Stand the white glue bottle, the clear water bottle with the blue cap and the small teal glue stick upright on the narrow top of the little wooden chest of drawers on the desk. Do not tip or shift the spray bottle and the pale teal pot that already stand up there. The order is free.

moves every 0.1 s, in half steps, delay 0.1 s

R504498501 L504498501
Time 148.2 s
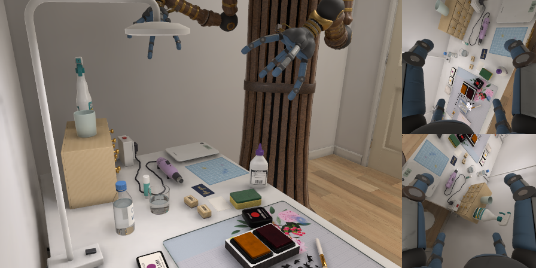C519 R451515612499573431406476476195t500390679i609500679m500609679r391500679e540493706 L558537516431571489501517599195t500610679i610500679m500390679r390500679e656512612

R504498490499502499500t500506500i494500500m500494500r506500500 L514498497
R502498472499504496500t500512500i489500500m500489500r511500500 L528496491500496500500
R502500449500510492500t500511500i489500500m500489500r511500500 L544494486500494500500
R503502428500516489500t500509500i489500500m500489500r511500500 L555492481500492500500
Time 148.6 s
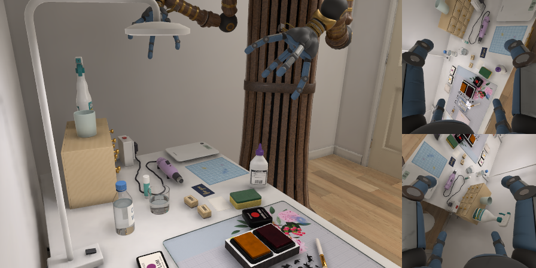C519 R451515607499572431405478478182t500399679i601500679m500601679r399500679e539495704 L562537515431572487499517599195t500610679i610500679m500390679r390500679e656512613

R502504411498520484500t500506500i489500500m500489500r511500500 L559494479500490500500
R501506401498524482500t500505500i489500500m500489500r511500500 L559494479500488500500
R501508401498528479500t500505500i489500500m500489500r511500500 L559492479500488500500
R501508407497530477500t500507500i489500500m500489500r511500500 L560492480500488500500
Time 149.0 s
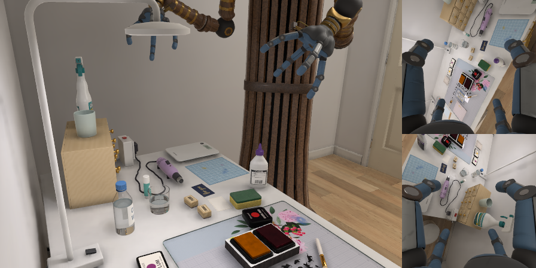C519 R450517590498572431401489492162t500407679i589500679m500589679r411500679e535502691 L573536510432572483493517598195t500610679i610500679m500390679r390500679e658512616

R501508412497528477500t500508500i489500500m500489500r511500500 L559492482500486500500
R501508418497528477500t500508500i489500500m500489500r511500500 L559492482500486500500
R501510421497530477500t500508500i489500500m500489500r511500500 L559492482500486500500
R501508424498530479500t500509500i489500500m500489500r511500500e490514444 L560492480499486501500
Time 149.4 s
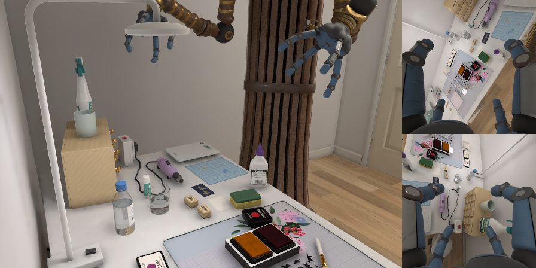C519 R450519567495571430402510517137t500417679i574500679m500574679r426500679e532508675 L587534505435572476482516597195t500610679i610500679m500390679r390500679e659511619

R501508426498528479500t500509500i490500500m500490500r510500500 L558492480499486501500
R501508426497528477500t500509500i495500500m500495500r505500500 L558494480500486500500
R500508428497530477500t500510500i496500500m500496500r504500500 L558494480500486500500
R500508428497530477500t500501500 L558492480500486500500
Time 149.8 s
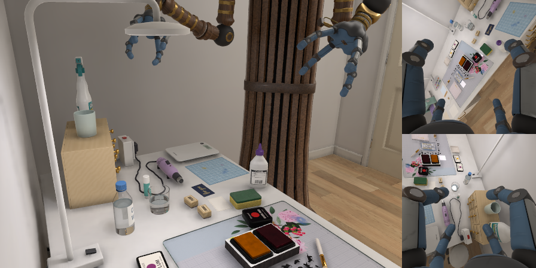C519 R449522553493571430410525535118t500427679i565500679m500565679r435500679e531511661 L598533501437571469473517595195t500610679i610500679m500390679r390500679e660511621

R501508429497528477500t500510498i482500496m500482496r518500496 L559492482500486500500
R501508429498528479500t500503500i499500500m500499500r501500500 L559492482500488500500
R500508431498528479500t500505500 L556492482499490499500
R501508429497528477500 L553494482499490499500
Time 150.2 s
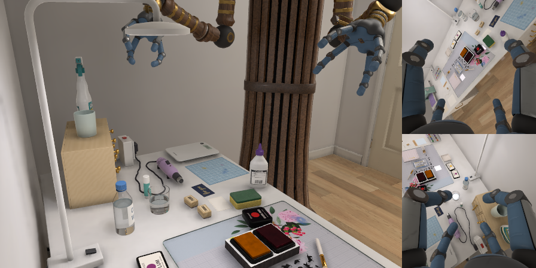C519 R449524534490572431428542554100t500436679i556500678m500556678r444500678e530512648 L612531495440571463463516591195t500610679i610500679m500390679r390500679e660511621

R501508429497530477500 L546494484500492500500
R500508428497530477500 L537494488
R500508428497528477500 L523496494500498500500
R500508425497528477500 L508498500
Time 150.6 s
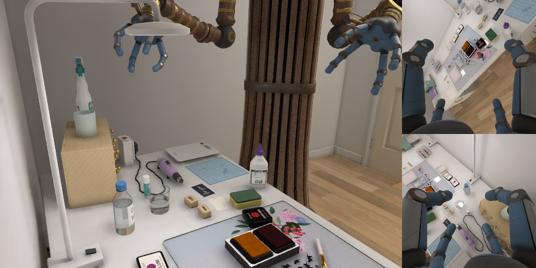C519 R448527518488572432450555567105t500437679i562500679m500562679r438500679e529511634 L621530491442571460459516589195t500610679i610500679m500390679r390500679e659511619

R498508424498530479500
R498510424498530479500
R500510419497528477500
R498510412497528477500e508476414
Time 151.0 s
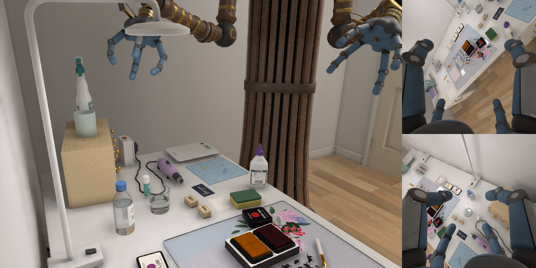C519 R448529500486573434476563574105t500437679i562500679m500562679r438500679e529509619 L622530491442571460458516589195t500610679i610500679m500390679r390500679e659511619

R497512408498528479500
R497514402498528479500
R495516407497526480500
R493516415498522484500
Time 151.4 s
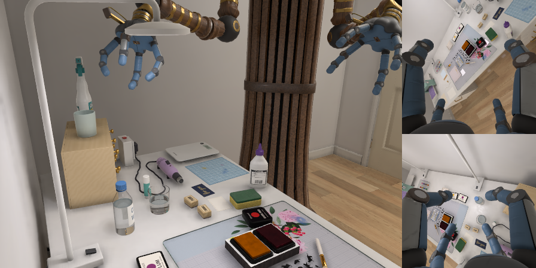C519 R447533479486575435504566575105t500437679i562500679m500562679r438500679e529503599 L622530491442571460458517589195t500610679i610500679m500390679r390500679e659511619

R492514434498518490500
R492510451498512493500
R494508472499506496500 L501498504
hold
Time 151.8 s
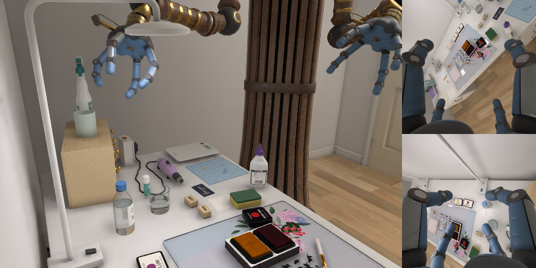C519 R445536465485576436518565574105t500437679i562500679m500562679r438500679e529495585 L622530491442571460458516589195t500610679i610500679m500390679r390500679e660511619

hold
hold
hold
hold
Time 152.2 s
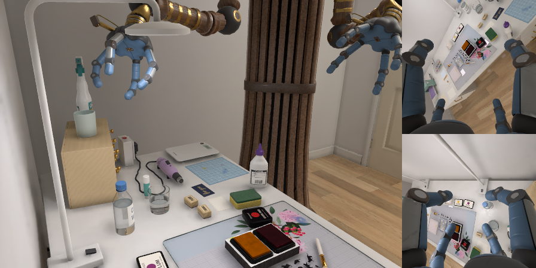C519 R445536464484575436518566573105t500437679i562500679m500562679r438500679e528495584 L622530491442571460458516589195t500610679i610500679m500390679r390500679e660511619

hold
R500498503
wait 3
R501500504 L500502503
R500508503e499508496 L500510503e500510494
R500520503e500520494 L500520503e501524493
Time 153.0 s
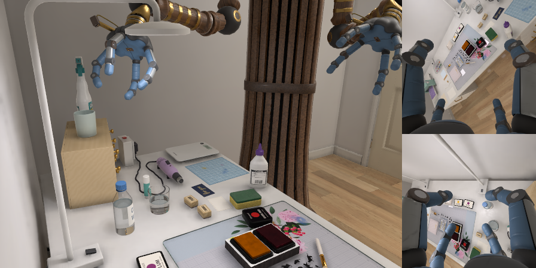C519 R445536464484575436518566573105t500437679i562500679m500562679r438500679e528495584 L622530491442571460458517589195t500610679i610500679m500390679r390500679e660511619

R500530503e500530494 L501530501e500534494
R501536501e499536496 L501536501e497538494
R501544501e497538497 L501546501e499542496
R500550503e499540499 L500552503e500542497
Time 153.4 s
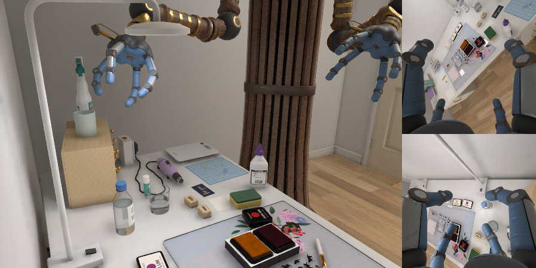C519 R445543464484575436518566573105t500437679i562500679m500562679r438500679e528501584 L622537491442571460458516589195t500610679i610500679m500390679r390500679e660518619

R500544503e500540497 L500546503e500542497
R500538503e499538496 L503538503e499542496
R501538501e499538496 L501536501e497542494
R501540501e499538496 L500540503e497542494
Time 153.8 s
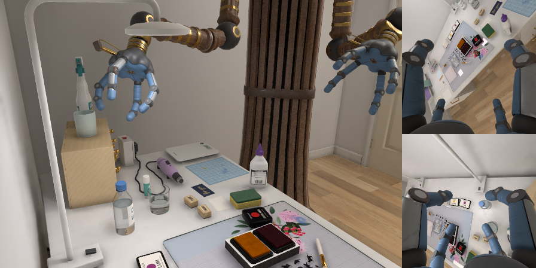C519 R445552464484575436518566573105t500437679i562500679m500562679r438500679e528510584 L622546491442571460458516589195t500610679i610500679m500390679r390500679e660527620

R500540503e499540496 L500542503e499542496
R500538503e499540496 L501538501e498542493
R500538503e499538496 L501538501e498542493
R501540501e499538496 L500540503e499542496
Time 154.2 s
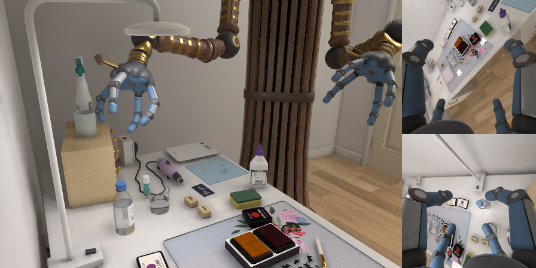C519 R445563464484575436518566573105t500437679i562500679m500562679r438500679e528520584 L622556491442571460458516589195t500610679i610500679m500390679r390500679e660536620

R501538501e499538496 L500540503e499542496
R500538503e499538496 L500538503e497542494
R500538503e499538496 L501538501e497542494
R500538503e500538497 L501538501e498542493
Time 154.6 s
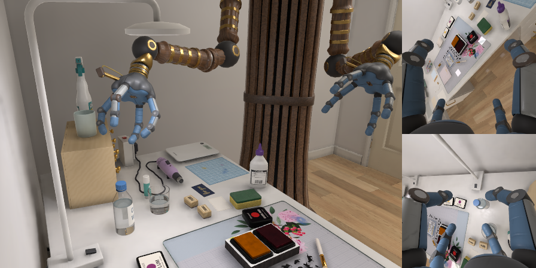C519 R445572464484575436518566573105t500437679i562500679m500562679r438500679e528529584 L622565491442571460458516589195t500610679i610500679m500390679r390500679e660545620

R500540503e500538497 L500540503e499542496
R501540501e500538497 L500540503e499542496
R501538501e499538496 L500540503e499542496
R500538503e499538496 L500540503e499542496
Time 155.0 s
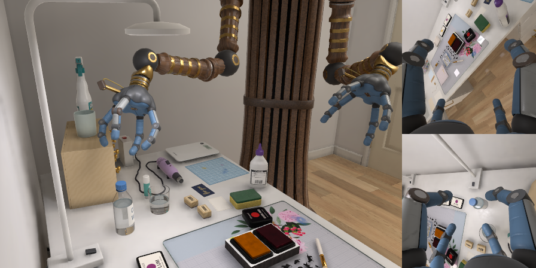C519 R445581464484575436518566573105t500437679i562500679m500562679r438500679e528538584 L622575491442571460458516589195t500610679i610500679m500390679r390500679e660554620

R500538503e499540496 L501538501e498542493
R501532501e499540496 L501532501e497542492
R501524501e499534496 L500524503e497540492
R500514503e499520496 L500514503e498524493
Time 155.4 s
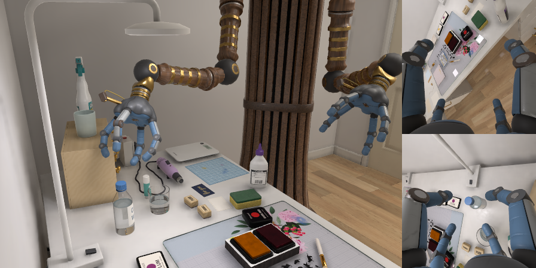C519 R445589464484575436518566573105t500437679i562500679m500562679r438500679e528547584 L622583491442571460458517589195t500610679i610500679m500390679r390500679e660563620

hold
hold
hold
hold
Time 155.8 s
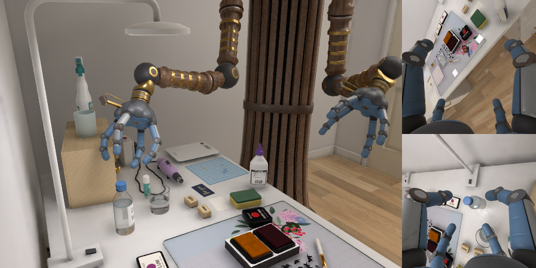C519 R445591464484575436518566573105t500437679i562500679m500562679r438500679e528550584 L622585491442571460458517589195t500610679i610500679m500390679r390500679e660566619

hold
R501514490
R501530479
R499538472500502500500
R497538469
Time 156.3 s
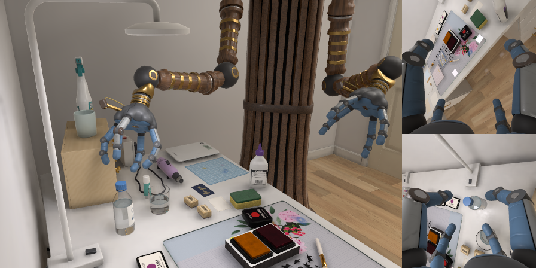C519 R445595462485576436518566573105t500437679i562500679m500562679r438500679e528548583 L622585492442571460458517589195t500610679i610500679m500390679r390500679e660566619

R495534470
R495532476
R495526479
R495522485
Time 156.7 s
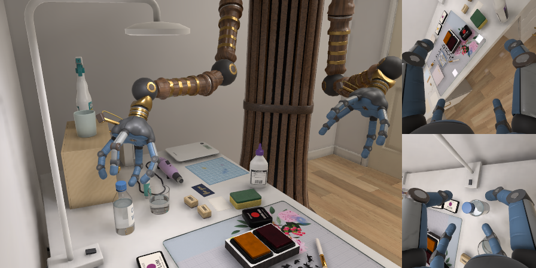C519 R444603455484576436519565573105t500437679i562500679m500562679r438500679e525545578 L622585491442571460458516589195t500610679i610500679m500390679r390500679e660566619

R498514487
R497510492
R500506497
hold
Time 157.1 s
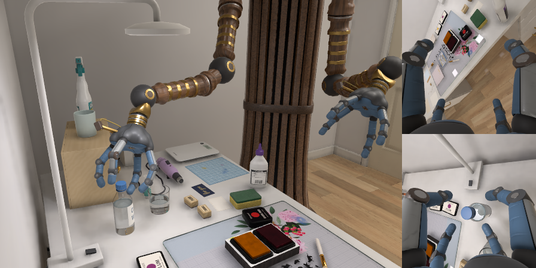C519 R443607452484576437518565573105t500437679i562500679m500562679r438500679e523542575 L622585491442571460458516589195t500610679i610500679m500390679r390500679e660566619

hold
hold
hold
Rt500514500i486500500r514500500
Rt500523500i491500503r509500503
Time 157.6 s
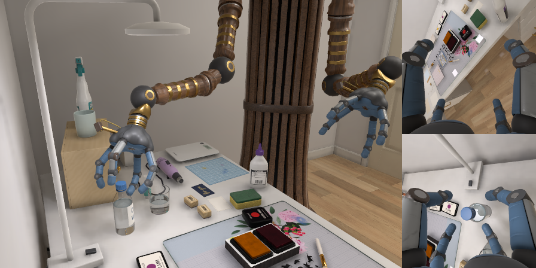C519 R443607451484576436518566573105t500437679i562500679m500562679r438500679e523542575 L622585492442571460458516589195t500610679i610500679m500390679r390500679e660566619

Ri491500503r509500503
Ri491500503r509500503
Ri491500502r509500502
Ri491500502r509500502
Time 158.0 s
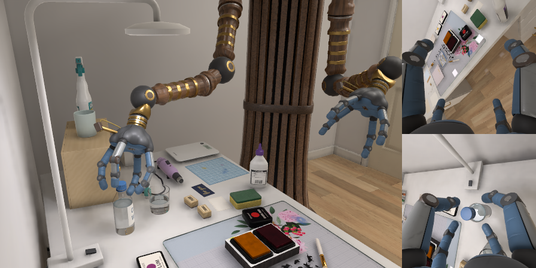C519 R443607451484576436518566573083t500460679i551500682m500562679r449500682e523542575 L622585491442571460458516589195t500610679i610500679m500390679r390500679e660566619

Ri490500501r510500501
Ri488500500r512500500
Ri486500498r514500498
Ri485500497r515500497
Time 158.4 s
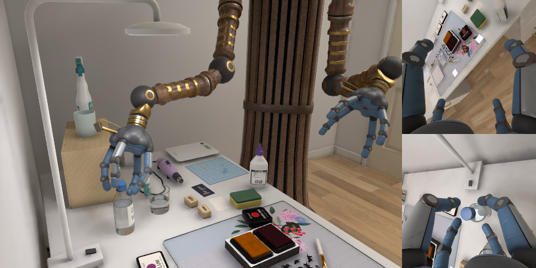C519 R443607451484576436518566573082t500460679i539500684m500562679r461500684e523542575 L622585491442571460458516589195t500610679i610500679m500390679r390500679e660566619

Ri485500496r515500496
Ri485500496r515500496
Ri485500495r515500495
Ri484500494r515500494
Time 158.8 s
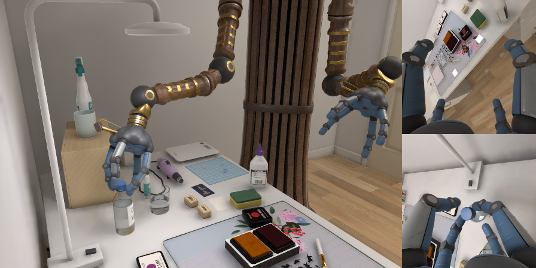C519 R443607451484576436518566573082t500460679i523500681m500562679r477500681e523542575 L622585491442571460458516589195t500610679i610500679m500390679r390500679e660566619

R500496503i484500493r516500493
R499488501r516500493
R500476500
R497462497
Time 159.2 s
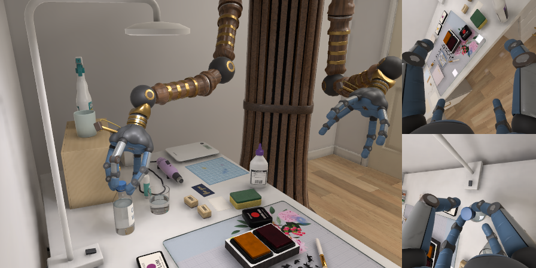C519 R443607452484576437518565573082t500460679i522501682m500562679r478501682e523542575 L622585491442571460458516589195t500610679i610500679m500390679r390500679e660566619

R493450493
R486438489499502499500
R480428486500504500500
R471420486500508500500
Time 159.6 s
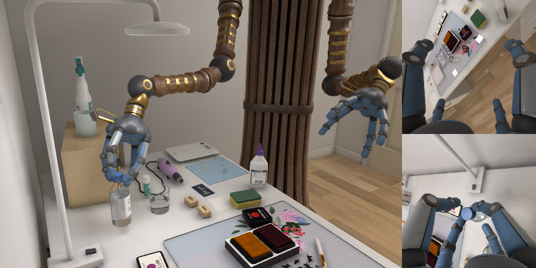C519 R441597449484575436519566573082t500460679i522501682m500562679r478501682e523540572 L622585491442571460458516589195t500610679i610500679m500390679r390500679e660566619

R464410485500512500500
R457406495500516500500
R455404507500518500500
R451406522500518500500
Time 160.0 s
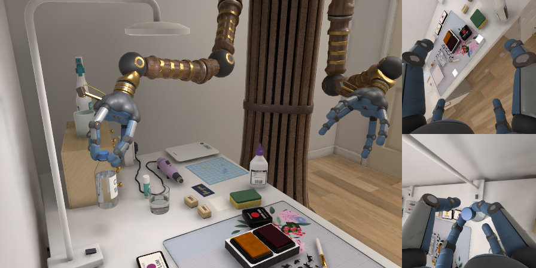C519 R433579447478575438525566571082t500460679i522501682m500562679r478501682e521534566 L622585491442571460458516589195t500610679i610500679m500390679r390500679e660566619

R450412535500518500500
R449422551500520500500
R449430562501522501500
R451440572501522501500
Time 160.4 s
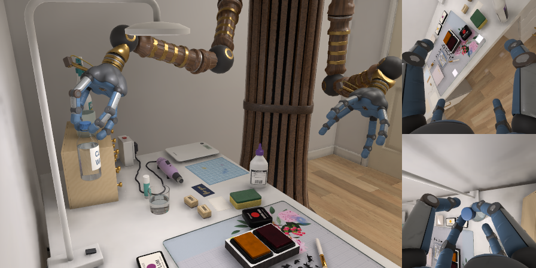C519 R422560454470575442536566567082t500460679i522501682m500562679r478501682e520530562 L622585491442571460458516589195t500610679i610500679m500390679r390500679e660566619

R454452580500520500500
R455464587500520500500
R455474590500518500500
R459486586501516501500
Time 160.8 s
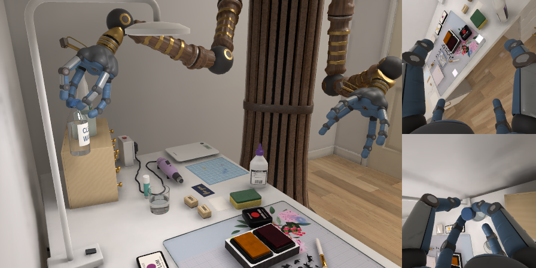C519 R411550471461575447545566560082t500460679i522501682m500562679r478501682e520531564 L622585491442571460458516589195t500610679i610500679m500390679r390500679e660566619

R463494579501514501500e488520521
R469498570500512500500e488518521
R473504563500508500500
R480504550500506500500
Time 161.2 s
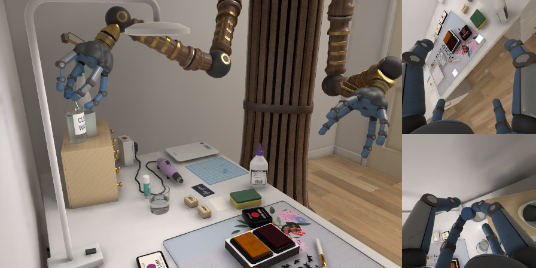C519 R402548488456575452552566555082t500460679i522501682m500562679r478501682e518536568 L622585492442571460458516589195t500610679i610500679m500390679r390500679e660566619

R482508541500506500500 L501500501
R486506531
R489506523501502501500
R496502513
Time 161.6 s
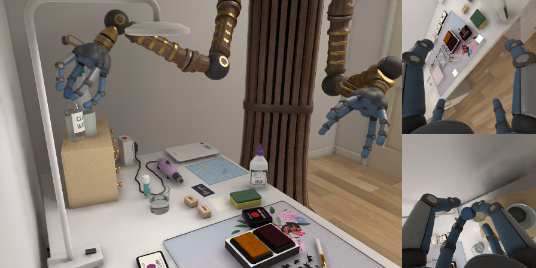C519 R398550497454575453554566553082t500460679i522501682m500562679r478501682e517538571 L622585491442571460458517589195t500610679i610500679m500390679r390500679e660566619

hold
hold
hold
hold
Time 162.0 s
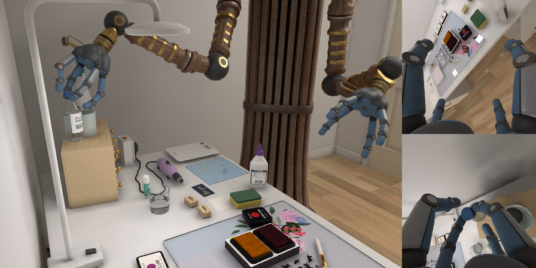C519 R397551498453575454554566553082t500460679i522501682m500562679r478501682e517539572 L622585491442571460458517589195t500610679i610500679m500390679r390500679e660566619

R503494503
hold
hold
R504496501
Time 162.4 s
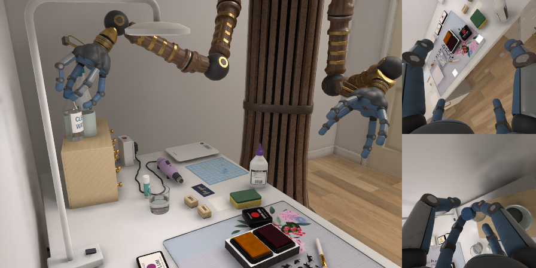C519 R397551498453575454554566553082t500460679i522501682m500562679r478501682e517539572 L622585491442571460458517589195t500610679i610500679m500390679r390500679e660566619

hold
hold
hold
hold
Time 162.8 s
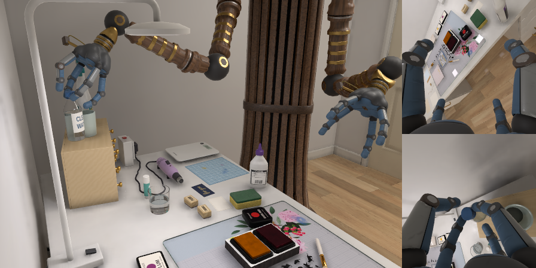C519 R397551498453575454553566553082t500460679i522501682m500562679r478501682e517539572 L622585491442571460458516589195t500610679i610500679m500390679r390500679e660566619

hold
hold
hold
hold
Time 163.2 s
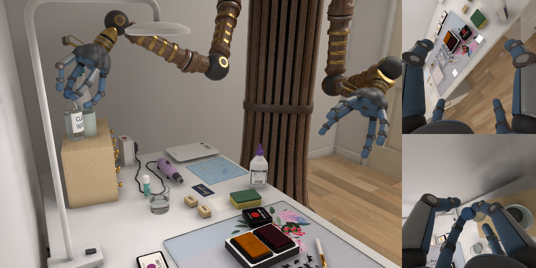C519 R397551498453575454554566553082t500460679i522501682m500562679r478501682e517539572 L622585491442571460458517589195t500610679i610500679m500390679r390500679e660566619

hold
hold
hold
hold
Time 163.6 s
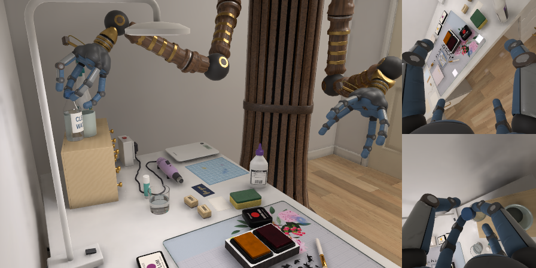C519 R397551498453575454554566553082t500460679i522501682m500562679r478501682e517539572 L622585491442571460458517589195t500610679i610500679m500390679r390500679e660566619

hold
hold
hold
hold
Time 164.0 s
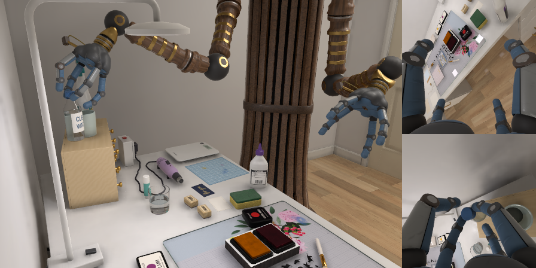C519 R397551498453575454554566553082t500460679i522501682m500562679r478501682e517539572 L622585491442571460458517589195t500610679i610500679m500390679r390500679e660566619

hold
hold
hold
hold
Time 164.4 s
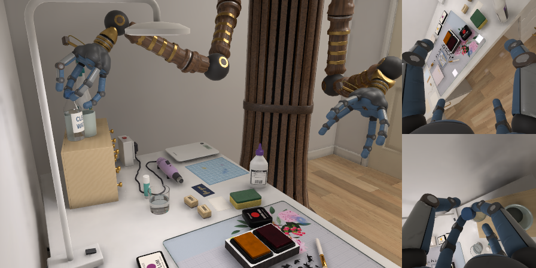C519 R397551498453575454554566553082t500460679i522501682m500562679r478501682e517539572 L622585491442571460458517589195t500610679i610500679m500390679r390500679e660566619

hold
hold
hold
R501504501
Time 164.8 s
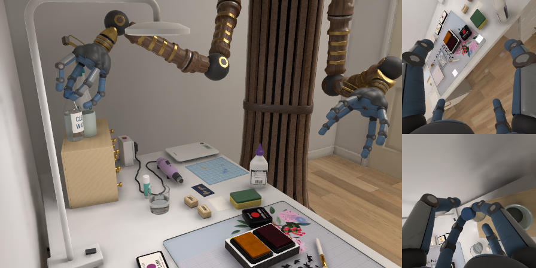C519 R397551498453575454554566553082t500460679i522501682m500562679r478501682e517539572 L622585491442571460458517589195t500610679i610500679m500390679r390500679e660566619

R503514503
R503516503
R503512503
R501510501
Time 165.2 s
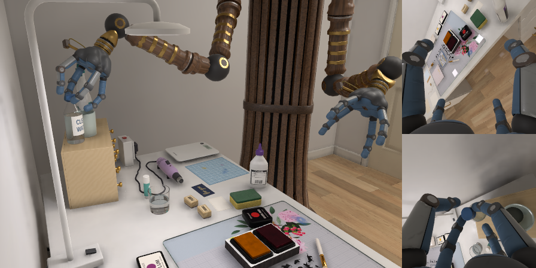C519 R398553498453576454554566553082t500460679i522501682m500562679r478501682e517540573 L622585491442571460458516589195t500610679i610500679m500390679r390500679e660566619

R501508501
R503504503
R503502503
hold
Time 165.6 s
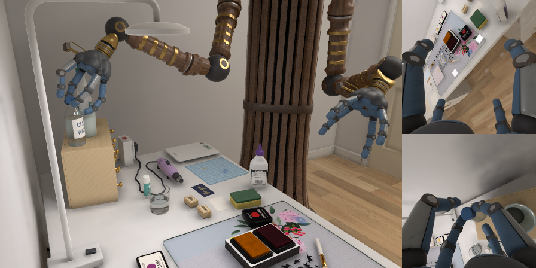C519 R398556498453575454553566553082t500460679i522500682m500562679r479501682e518540574 L622585491442571460458517589195t500610679i610500679m500390679r390500679e660566619

hold
Rt500488500i508500501m500503500r493500500
R501500501i509500500r491500500
Rt500490500i510500500r490500500
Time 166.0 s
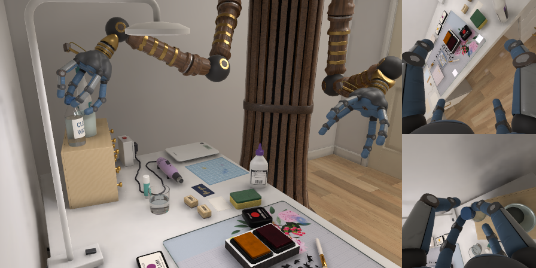C519 R398556498453575454553566553085t500458679i523499682m500562679r478500682e518540574 L622585491442571460458517589195t500610679i610500679m500390679r390500679e660566619

R501500501i511500501r489500501
Ri507500499r491500499
Ri504501498r494500498
hold
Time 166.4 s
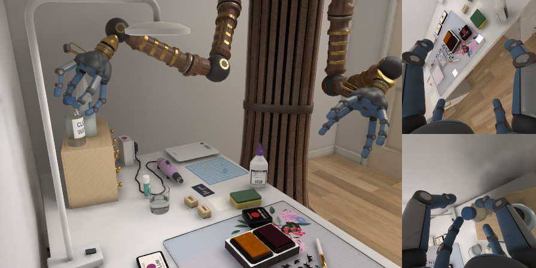C519 R398556498453575454553566553097t500448679i534499682m500565679r467500682e518541574 L622585491442571460458516589195t500610679i610500679m500390679r390500679e660566619

Ri501500498
Ri501500499r499500499
Ri501500499
hold
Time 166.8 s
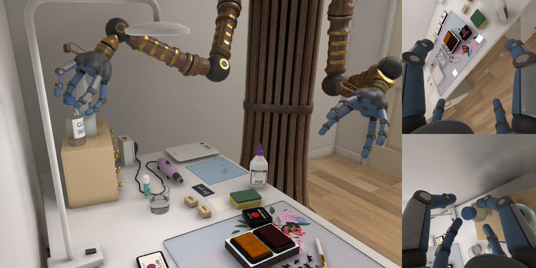C519 R398556498453575454553566553097t500448679i536500679m500565679r463500680e518541574 L622585491442571460458517589195t500610679i610500679m500390679r390500679e660566619

hold
R510484510i501500500
R522474521
R542470532
R560474536
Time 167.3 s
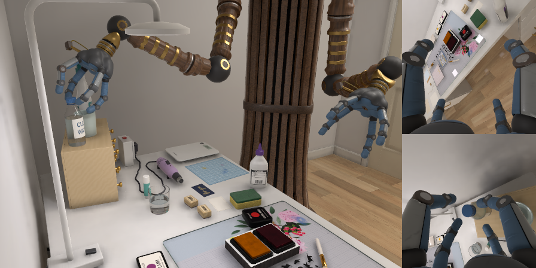C519 R400554500453575454553566553097t500448679i537500679m500565679r463500679e519541575 L622585491442571460458516589195t500610679i610500679m500390679r390500679e660566619

R579486539500496500500
R590500542501490499500
R594512541501484499500
R595518536501480499500
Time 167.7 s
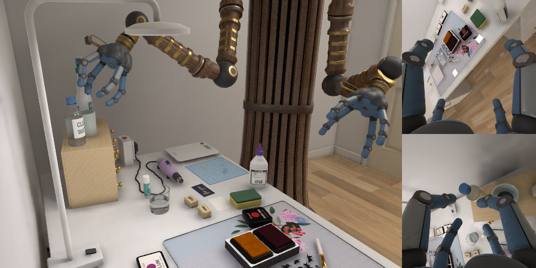C519 R416551508454575452551566555097t500448679i537500679m500565679r463500679e528549584 L622585491442571460458516589195t500610679i610500679m500390679r390500679e660566619

R597524535501476499500
R597526532503474497500
R597528529503472497500
R595530528501472499500
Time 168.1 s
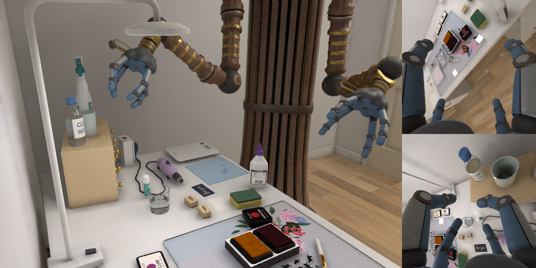C519 R437555515463575446542566563097t500448679i537500679m500565679r463500679e534560604 L622585491442571460458516589195t500610679i610500679m500390679r390500679e660566619

R597532526501470499500
R595532525501468496500
R597532524501466496500
R597534521503466497500
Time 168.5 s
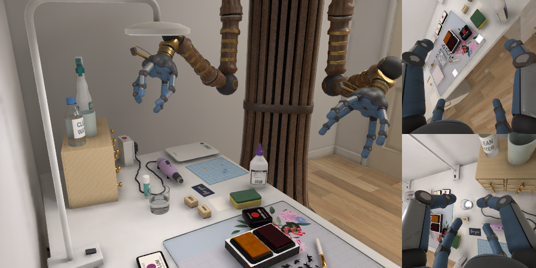C519 R458562520475576440527565571097t500448679i537500679m500565679r463500679e532566628 L622585491442571460458516589195t500610679i610500679m500390679r390500679e660566619

R597534521501466499500
R598534519501466499500
R598532516503466497500
R598532516503466497500
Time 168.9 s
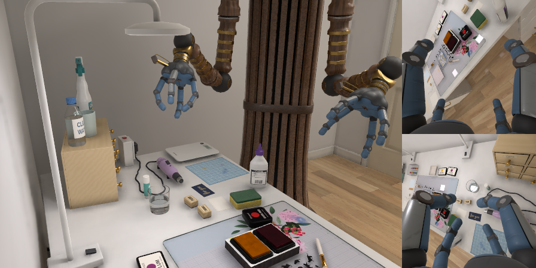C519 R479569524490577437509564576097t500448679i537500679m500565679r463500679e527566650 L622585491442571460458516589195t500610679i610500679m500390679r390500679e660566619

R596534515500466497500
R598534514500466497500
R596534512501468499500e480492539
R598534511501470499500e479492530
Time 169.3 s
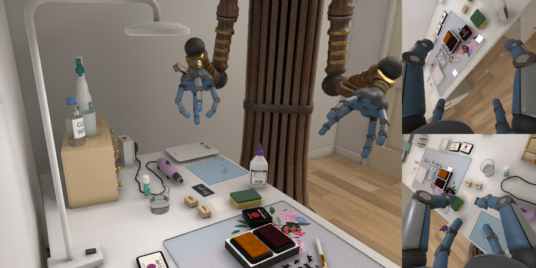C519 R501576527506578437490563577097t500448679i537500679m500565679r463500679e523565662 L622585491442571460458516589195t500610679i610500679m500390679r390500679e660566619

R599534509501472499500e483492523
R598532508501474499500e488494516
R596532507501474499500e490496507
R595530505501476499500e493498502
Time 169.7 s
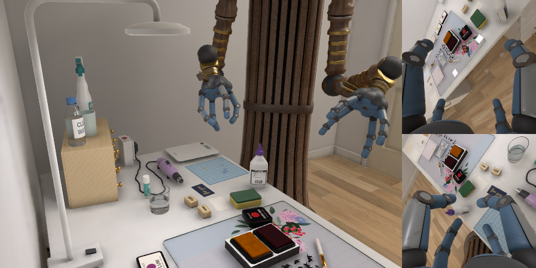C519 R523584529519579441475562574097t500448679i537500679m500565679r463500679e519563668 L622585491442571460458516589195t500610679i610500679m500390679r390500679e660566619

R585528504501482499500e496500499
R575524503501486499500e497500497
R559518502501490499500e499502496
R544512501499492499500
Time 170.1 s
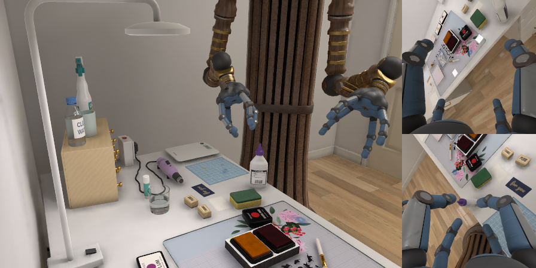C519 R542590529527579445464561571097t500448679i537500679m500565679r463500679e518563668 L622585491442571460458516589195t500610679i610500679m500390679r390500679e660566619

R523508502
hold
hold
hold
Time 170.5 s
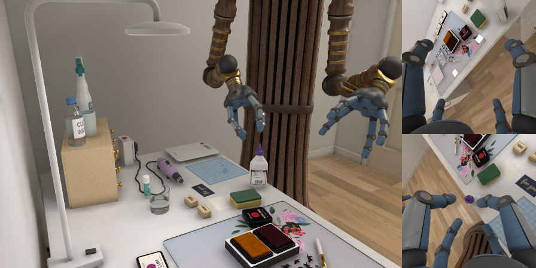C519 R548592529529579446462562569097t500448679i537500679m500565679r463500679e518563668 L622585491442571460458516589195t500610679i610500679m500390679r390500679e660566619

hold
hold
R497500500
hold
hold
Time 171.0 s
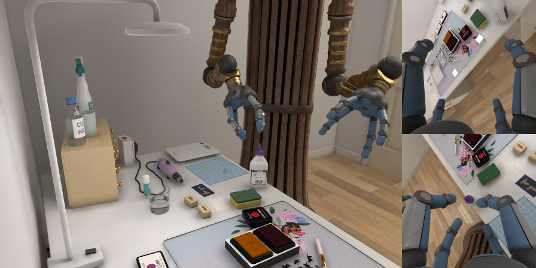C519 R548592529530579446462562569097t500448679i537500679m500565679r463500679e518563668 L622585491442571460458516589195t500610679i610500679m500390679r390500679e660566619

hold
R507516493
R512534484501500501500
R517542477
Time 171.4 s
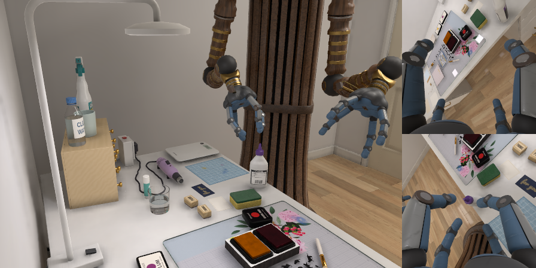C519 R548594529530579446462562569097t500448679i537500679m500565679r463500679e518563668 L622585491442571460458517589195t500610679i610500679m500390679r390500679e660566619

R516544474
R515542476500500500500
R514536480
R511528483
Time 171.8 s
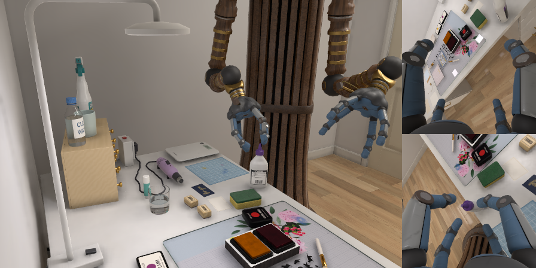C519 R551604523529579447462561570097t500448679i537500679m500565679r463500679e521564663 L622585491442571460458516589195t500610679i610500679m500390679r390500679e660566619

R510524484
R508520489
R506514494
R503506497
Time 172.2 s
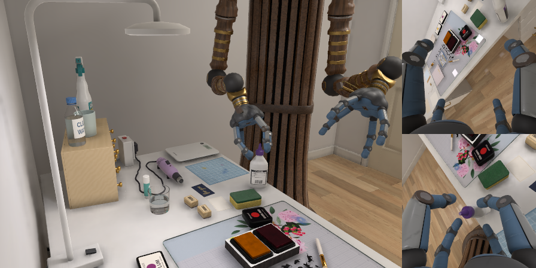C519 R554609519529579447462561570097t500448679i537500679m500565679r463500679e523565660 L622585491442571460458516589195t500610679i610500679m500390679r390500679e660566619

hold
hold
hold
Ri491500501r509500501
hold
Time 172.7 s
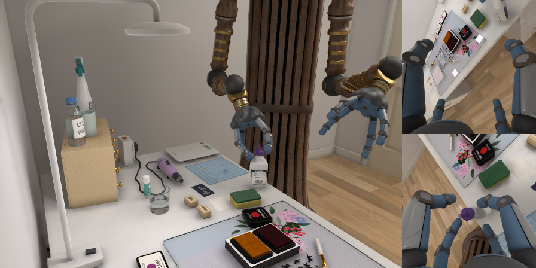C519 R554610518529579447462561570097t500448679i537500679m500565679r463500679e523565659 L622585491442571460458516589195t500610679i610500679m500390679r390500679e660566619

Ri491500501r509500501
Ri490500500r510500500
Ri490500500r510500500
Ri488500498r511500498
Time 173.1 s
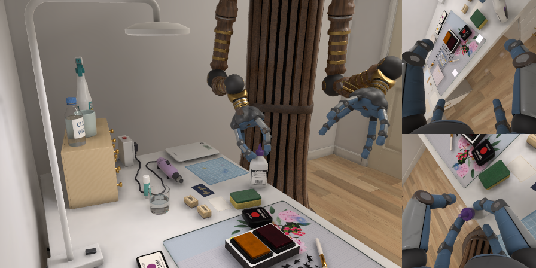C519 R554610518529579447462561570097t500448679i526500681m500565679r474500681e523565659 L622585491442571460458516589195t500610679i610500679m500390679r390500679e660566619

Ri486500496r513500497
Ri485500494r515500495
Ri484500494
Ri484500493
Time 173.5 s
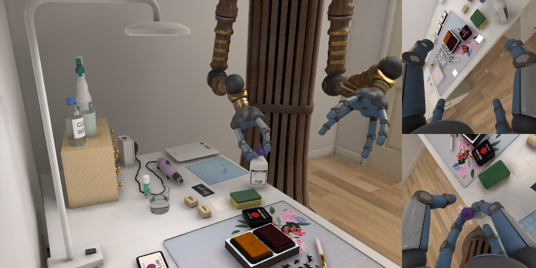C519 R554610518529579447462561569097t500448679i522500682m500565679r478500682e523565659 L622585491442571460458516589195t500610679i610500679m500390679r390500679e660566619

hold
Rr515501493
R500498503
R500490503
R499478501
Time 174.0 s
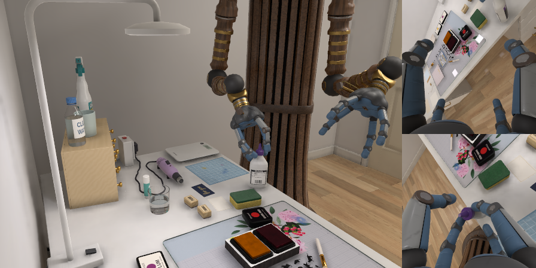C519 R554610519529579447462561570097t500448679i521500682m500565679r478500682e523565659 L622585491442571460458516589195t500610679i610500679m500390679r390500679e660566619

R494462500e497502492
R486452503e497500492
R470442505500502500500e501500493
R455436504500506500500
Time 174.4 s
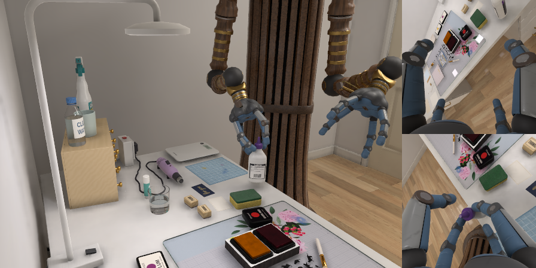C519 R552602519529579447462561570097t500448679i521501682m500565679r478501682e523565658 L622585491442571460458516589195t500610679i610500679m500390679r390500679e660566619

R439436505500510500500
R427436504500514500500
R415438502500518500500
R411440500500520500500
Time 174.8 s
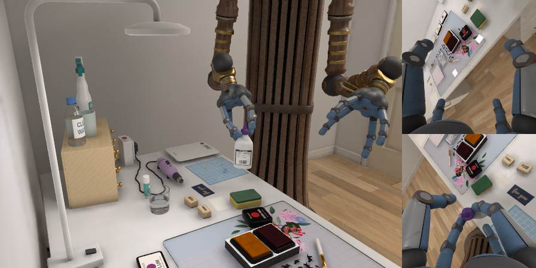C519 R537588519525579444468561573097t500448679i519500681m500565679r480501682e524565657 L622585491442571460458516589195t500610679i610500679m500390679r390500679e660566619

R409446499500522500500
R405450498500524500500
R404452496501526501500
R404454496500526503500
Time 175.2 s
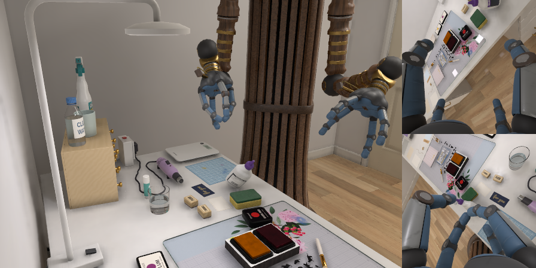C519 R516576518515579441481561577098t500448679i508500676m500565679r491501676e527566652 L622585491442571460458516589195t500610679i610500679m500390679r390500679e660566619

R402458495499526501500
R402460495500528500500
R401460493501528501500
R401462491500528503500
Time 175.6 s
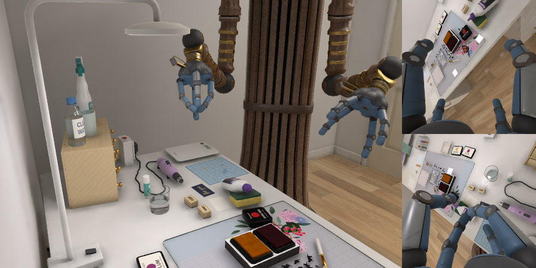C519 R494567517503579439497561579098t500448679i508500676m500565679r491501676e531567641 L622585491442571460458517589195t500610679i610500679m500390679r390500679e660566619

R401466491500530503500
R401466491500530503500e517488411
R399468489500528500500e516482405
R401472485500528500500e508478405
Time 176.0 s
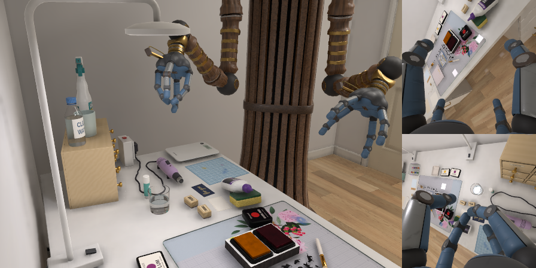C519 R472560514490579440514561578098t500448679i508500676m500565679r491501676e533565624 L622585491442571460458517589195t500610679i610500679m500390679r390500679e660566619

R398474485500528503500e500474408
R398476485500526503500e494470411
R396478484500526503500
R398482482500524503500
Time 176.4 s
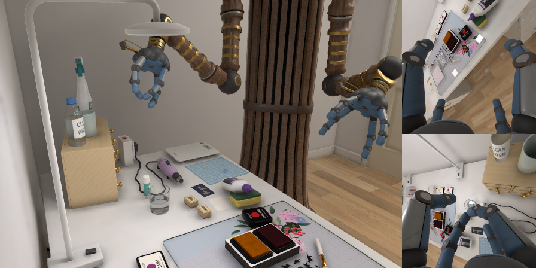C519 R449555511479579443529561574098t500448679i508500676m500565679r491501676e534559603 L622585491442571460458516589195t500610679i610500679m500390679r390500679e660566619

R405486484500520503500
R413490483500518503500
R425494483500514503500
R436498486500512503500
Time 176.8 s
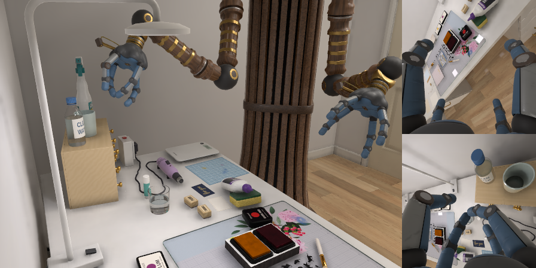C519 R428552507471580447539560569098t500448679i508500676m500565679r491501676e528551587 L622585491442571460458516589195t500610679i610500679m500390679r390500679e660566619

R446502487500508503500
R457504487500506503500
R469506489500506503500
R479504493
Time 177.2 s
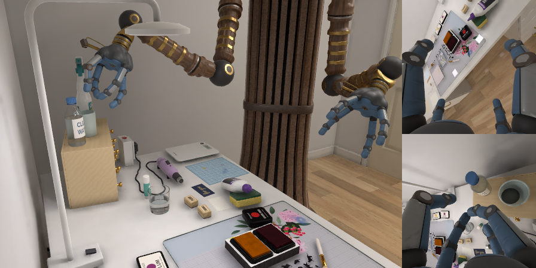C519 R417553504468580449543560567098t500448679i508500676m500565679r491501676e523546580 L622585491442571460458516589195t500610679i610500679m500390679r390500679e660566619

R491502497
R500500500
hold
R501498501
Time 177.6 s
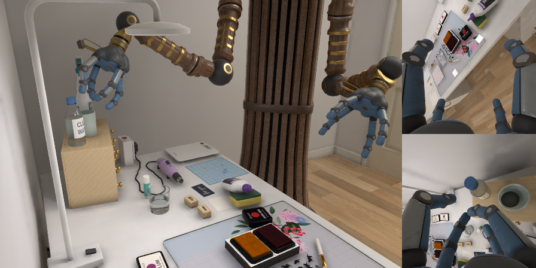C519 R414554504467580449543561567098t500448679i508500676m500565679r491501676e522545579 L622585491442571460458517589195t500610679i610500679m500390679r390500679e660566619

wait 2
Rt500477500i509500501m500487501r491499501
Rm500491503
Ri509500501m500484499r490500501
Ri510500500m500479494r490500500
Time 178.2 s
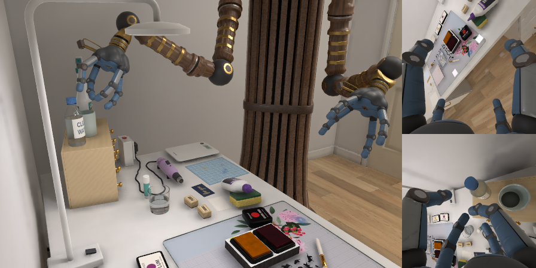C519 R414554503467579449543561567108t500430679i513500676m500558681r486500677e522545579 L622585491442571460458516589195t500610679i610500679m500390679r390500679e660566619

Ri510500500m500479494r490500500
Ri511500501m500480493r489500501
Ri513500502m500481491r487500502
Ri513500503m500481491r489500502
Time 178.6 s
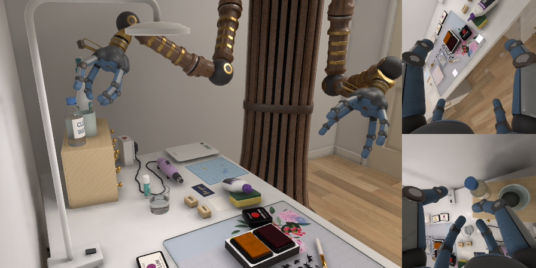C519 R414554503467579449543561567090t500425679i524500676m500535675r474500677e522545579 L622585491442571460458516589195t500610679i610500679m500390679r390500679e660566619

Rm500482489
Ri505500501m500483488
Rm500484487
Rm500485487
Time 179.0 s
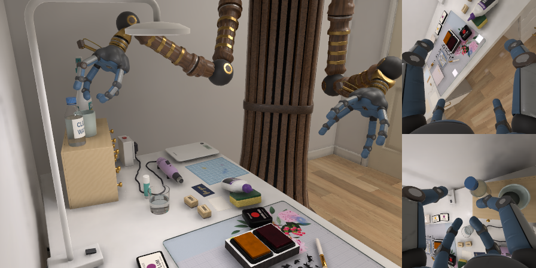C519 R414554503467579449543561567068t500425679i536500679m500512662r464500679e522545579 L622585491442571460458516589195t500610679i610500679m500390679r390500679e660566619

Rm500486486
Rm500487485
Rm500488486
R503498503m500490488
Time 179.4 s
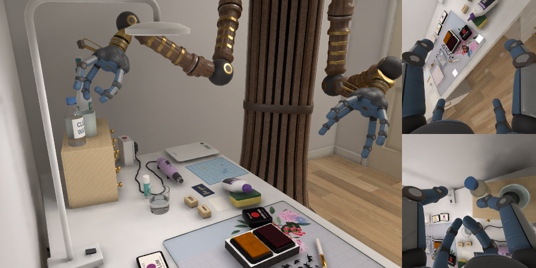C519 R414554503467579449543561567050t500425679i537500679m500494645r463500679e522545579 L622585491442571460458516589195t500610679i610500679m500390679r390500679e660566619

Rm500490489
Rm500491489
Rm500491489
Rm500492490
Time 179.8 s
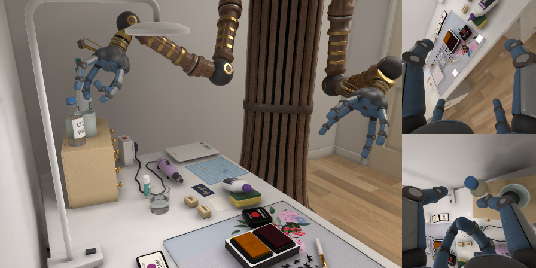C519 R415554504467579449543561567037t500425679i537500679m500482631r463500679e522545579 L622585491442571460458516589195t500610679i610500679m500390679r390500679e660566619

R506490506
R513478515
R532472525
R556476529500498500500
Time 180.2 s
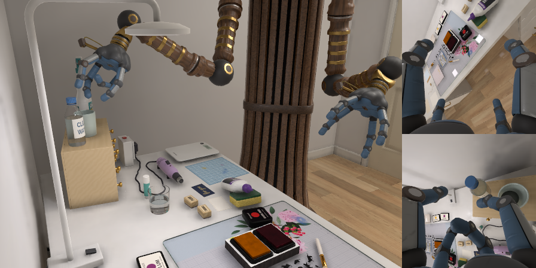C519 R416552505467579449543561567030t500425679i537500679m500475621r463500679e522546579 L622585491442571460458516589195t500610679i610500679m500390679r390500679e660566619

R577486527500494500500
R592500522501488499500
R599514518501484499500
R601524514501482499500
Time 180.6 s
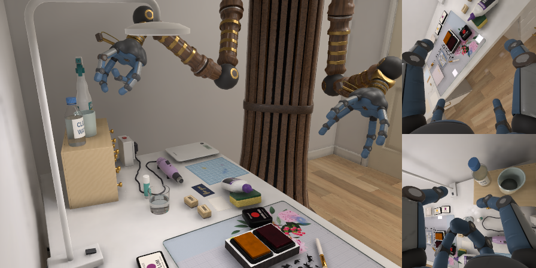C519 R431549510469579448540561569030t500425679i537500679m500474621r463500679e529552588 L622585492442571460458516589195t500610679i610500679m500390679r390500679e660566619

R601530508501480499500
R601536505503478497500
R598540502503476497500
R595544500503474497500
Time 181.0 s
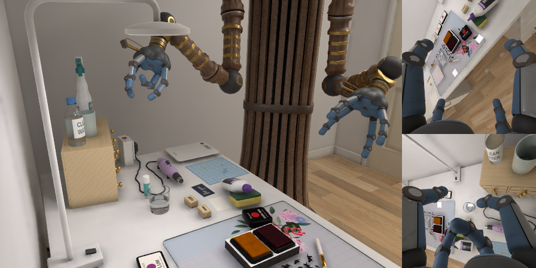C519 R453555512476580445530560574030t500425679i537500679m500474621r463500679e536560604 L622585491442571460458516589195t500610679i610500679m500390679r390500679e660566619

R595546497503472497500
R593548495501472499500
R592552494501472499500
R590554493501472499500
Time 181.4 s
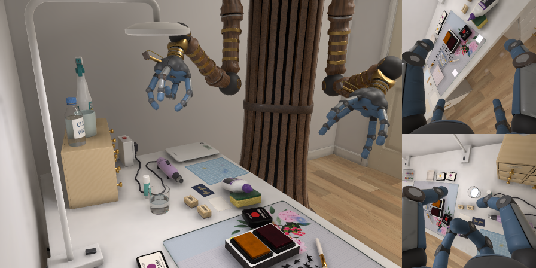C519 R474565511487581443515559580030t500425679i537500679m500474621r463500679e535565621 L622585491442571460458516589195t500610679i610500679m500390679r390500679e660566619

R590554490503472497500
R589556488503472497500
R587556487501472499500
R586558486501474499500
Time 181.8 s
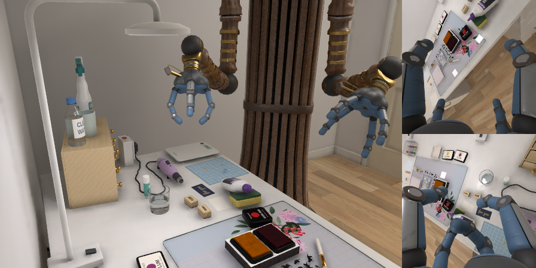C519 R494577508499582443499557582030t500425679i537500679m500474621r463500679e533566633 L622585491442571460458516589195t500610679i610500679m500390679r390500679e660566619

R585560487503474500500
R583558486501476499500
R583560483501478499500
R580562480501480499500
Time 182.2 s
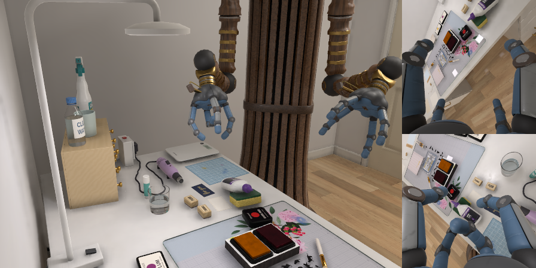C519 R513590504510583445483556581030t500425679i537500679m500474621r463500679e532567638 L622585491442571460458516589195t500610679i610500679m500390679r390500679e660566619

R572560480501482499500
R563554480500486500500
R548548482500490500500
R531540482499492499500
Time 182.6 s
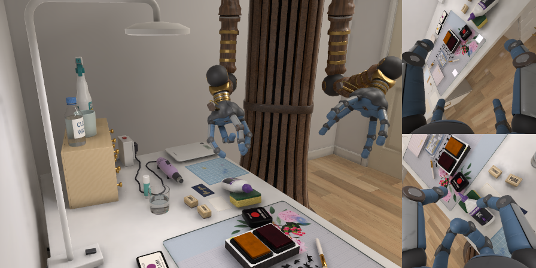C519 R528602500517584448473554579030t500425679i537500679m500474621r463500679e533567637 L622585491442571460458516589195t500610679i610500679m500390679r390500679e660566619

R515526487
R504508496500498500500
R501500501
R500498503
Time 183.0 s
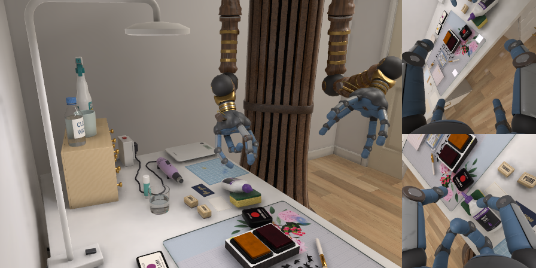C519 R534610497520584449469555578030t500425679i537500679m500474621r463500679e535567635 L622585491442571460458516589195t500610679i610500679m500390679r390500679e660566619

hold
hold
hold
R499498501
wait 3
R503518494
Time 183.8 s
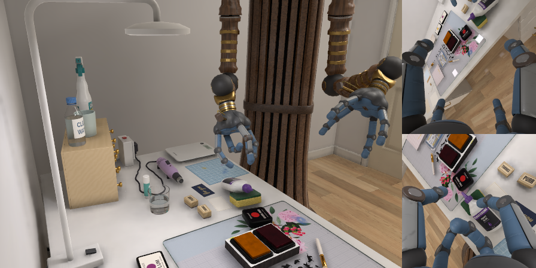C519 R534610497520584449469554578030t500425679i537500679m500474621r463500679e535567635 L622585491442571460458516589195t500610679i610500679m500390679r390500679e660566619

R508536486
R512546479
R514548477
R511546477
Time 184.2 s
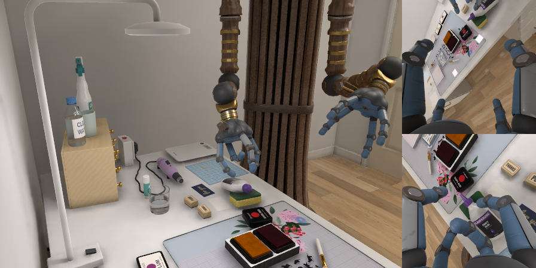C519 R536618493520584449469554578030t500425679i537500679m500474621r463500679e536566632 L622585491442571460458516589195t500610679i610500679m500390679r390500679e660566619

R509540479
R508532483
R507526487
R503520491
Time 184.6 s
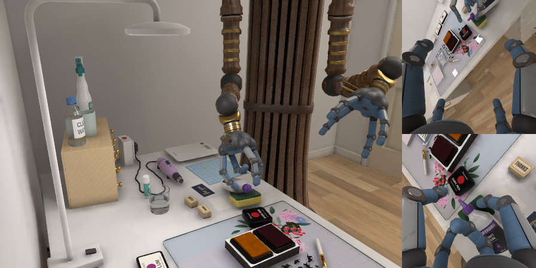C519 R538627488520584449469554578030t500425679i537500679m500474621r463500679e538566627 L622585491442571460458516589195t500610679i610500679m500390679r390500679e660566619

R503514494
R501506496
hold
hold
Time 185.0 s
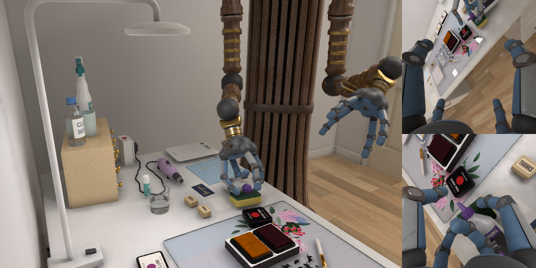C519 R539630486520584449469554578030t500425679i537500679m500474621r463500679e539566625 L622585491442571460458516589195t500610679i610500679m500390679r390500679e660566619

hold
R500498503i491500501r509500501
hold
Ri491500501r509500501
Ri490500500r510500500
Ri490500500r510500500
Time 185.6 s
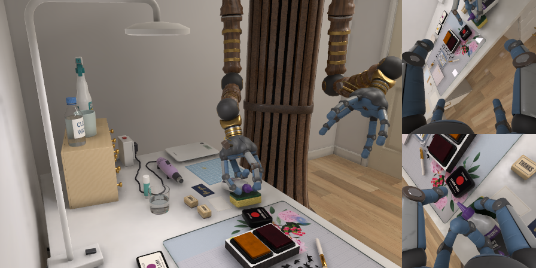C519 R539630486520584449469554578030t500425679i529500680m500474621r471500680e539566626 L622585491442571460458516589195t500610679i610500679m500390679r390500679e660566619

Ri489500498r512500498
Ri486500496r514500496
Ri485500495r516500494
Ri485500494r516500493
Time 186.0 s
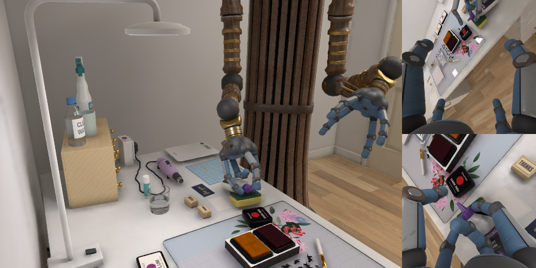C519 R539630486520584449469554578030t500425679i522500681m500474621r479500681e539566626 L622585491442571460458516589195t500610679i610500679m500390679r390500679e660566619

hold
hold
R497492506
R497484509499500499500
R496476513
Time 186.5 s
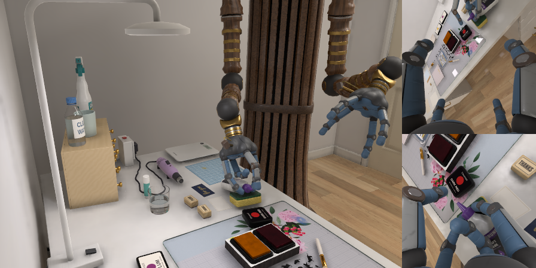C519 R539629487520584449469554578030t500425679i521500682m500474621r480500681e539566626 L622585491442571460458516589195t500610679i610500679m500390679r390500679e660566619

R493470516
R491466524499500499500
R489462529
R487460534499500499500
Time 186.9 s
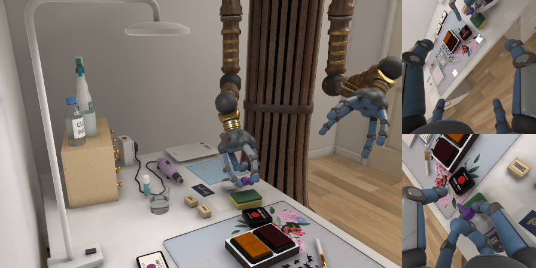C519 R537623490520583448470556577030t500425679i521500682m500474621r480500681e537566630 L622585491442571460458516589195t500610679i610500679m500390679r390500679e660566619

R484460540496500499500
R482462544496498499500
R483464547497498497500
R481468548497500497500
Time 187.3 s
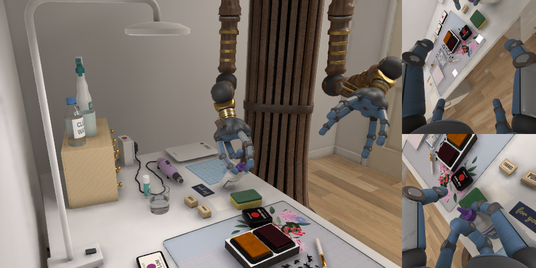C519 R534615498521582446470558576030t500425679i521500682m500474621r482500681e533567639 L622585491442571460458516589195t500610679i610500679m500390679r390500679e660566619

R483472547497500497500e470498546
R483478544i494500497
R484478540499498499500i494501497r505501497
R484480537497500500500
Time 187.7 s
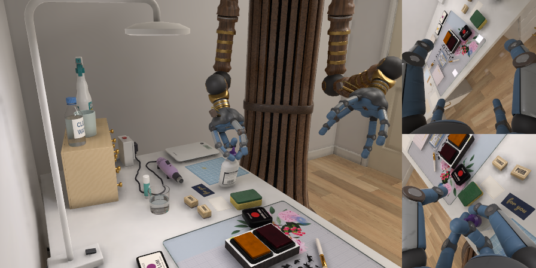C519 R531609507522580445471559575029t500425679i512499678m500474620r491500677e527566649 L622585491442571460458516589195t500610679i610500679m500390679r390500679e660566619

R487482534i493500496
R489486531499500499500m500501500
R491488527
R493490521
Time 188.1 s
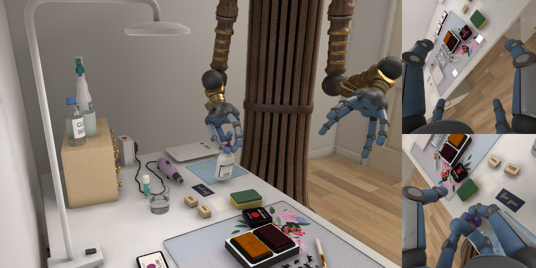C519 R527606515522579443471561574030t500425679i511500678m500474620r491500676e523565658 L622585491442571460458516589195t500610679i610500679m500390679r390500679e660566619

R495492517
hold
R499496504
R500498503
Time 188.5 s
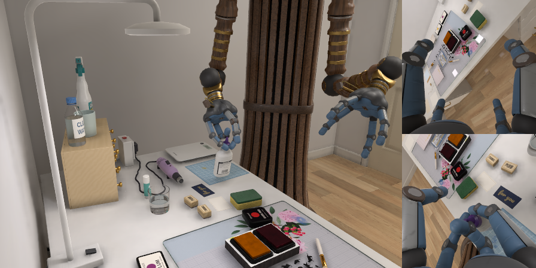C519 R526604518523579443471561573030t500425679i511499677m500475620r491500676e521565661 L622585491442571460458516589195t500610679i610500679m500390679r390500679e660566619

hold
hold
hold
R503498497
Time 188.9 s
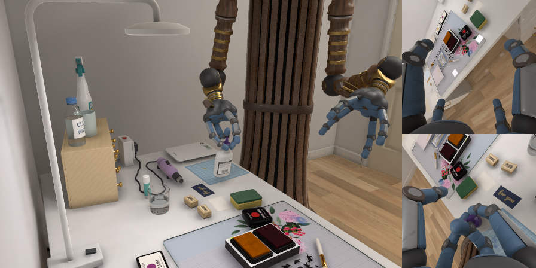C519 R526604518523579443471561574030t500425679i511499677m500475620r491500676e521565661 L622585491442571460458516589195t500610679i610500679m500390679r390500679e660566619

R505498489
R508498483
R508498480
R509502479
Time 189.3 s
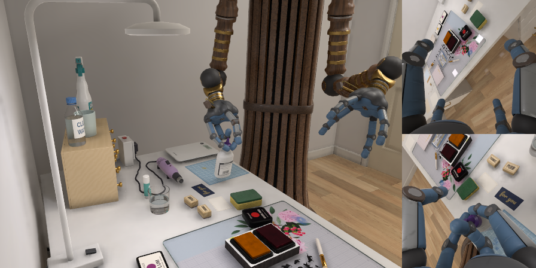C519 R527604516523579443471561574030t500425679i511499677m500475620r491500676e523565658 L622585491442571460458517589195t500610679i610500679m500390679r390500679e660566619

R511504477
R510508481
R508510486
R505512491
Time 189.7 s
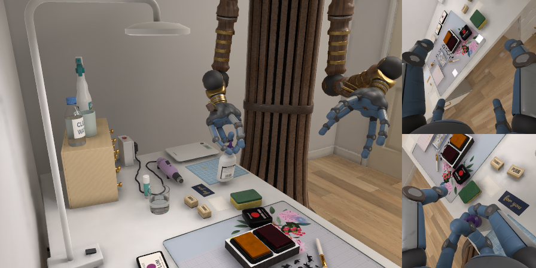C519 R529606511523579443471561574030t500425679i511499677m500475620r491500676e525566653 L622585491442571460458516589195t500610679i610500679m500390679r390500679e660566619

R501512496
R500512500
R500508503
R497502509496500499500
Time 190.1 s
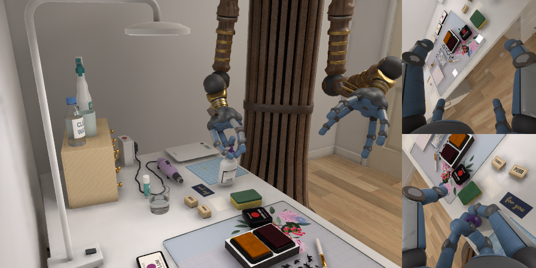C519 R530609509523579443471561574030t500425679i511499677m500475620r491500676e526566652 L622585491442571460458516589195t500610679i610500679m500390679r390500679e660566619

R495498514490500496500
R491494521487500493500
R488494524486500492500e471490547
R488496524483500492500
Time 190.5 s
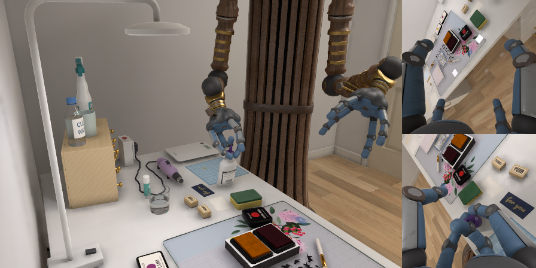C519 R529609511525575439473566570030t500425679i511499677m500475620r491500676e523565658 L622585491442571460458516589195t500610679i610500679m500390679r390500679e660566619

R489498523483500492500
R491498521486500492500
R493498519487500493500
R493500516490500496500
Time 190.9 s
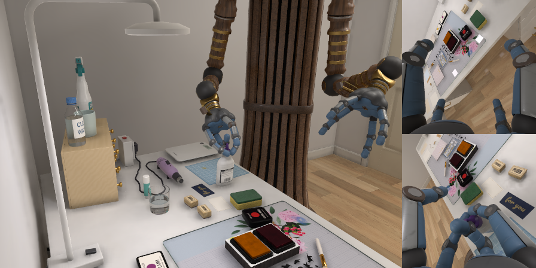C519 R527609515529567431477575562030t500425679i510499677m500475620r492501676e518563668 L622585491442571460458516589195t500610679i610500679m500390679r390500679e660566619

R495500511494500497500
R497500509497500497500
hold
hold
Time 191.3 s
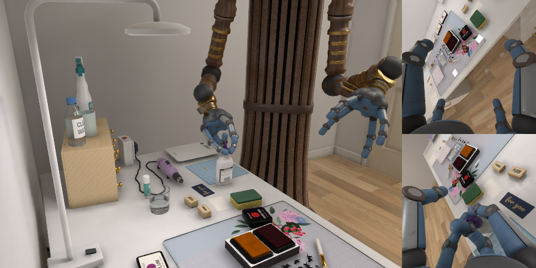C519 R525609518531561427479579557030t500425679i510499677m500475619r492500676e516561673 L622585491442571460458516589195t500610679i610500679m500390679r390500679e660566619

hold
Ri509500501m500499503r491500501
Rm501499504
Ri510500501m501499505r490500501
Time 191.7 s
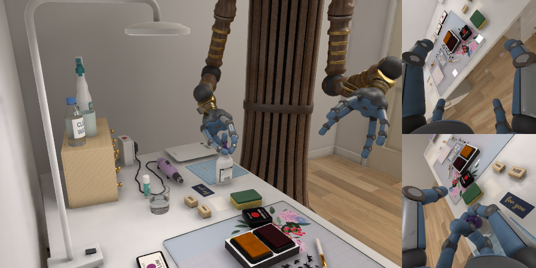C519 R525609518531561427480579557030t500425679i510499676m500474619r491500676e516561673 L622585491442571460458516589195t500610679i610500679m500390679r390500679e660566619

Ri510500500m501500502r490500500
Ri510500500m500500499r490500500
Ri509500500m499501497r491500500
Ri509500499r491500499
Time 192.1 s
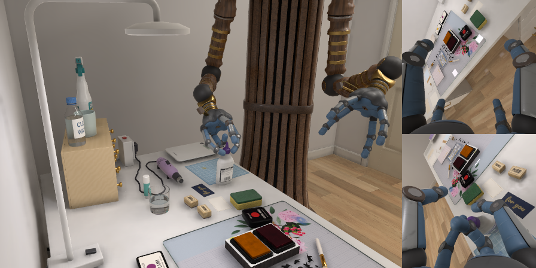C519 R525609518531561427480579557029t500425679i523499677m501474623r479500676e516561673 L622585491442571460458516589195t500610679i610500679m500390679r390500679e660566619

Ri509500499r489500500
Ri509500499r489500501
hold
hold
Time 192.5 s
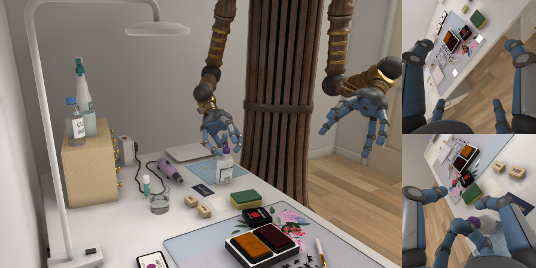C519 R525609518531561427480579557030t500425679i533499676m500474621r467500676e516561673 L622585491442571460458516589195t500610679i610500679m500390679r390500679e660566619

hold
R501500501
R503500500
hold
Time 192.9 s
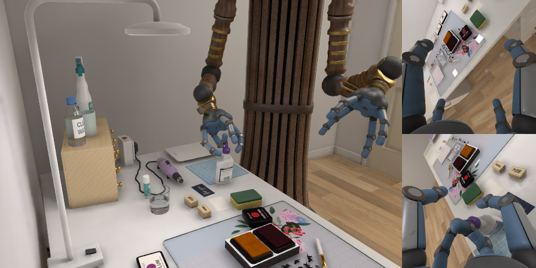C519 R525609518531561427480579557030t500425679i537499676m500474621r463500677e516561673 L622585491442571460458516589195t500610679i610500679m500390679r390500679e660566619

hold
hold
R497490511
R495482520
R492478526506500503500
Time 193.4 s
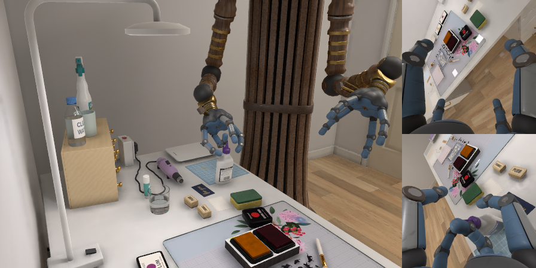C519 R525608518531561427480579557030t500425679i537499676m500474621r463500677e516561673 L622585491442571460458516589195t500610679i610500679m500390679r390500679e660566619

R491474524514498508500
R492474520523498511500
R493474519527500512500i500500502r500500501
R493472519530500515500r500500502
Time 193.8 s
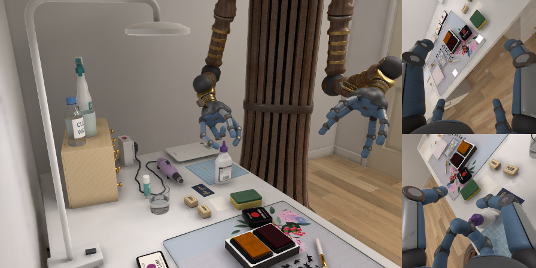C519 R523603523528569433475573564030t500425679i537499676m500474621r463500677e516561673 L622585492442571460458517589195t500610679i610500679m500390679r390500679e660566619

R495470517531500516500i500501503
R495470514531500514500
R495472514527500512500
R496474513521500509500
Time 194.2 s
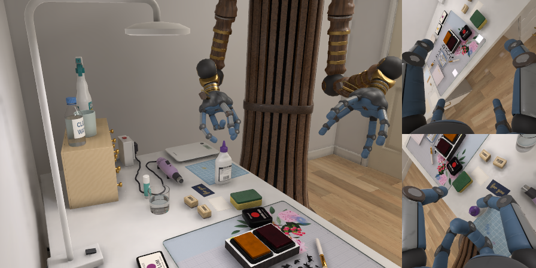C519 R522598527520584450469554578030t500425679i538500679m500474621r463500678e520564663 L622585491442571460458517589195t500610679i610500679m500390679r390500679e660566619

R497476511516500507500e513508457
R499486507510500504500e507504473
hold
R500498503
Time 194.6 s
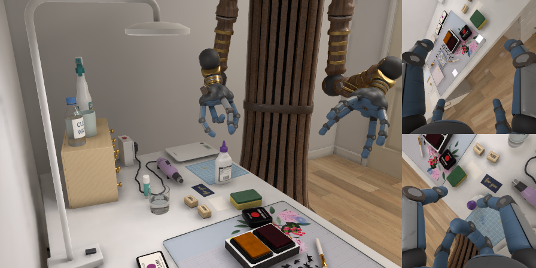C519 R521594530516590460466543584030t500425679i537500679m500474621r463500679e522566655 L622585491442571460458516589195t500610679i610500679m500390679r390500679e660566619

hold
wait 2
R499500501
hold
hold
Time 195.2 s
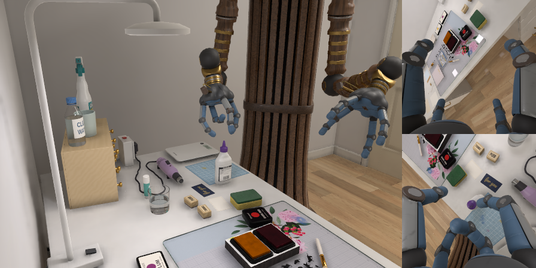C519 R521594530516591461466542584030t500425679i537500679m500474621r463500679e522566655 L622585491442571460458516589195t500610679i610500679m500390679r390500679e660566619

hold
Rt500527500m500505514
Rm500509517
Rt500526499m500509517
Rt500513499m500511517
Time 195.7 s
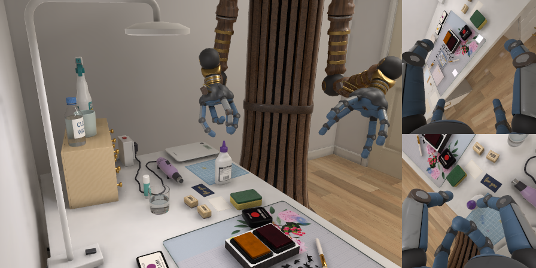C519 R520594530516591461466543584018t500439680i537500679m500476628r463500679e522566655 L622585491442571460458516589195t500610679i610500679m500390679r390500679e660566619

Rm500512516
Rm500513515
Rm500515515
Rm500516514
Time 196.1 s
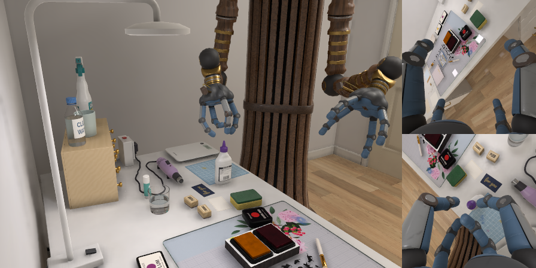C519 R520594530516591461466542584014t500458679i537500679m500492651r463500679e522566655 L622585491442571460458516589195t500610679i610500679m500390679r390500679e660566619

Rm500517513
Rm500518512
Rm500518510
Rm500517508
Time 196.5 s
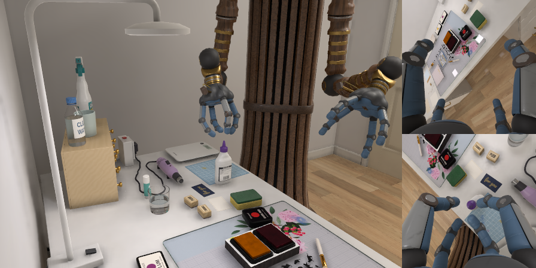C519 R520594530516591461466542584034t500458679i537500679m500512668r463500679e522566655 L622585491442571460458516589195t500610679i610500679m500390679r390500679e660566619

Rm500516505
Rm500515504
Rm500515503
Rm500515503
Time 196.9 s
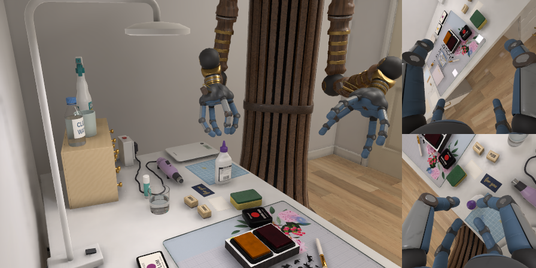C519 R520594530516591461466542584054t500458679i537500679m500532676r463500679e522566655 L622585491442571460458516589195t500610679i610500679m500390679r390500679e660566619

Rm500516502
R500500503
R497506509
R496514513
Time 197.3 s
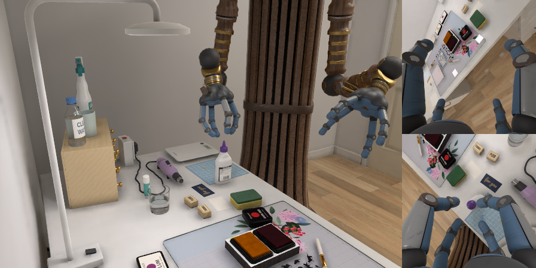C519 R520594530516591461466542584072t500458679i537500679m500549679r463500679e522566655 L622585491442571460458516589195t500610679i610500679m500390679r390500679e660566619

R499528507
R504540493
R507542487
R508536486
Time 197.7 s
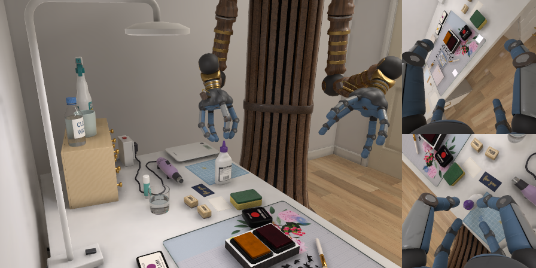C519 R520600530516591461466542584074t500458679i537500679m500552679r463500679e521565657 L622585492442571460458517589195t500610679i610500679m500390679r390500679e660566619

R505528489
R505524491
R504518493
R504512496
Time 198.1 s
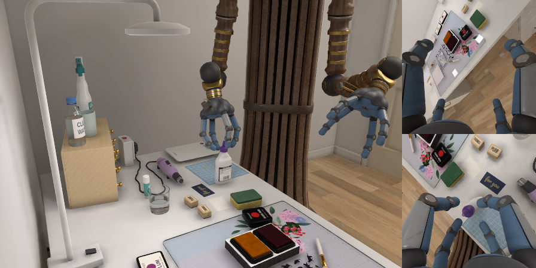C519 R521607527516591461466542584074t500458679i537500679m500552679r463500679e522565656 L622585491442571460458516589195t500610679i610500679m500390679r390500679e660566619

R501508499
hold
hold
hold
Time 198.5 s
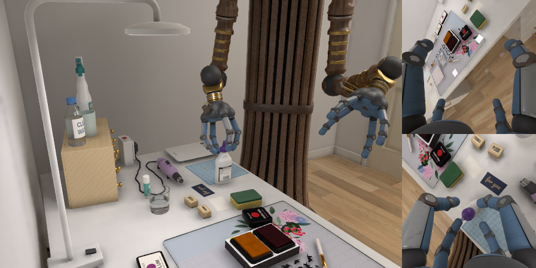C519 R522609526516591461466542584074t500458679i537500679m500552679r463500679e523565656 L622585491442571460458516589195t500610679i610500679m500390679r390500679e660566619

Rt500515500i491500501m500491502r509500501
hold
R501498501i491500501m500490502r509500501
Ri490500500m500487499r510500500
Ri490500500m500486498r510500500
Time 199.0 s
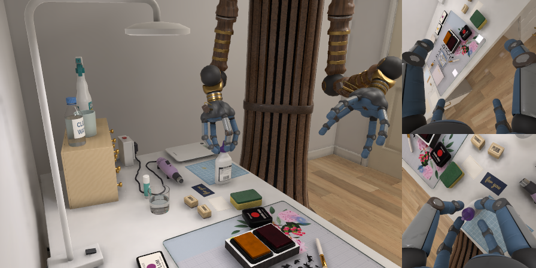C519 R522609526516591461466542584052t500472679i529500680m500544681r471500680e522565656 L622585491442571460458516589195t500610679i610500679m500390679r390500679e660566619

Ri488500498r511500499
Ri486500496r512500497
Ri485500494r514500496
Ri484500493r515499494
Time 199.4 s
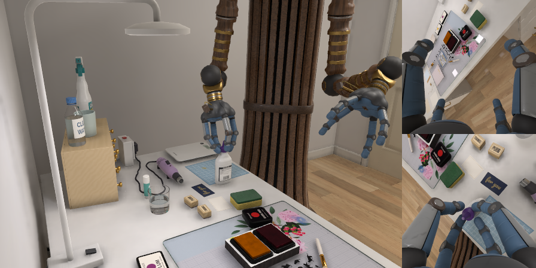C519 R522609526516591461466543584038t500473679i522500681m500531679r477500681e522565656 L622585491442571460458516589195t500610679i610500679m500390679r390500679e660566619

hold
Ri485500493r515500493
Rr515501493
hold
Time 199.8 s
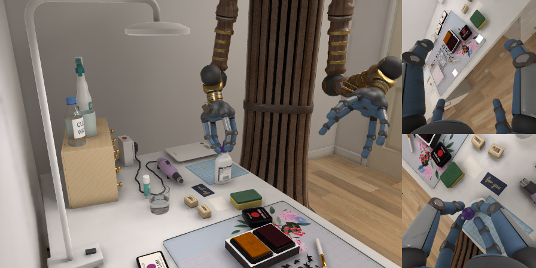C519 R522609526516590461466543584038t500473679i521500681m500530679r478499682e523565656 L622585491442571460458516589195t500610679i610500679m500390679r390500679e660566619

R500494503
R500488503
R500480500
R501472501
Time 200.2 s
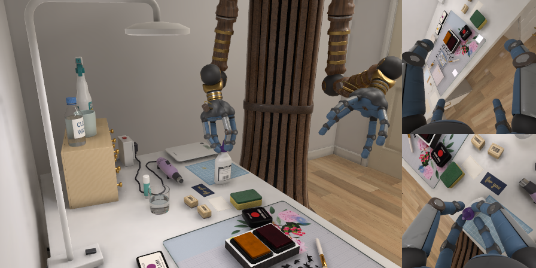C519 R522608526516591461466542584038t500473679i521500682m500530679r478501682e523566656 L622585491442571460458516589195t500610679i610500679m500390679r390500679e660566619

R501468501e498502490
R501466501
R500470503
R500476503
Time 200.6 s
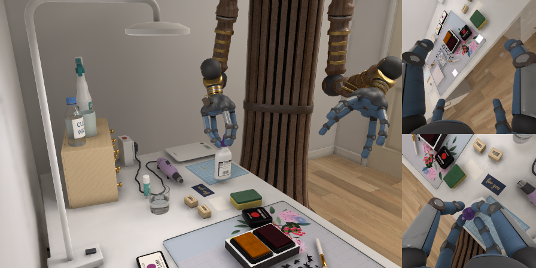C519 R522602526516591461466542584038t500473679i521500682m500530679r478501682e523566654 L622585491442571460458516589195t500610679i610500679m500390679r390500679e660566619

R501486501
hold
hold
R500498503
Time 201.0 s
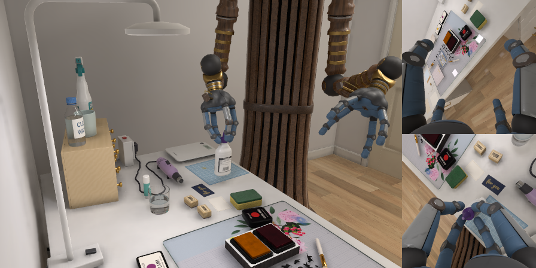C519 R522599526516591461466542584038t500473679i521500682m500530679r478501682e523566653 L622585491442571460458516589195t500610679i610500679m500390679r390500679e660566619

hold
R492494500500502500500
R483488498500504500500
R473484496500506500500
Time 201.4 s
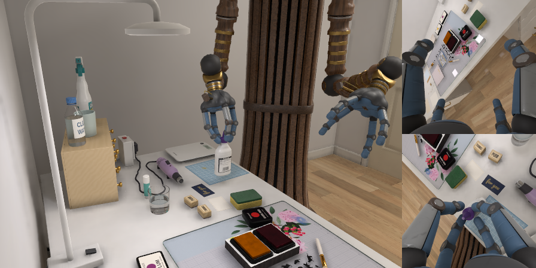C519 R521599526516591461467542584038t500473679i521501682m500530679r478501682e524566653 L622585491442571460458516589195t500610679i610500679m500390679r390500679e660566619

R465480494500508500500
R456472488499510501500
R449466487499514501500
R439460486501518501500
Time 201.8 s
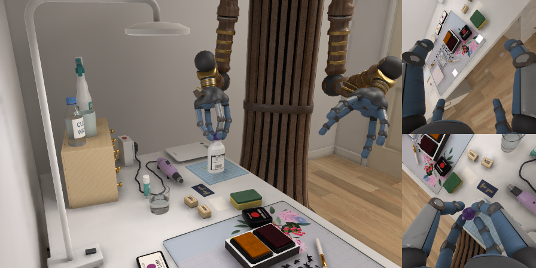C519 R514595524513590459472543586038t500473679i521501682m500530679r478501682e526567648 L622585491442571460458516589195t500610679i610500679m500390679r390500679e660566619

R433452483501522501500
R427446480500526500500
R422442478500530500500
R419438478500534503500
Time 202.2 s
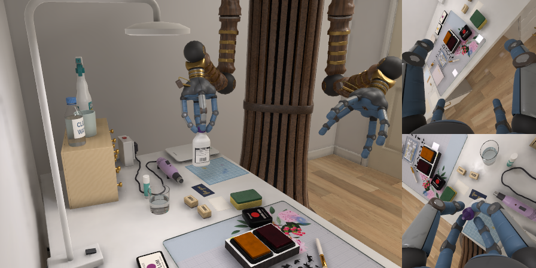C519 R499585520507591458486542589037t500473679i521500682m500530679r478501682e532567635 L622585491442571460458516589195t500610679i610500679m500390679r390500679e660566619

R420438479500536503500
R422438480500538503500
R420440482500538503500e523470398
R420442482499536501500
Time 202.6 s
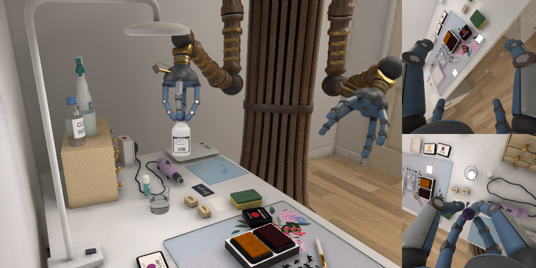C519 R481572515496591458510542590037t500473679i521500682m500530679r478501682e538563614 L622585491442571460458516589195t500610679i610500679m500390679r390500679e660566619

R420444482499536501500
R418446482501538501500
R415446482500538503500e501448401
R411450483500536503500e502442402
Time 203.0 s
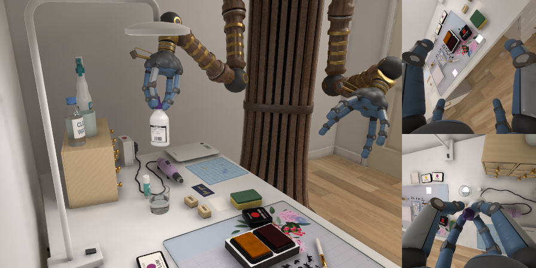C519 R465562511486591460531542585037t500473679i521500682m500530679r478501682e540555593 L622585491442571460458516589195t500610679i610500679m500390679r390500679e660566619

R411456483500536503500e493440410
R409462485500534503500e493432410
R411470486500530503500e501420407
R418478488500524503500e503418414
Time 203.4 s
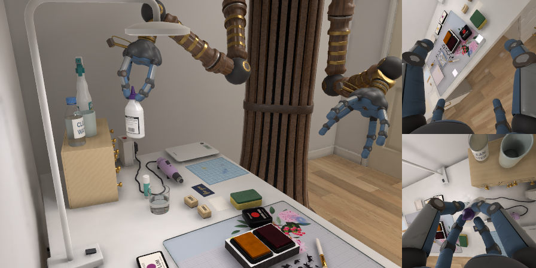C519 R442552507476591466555542572037t500473679i521500682m500530679r478501682e539541572 L622585491442571460458516589195t500610679i610500679m500390679r390500679e660566619

R428486489501520504500e490436438
R436494491501518504500
R442498494500514503500
R452502495499510504500
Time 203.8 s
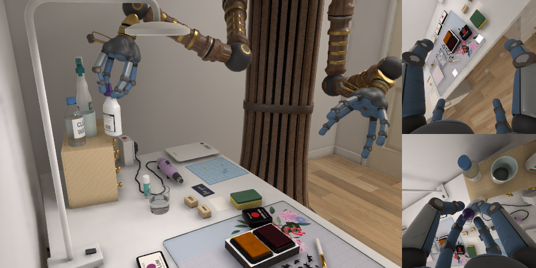C519 R426550504470591471566541563037t500473679i521500682m500530679r478501682e536527558 L622585491442571460458516589195t500610679i610500679m500390679r390500679e660566619

R460504495499508504500
R472508498499506501500
R482506499499504501500
R492502500
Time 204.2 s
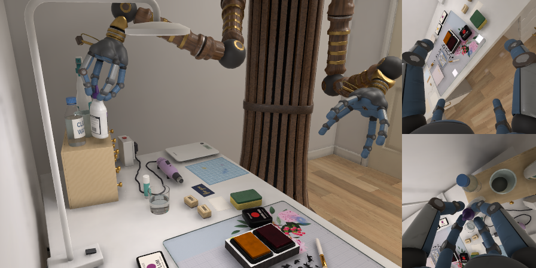C519 R416552503468591473569542559037t500473679i521500682m500530679r478501682e530524556 L622585491442571460458517589195t500610679i610500679m500390679r390500679e660566619

hold
hold
hold
hold
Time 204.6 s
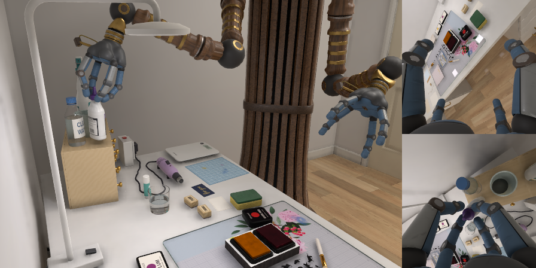C519 R415552502467590473569543558037t500473679i521500682m500530679r478501682e530525556 L622585491442571460458516589195t500610679i610500679m500390679r390500679e660566619

hold
R500506503
R500514503
R501516501
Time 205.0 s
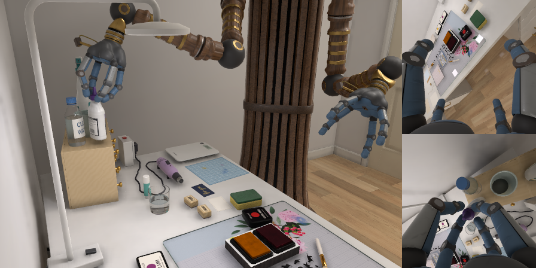C519 R415553502467590473569543558037t500473679i521500682m500530679r478501682e530525556 L622585491442571460458516589195t500610679i610500679m500390679r390500679e660566619

R501512501500500500500
R501510501
R500508503
R503506503
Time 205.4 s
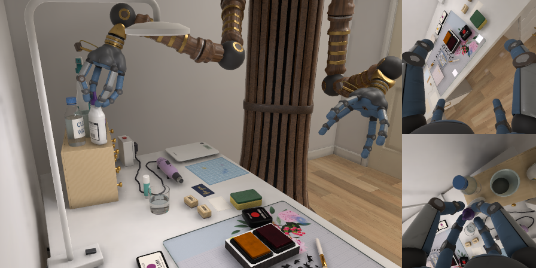C519 R415556502467591473569543558037t500473679i521500682m500530679r478501682e530526557 L622585491442571460458516589195t500610679i610500679m500390679r390500679e660566619

R503506503
hold
hold
Rt500486500i507500500m500510499r491500501
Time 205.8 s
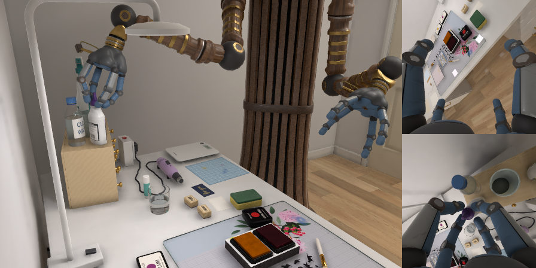C519 R415557502467590473569543558038t500473679i521498682m500530679r478499682e530527558 L622585492442571460458516589195t500610679i610500679m500390679r390500679e660566619

Rt500487496i509500500r491500500
Rt500484498i510501500m500510499r490500500
Rt500492501i510501500m500513501r490500501
Rt500497503i510501500m500513501r494500500
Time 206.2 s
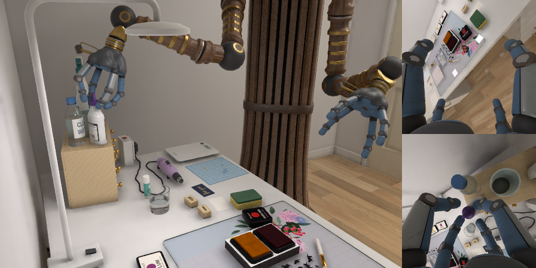C519 R415558502467590473569543558060t500459676i528498681m500539678r471499682e530527558 L622585491442571460458516589195t500610679i610500679m500390679r390500679e660566619

R500498503t500502502i507501499r496501499
Ri503501498r498501497
hold
Rr498500498
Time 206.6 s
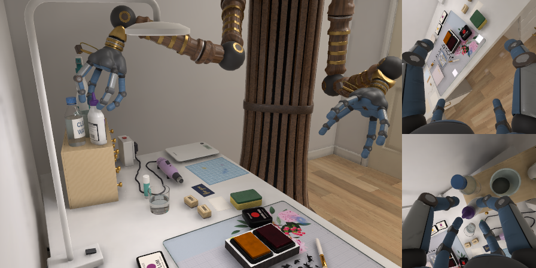C519 R415558502467590473569543558074t500457679i537500680m500551679r465500681e530527558 L622585491442571460458516589195t500610679i610500679m500390679r390500679e660566619

hold
hold
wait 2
R503498503
hold
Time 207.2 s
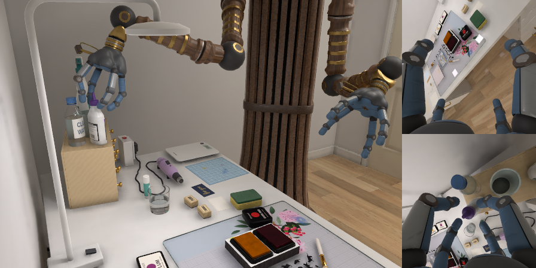C519 R415558502467590473569543558074t500458679i537500679m500552679r463500679e530527558 L622585491442571460458516589195t500610679i610500679m500390679r390500679e660566619

hold
R500498503501500499500
hold
R501494501
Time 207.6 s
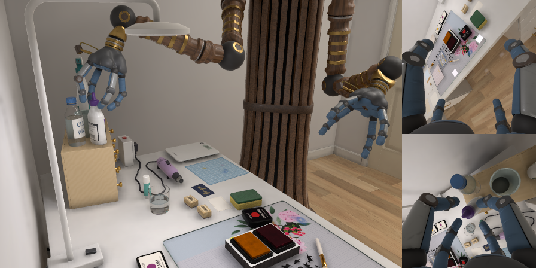C519 R415558502468591473570542558074t500458679i537500679m500552679r463500679e530527558 L622585491442571460458516589195t500610679i610500679m500390679r390500679e660566619

R506480506
R511462508
R520440511
R530428515500498500500e522470474
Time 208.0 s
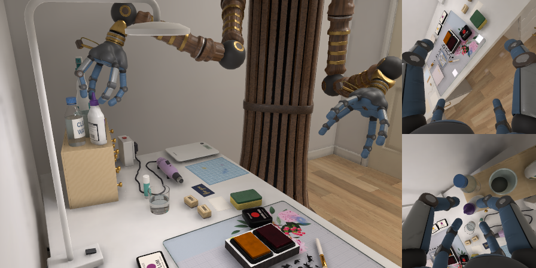C519 R417553503468591473570542558074t500458679i537500679m500552679r463500679e530525557 L622585491442571460458516589195t500610679i610500679m500390679r390500679e660566619

R554444524497492500500e551478482
R577474535496486501500e576496498
R581522539494480503500e582522521
R576562537494476503500
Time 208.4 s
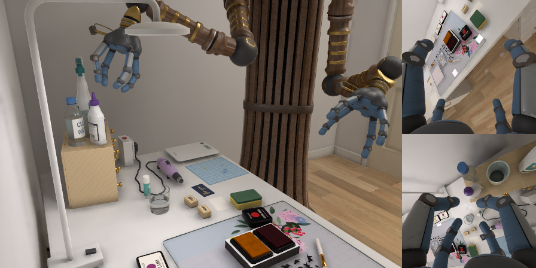C519 R429544508469589468564545562074t500458679i537500679m500552679r463500679e541522554 L622585491442571460458516589195t500610679i610500679m500390679r390500679e660566619

R563586533494474503500
R553594529494472503500
R547598523494470503500
R541600520492468503500
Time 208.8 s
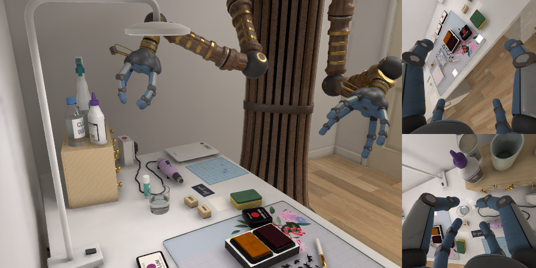C519 R443562514473587458549550572074t500458679i537500679m500552679r463500679e554536569 L622585491442571460458516589195t500610679i610500679m500390679r390500679e660566619

R537602516492468503500
R534602513492470503500
R528604508492470503500e499546582
R523604502492472503500e492538572
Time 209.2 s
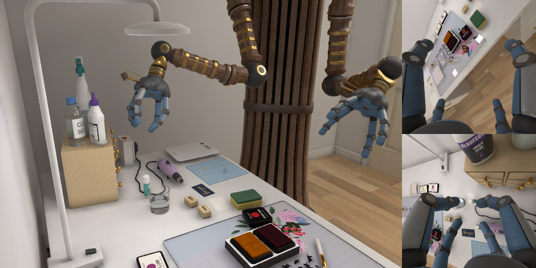C519 R452584517481583447530556578074t500458679i537500679m500552679r463500679e559550588 L622585491442571460458516589195t500610679i610500679m500390679r390500679e660566619

R515596495493478502500e487528551
R511584488496484501500e486518531
R505566483497488500500e483510514
R502546483497492500500
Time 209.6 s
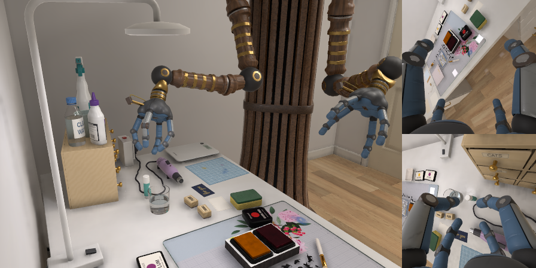C519 R455605514489580442516559579074t500458679i537500679m500552679r463500679e557556600 L622585491442571460458516589195t500610679i610500679m500390679r390500679e660566619

R500524492
hold
hold
hold
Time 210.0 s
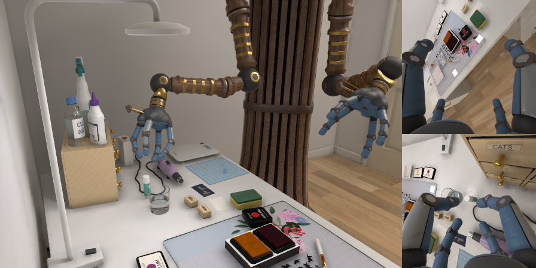C519 R455609512490580441514560579074t500458679i537500679m500552679r463500679e555557601 L622585491442571460458516589195t500610679i610500679m500390679r390500679e660566619

R498514490
R497532477
R497542469
R495546468
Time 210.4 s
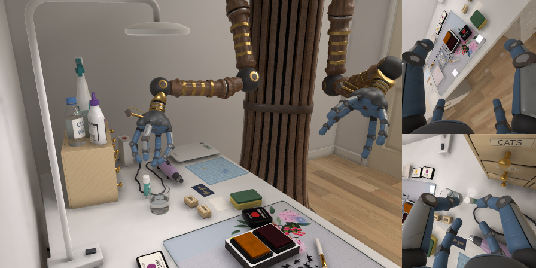C519 R455614509490580441514560579074t500458679i537500679m500552679r463500679e554557600 L622585491442571460458516589195t500610679i610500679m500390679r390500679e660566619

R495542470
R497536475
R497530477500500503500
R495524482
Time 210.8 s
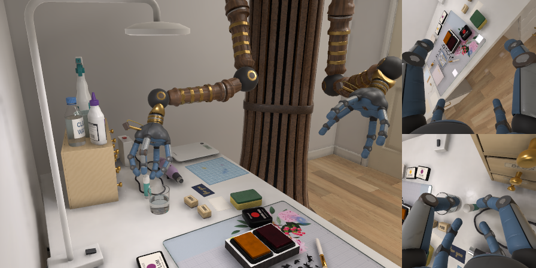C519 R454623502490580441514560579074t500458679i537500679m500552679r463500679e551555595 L622585491442571460458516589195t500610679i610500679m500390679r390500679e660566619

R497518489
R498514493
R500506497
R500500500
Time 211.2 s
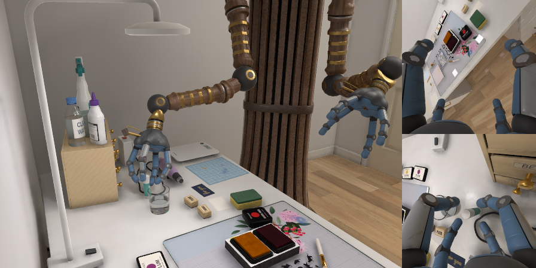C519 R453627499490580441514560579074t500458679i537500679m500552679r463500679e549554593 L622585491442571460458516589195t500610679i610500679m500390679r390500679e660566619

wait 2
Rt500503500i491500501m500491500r509500501
hold
Rt500502500i491500501r509500501
Ri490500500r510500500
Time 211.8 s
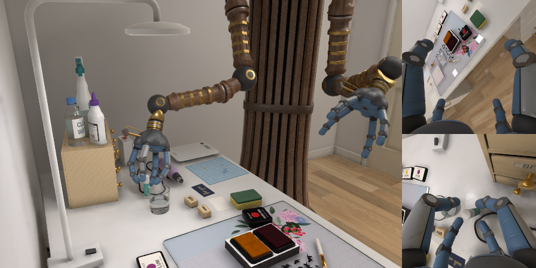C519 R453627499489580441514560579066t500460679i531500680m500546679r468500680e549554593 L622585491442571460458516589195t500610679i610500679m500390679r390500679e660566619

Ri489500499r510500500
Ri488500497r512500498
Ri486500495r514500496
Ri486500495r515500494
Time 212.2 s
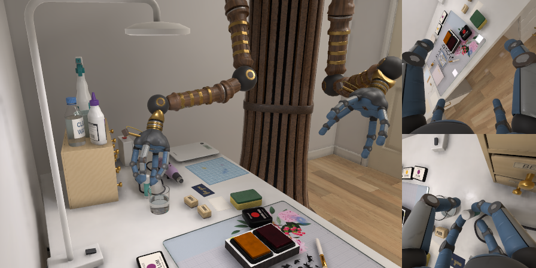C519 R453627499489580441514560579063t500460679i521500680m500543679r478500681e549554593 L622585491442571460458516589195t500610679i610500679m500390679r390500679e660566619

Ri486500495r516500493
Ri484500493
hold
hold
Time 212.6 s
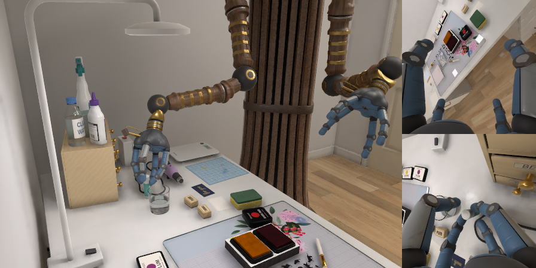C519 R453627499489580441514560579063t500460679i519500681m500543679r481500681e549554593 L622585491442571460458516589195t500610679i610500679m500390679r390500679e660566619

R500490503
R500478503
R499464504
R495452509
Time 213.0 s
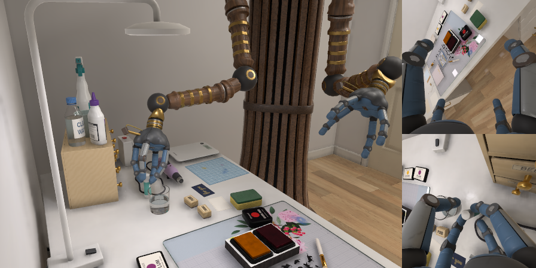C519 R453625499489580441514560579063t500460679i518500681m500543679r481500681e549554593 L622585491442571460458516589195t500610679i610500679m500390679r390500679e660566619

R489440514499506499500
R485432522499510499500
R478422529500518500500e515492490
R471416536500526500500e520488485
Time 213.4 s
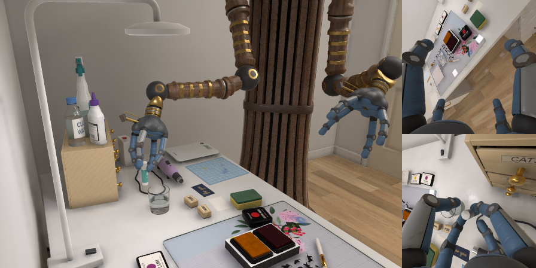C519 R450613502487580441517560578063t500460679i518500681m500543679r481500681e552553592 L622585491442571460458516589195t500610679i610500679m500390679r390500679e660566619

R467414540500532500500e522482474
R464416543501536499500e522476466
R463422542501536499500
R461426540500536500500
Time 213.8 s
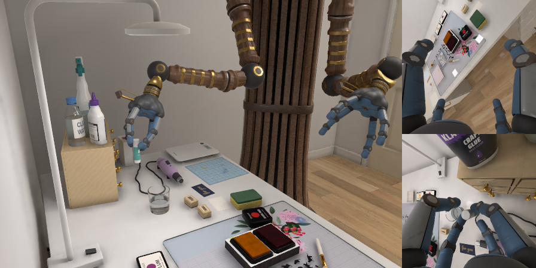C519 R443595510474580446535560572063t500460679i518500681m500543679r481500681e557550588 L622585491442571460458516589195t500610679i610500679m500390679r390500679e660566619

R458432540501538501500
R457434542501538501500
R454438542500538500500
R451440545500538500500e493466455
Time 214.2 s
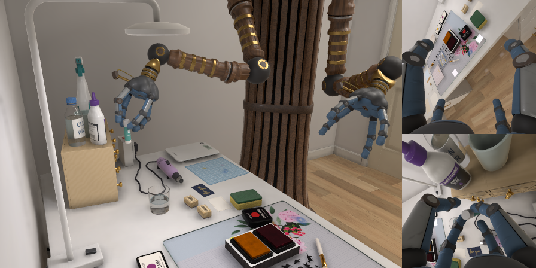C519 R434580519461580455553560560063t500460679i518500681m500543679r481500681e560543578 L622585491442571460458516589195t500610679i610500679m500390679r390500679e660566619

R447444546501538501500
R442450549501536501500
R437460548500532500500
R437474548500530500500
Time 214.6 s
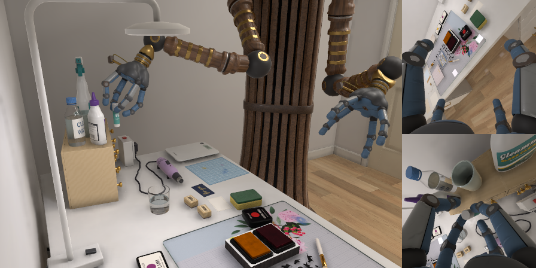C519 R422568529450580467567560543063t500460679i518500681m500543679r481500681e557535568 L622585491442571460458516589195t500610679i610500679m500390679r390500679e660566619

R441492544501526501500e472460457
R448504539501520501500e475462459
R462516530501514501500e478478476
R472524523500512503500e486482483
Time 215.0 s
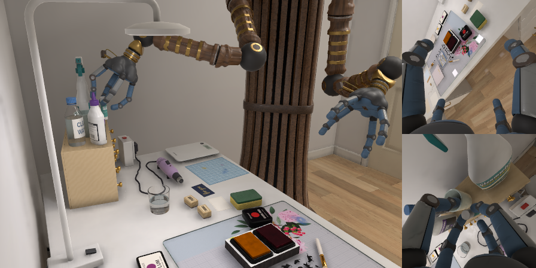C519 R409565539445580477575559530063t500460679i518500681m500543679r481500681e550527559 L622585491442571460458516589195t500610679i610500679m500390679r390500679e660566619

R483524514499508501500e494480483
R492520509500504500500e497482486
R499510504e500490492
R500504503
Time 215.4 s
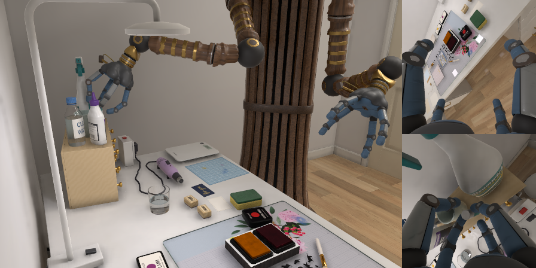C519 R405570542444580480576560525063t500460679i518500681m500543679r481500681e548523556 L622585491442571460458516589195t500610679i610500679m500390679r390500679e660566619

hold
hold
R501508501499502501500
R501516501
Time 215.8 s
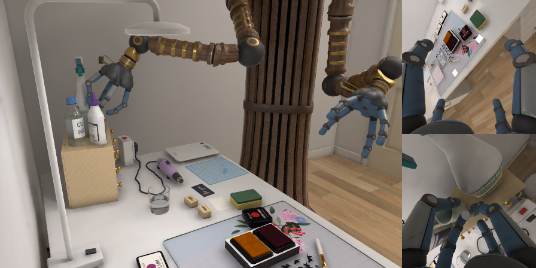C519 R404571542444580481576560525063t500460679i518500681m500543679r481500681e548523555 L622585491442571460458516589195t500610679i610500679m500390679r390500679e660567619

R501518501501500501500
R501516501
R501512501
R500508503
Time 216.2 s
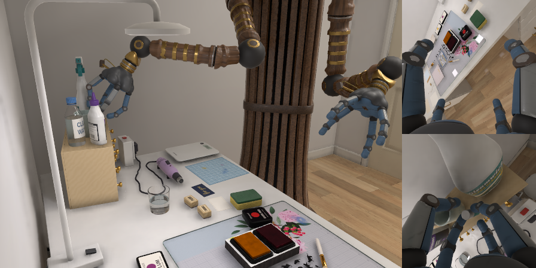C519 R405574542443580481576560525063t500460679i518500681m500543679r481500681e549525557 L622585491442571460458516589195t500610679i610500679m500390679r390500679e660567619

hold
hold
hold
R501500501i509500500r491500500
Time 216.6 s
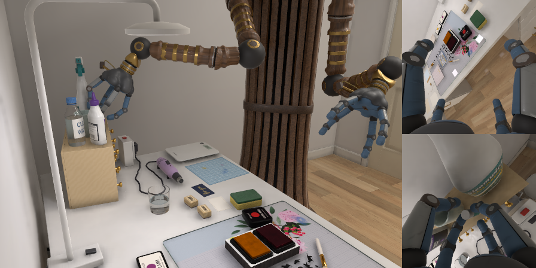C519 R405576542443580481576560525063t500460679i518500681m500543679r481499681e549525557 L622585491442571460458516589195t500610679i610500679m500390679r390500679e660567619

hold
Ri510500500r490500500
Ri510500500r490500500
Rr494501499
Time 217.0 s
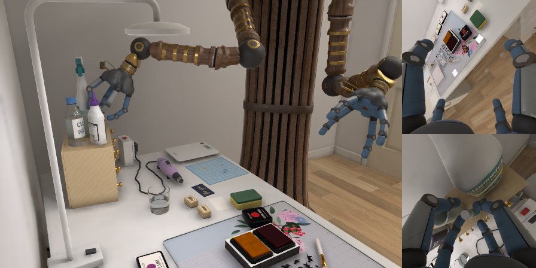C519 R405576542443580481576560525063t500460679i526500681m500543679r473499681e549525557 L622585491442571460458516589195t500610679i610500679m500390679r390500679e660567619

Ri504500499r497501499
hold
Rr500500499
hold
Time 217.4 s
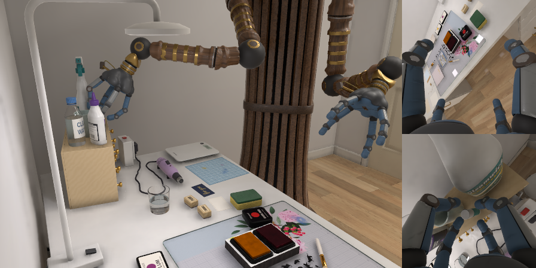C519 R405576542443580481576560525063t500460679i532500679m500543679r468500679e549525557 L622585491442571460458516589195t500610679i610500679m500390679r390500679e660567619

hold
R509486505
R521472509
R533456512
R543446516
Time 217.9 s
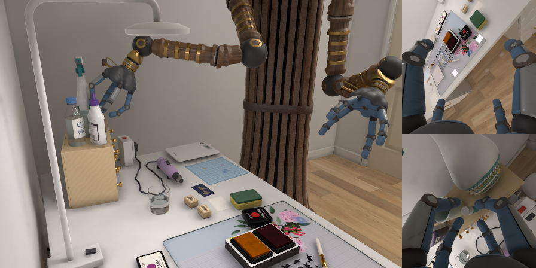C519 R408572543443580481576560525063t500460679i532500679m500543679r468500679e551524557 L622585491442571460458516589195t500610679i610500679m500390679r390500679e660567619

R554438519
R563434521e554482502
R573438525e562484507
R577446527e567482509
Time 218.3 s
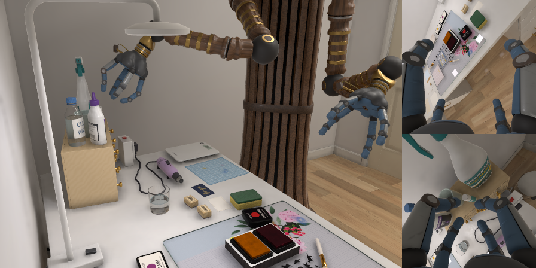C519 R420559547442579481575561525063t500460679i532500679m500543679r468500679e561521556 L622585491442571460458516589195t500610679i610500679m500390679r390500679e660566619

R580458527e571484513
R577468527e570486520
R568478524
R557484521
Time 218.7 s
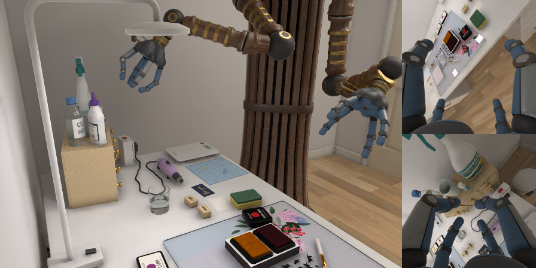C519 R435551552442579481575561525063t500460679i532500679m500543679r468500679e577518560 L622585491442571460458516589195t500610679i610500679m500390679r390500679e660566619

R544490518
R531494514
R517498508
hold
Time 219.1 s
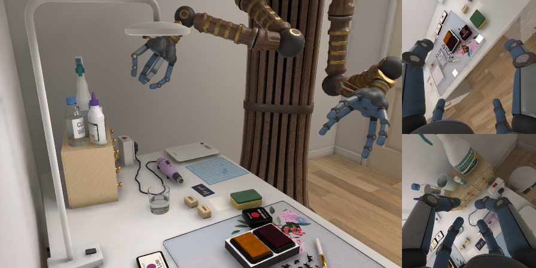C519 R446548555442579481575561525063t500460679i532500679m500543679r468500679e587516564 L622585491442571460458516589195t500610679i610500679m500390679r390500679e660566619

hold
hold
hold
hold
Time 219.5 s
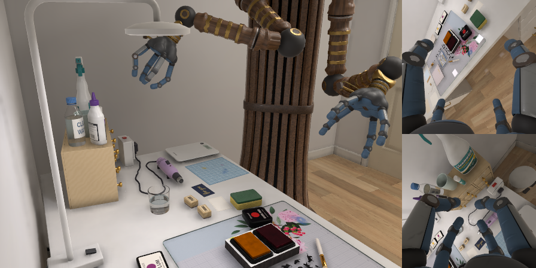C519 R446548555443580481576560525063t500460679i532500679m500543679r468500679e588515564 L622585491442571460458516589195t500610679i610500679m500390679r390500679e660566619

R497500503
hold
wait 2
Rt500497500i511500500r489500500
Rt500491500i516500500m500505500r483500500
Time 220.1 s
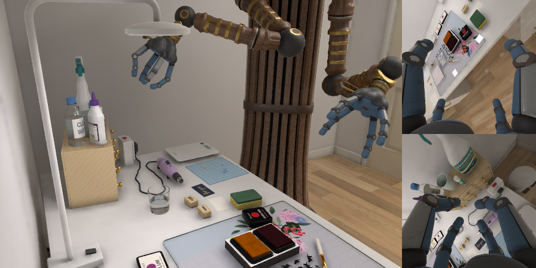C519 R446548555443580481576560525063t500460679i532500679m500543679r468500679e587515564 L622585491442571460458516589195t500610679i610500679m500390679r390500679e660566619

Rt500486500i518500499m500511500r481500500
Rt500484500i520500500m500516500r480500500
Rt500483500i520500500m500518500r481500500
Rt500483500i520500500m500518500r481500500
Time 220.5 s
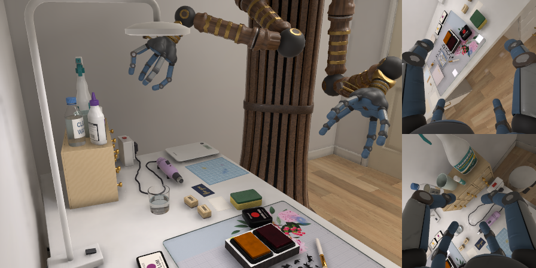C519 R446548555443580481576560525092t500444679i554500679m500555679r445500679e587515564 L622585491442571460458516589195t500610679i610500679m500390679r390500679e660566619

Rt500483500i519500500m500518500r481500500
Rt500483500i519500500m500519500r481500500
Rt500482500i519500500m500519500r481500500
Rt500483500i518500500m500519500r482500500
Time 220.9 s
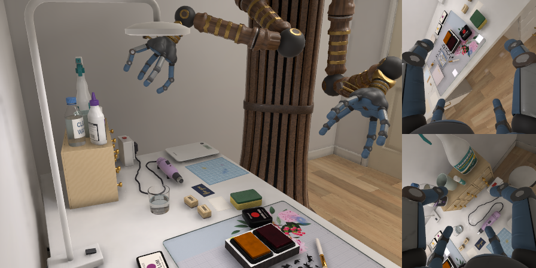C519 R446548555443580481576560525136t500422679i578500679m500577679r422500679e587515564 L622585491442571460458516589195t500610679i610500679m500390679r390500679e660566619

Rt500482499i518500499m500518499r482500499
Rt500485500i518500500m500516500r484500500
Rt500483500m500516500r484500500
Rt500491501i510500500m500513500r488500500
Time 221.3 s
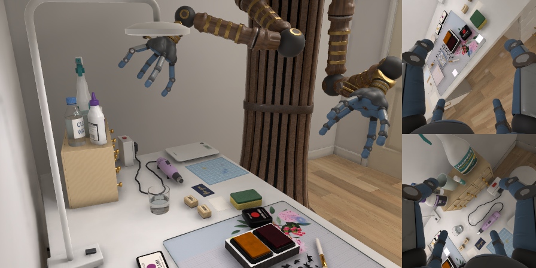C519 R446548555443580481576560525176t500402679i598500679m500597679r403500679e587515564 L622585491442571460458516589195t500610679i610500679m500390679r390500679e660566619

Rt500495500i507500499
Rt500497500
Rt500496499r499500500
Rt500499499
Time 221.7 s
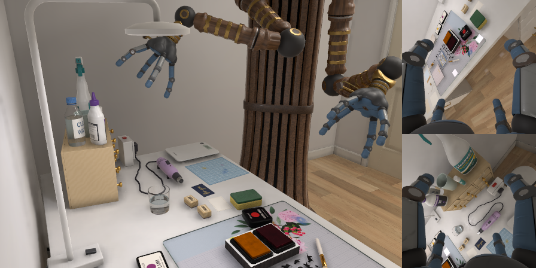C519 R446548555443580481576560525195t500390679i609500679m500610679r391500679e587515564 L622585491442571460458516589195t500610679i610500679m500390679r390500679e660566619

hold
Rt500501500
hold
hold
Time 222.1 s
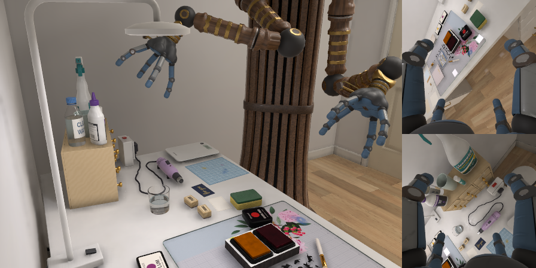C519 R446548555443580481576560525195t500390679i610500679m500610679r390500679e587515564 L622585491442571460458516589195t500610679i610500679m500390679r390500679e660566619

hold
hold
hold
hold
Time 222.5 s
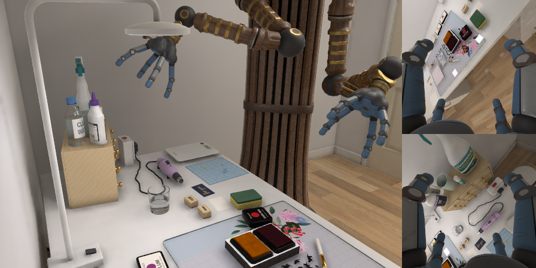C519 R446548555443580481576560525195t500390679i610500679m500610679r390500679e587515564 L622585491442571460458516589195t500610679i610500679m500390679r390500679e660566619

done
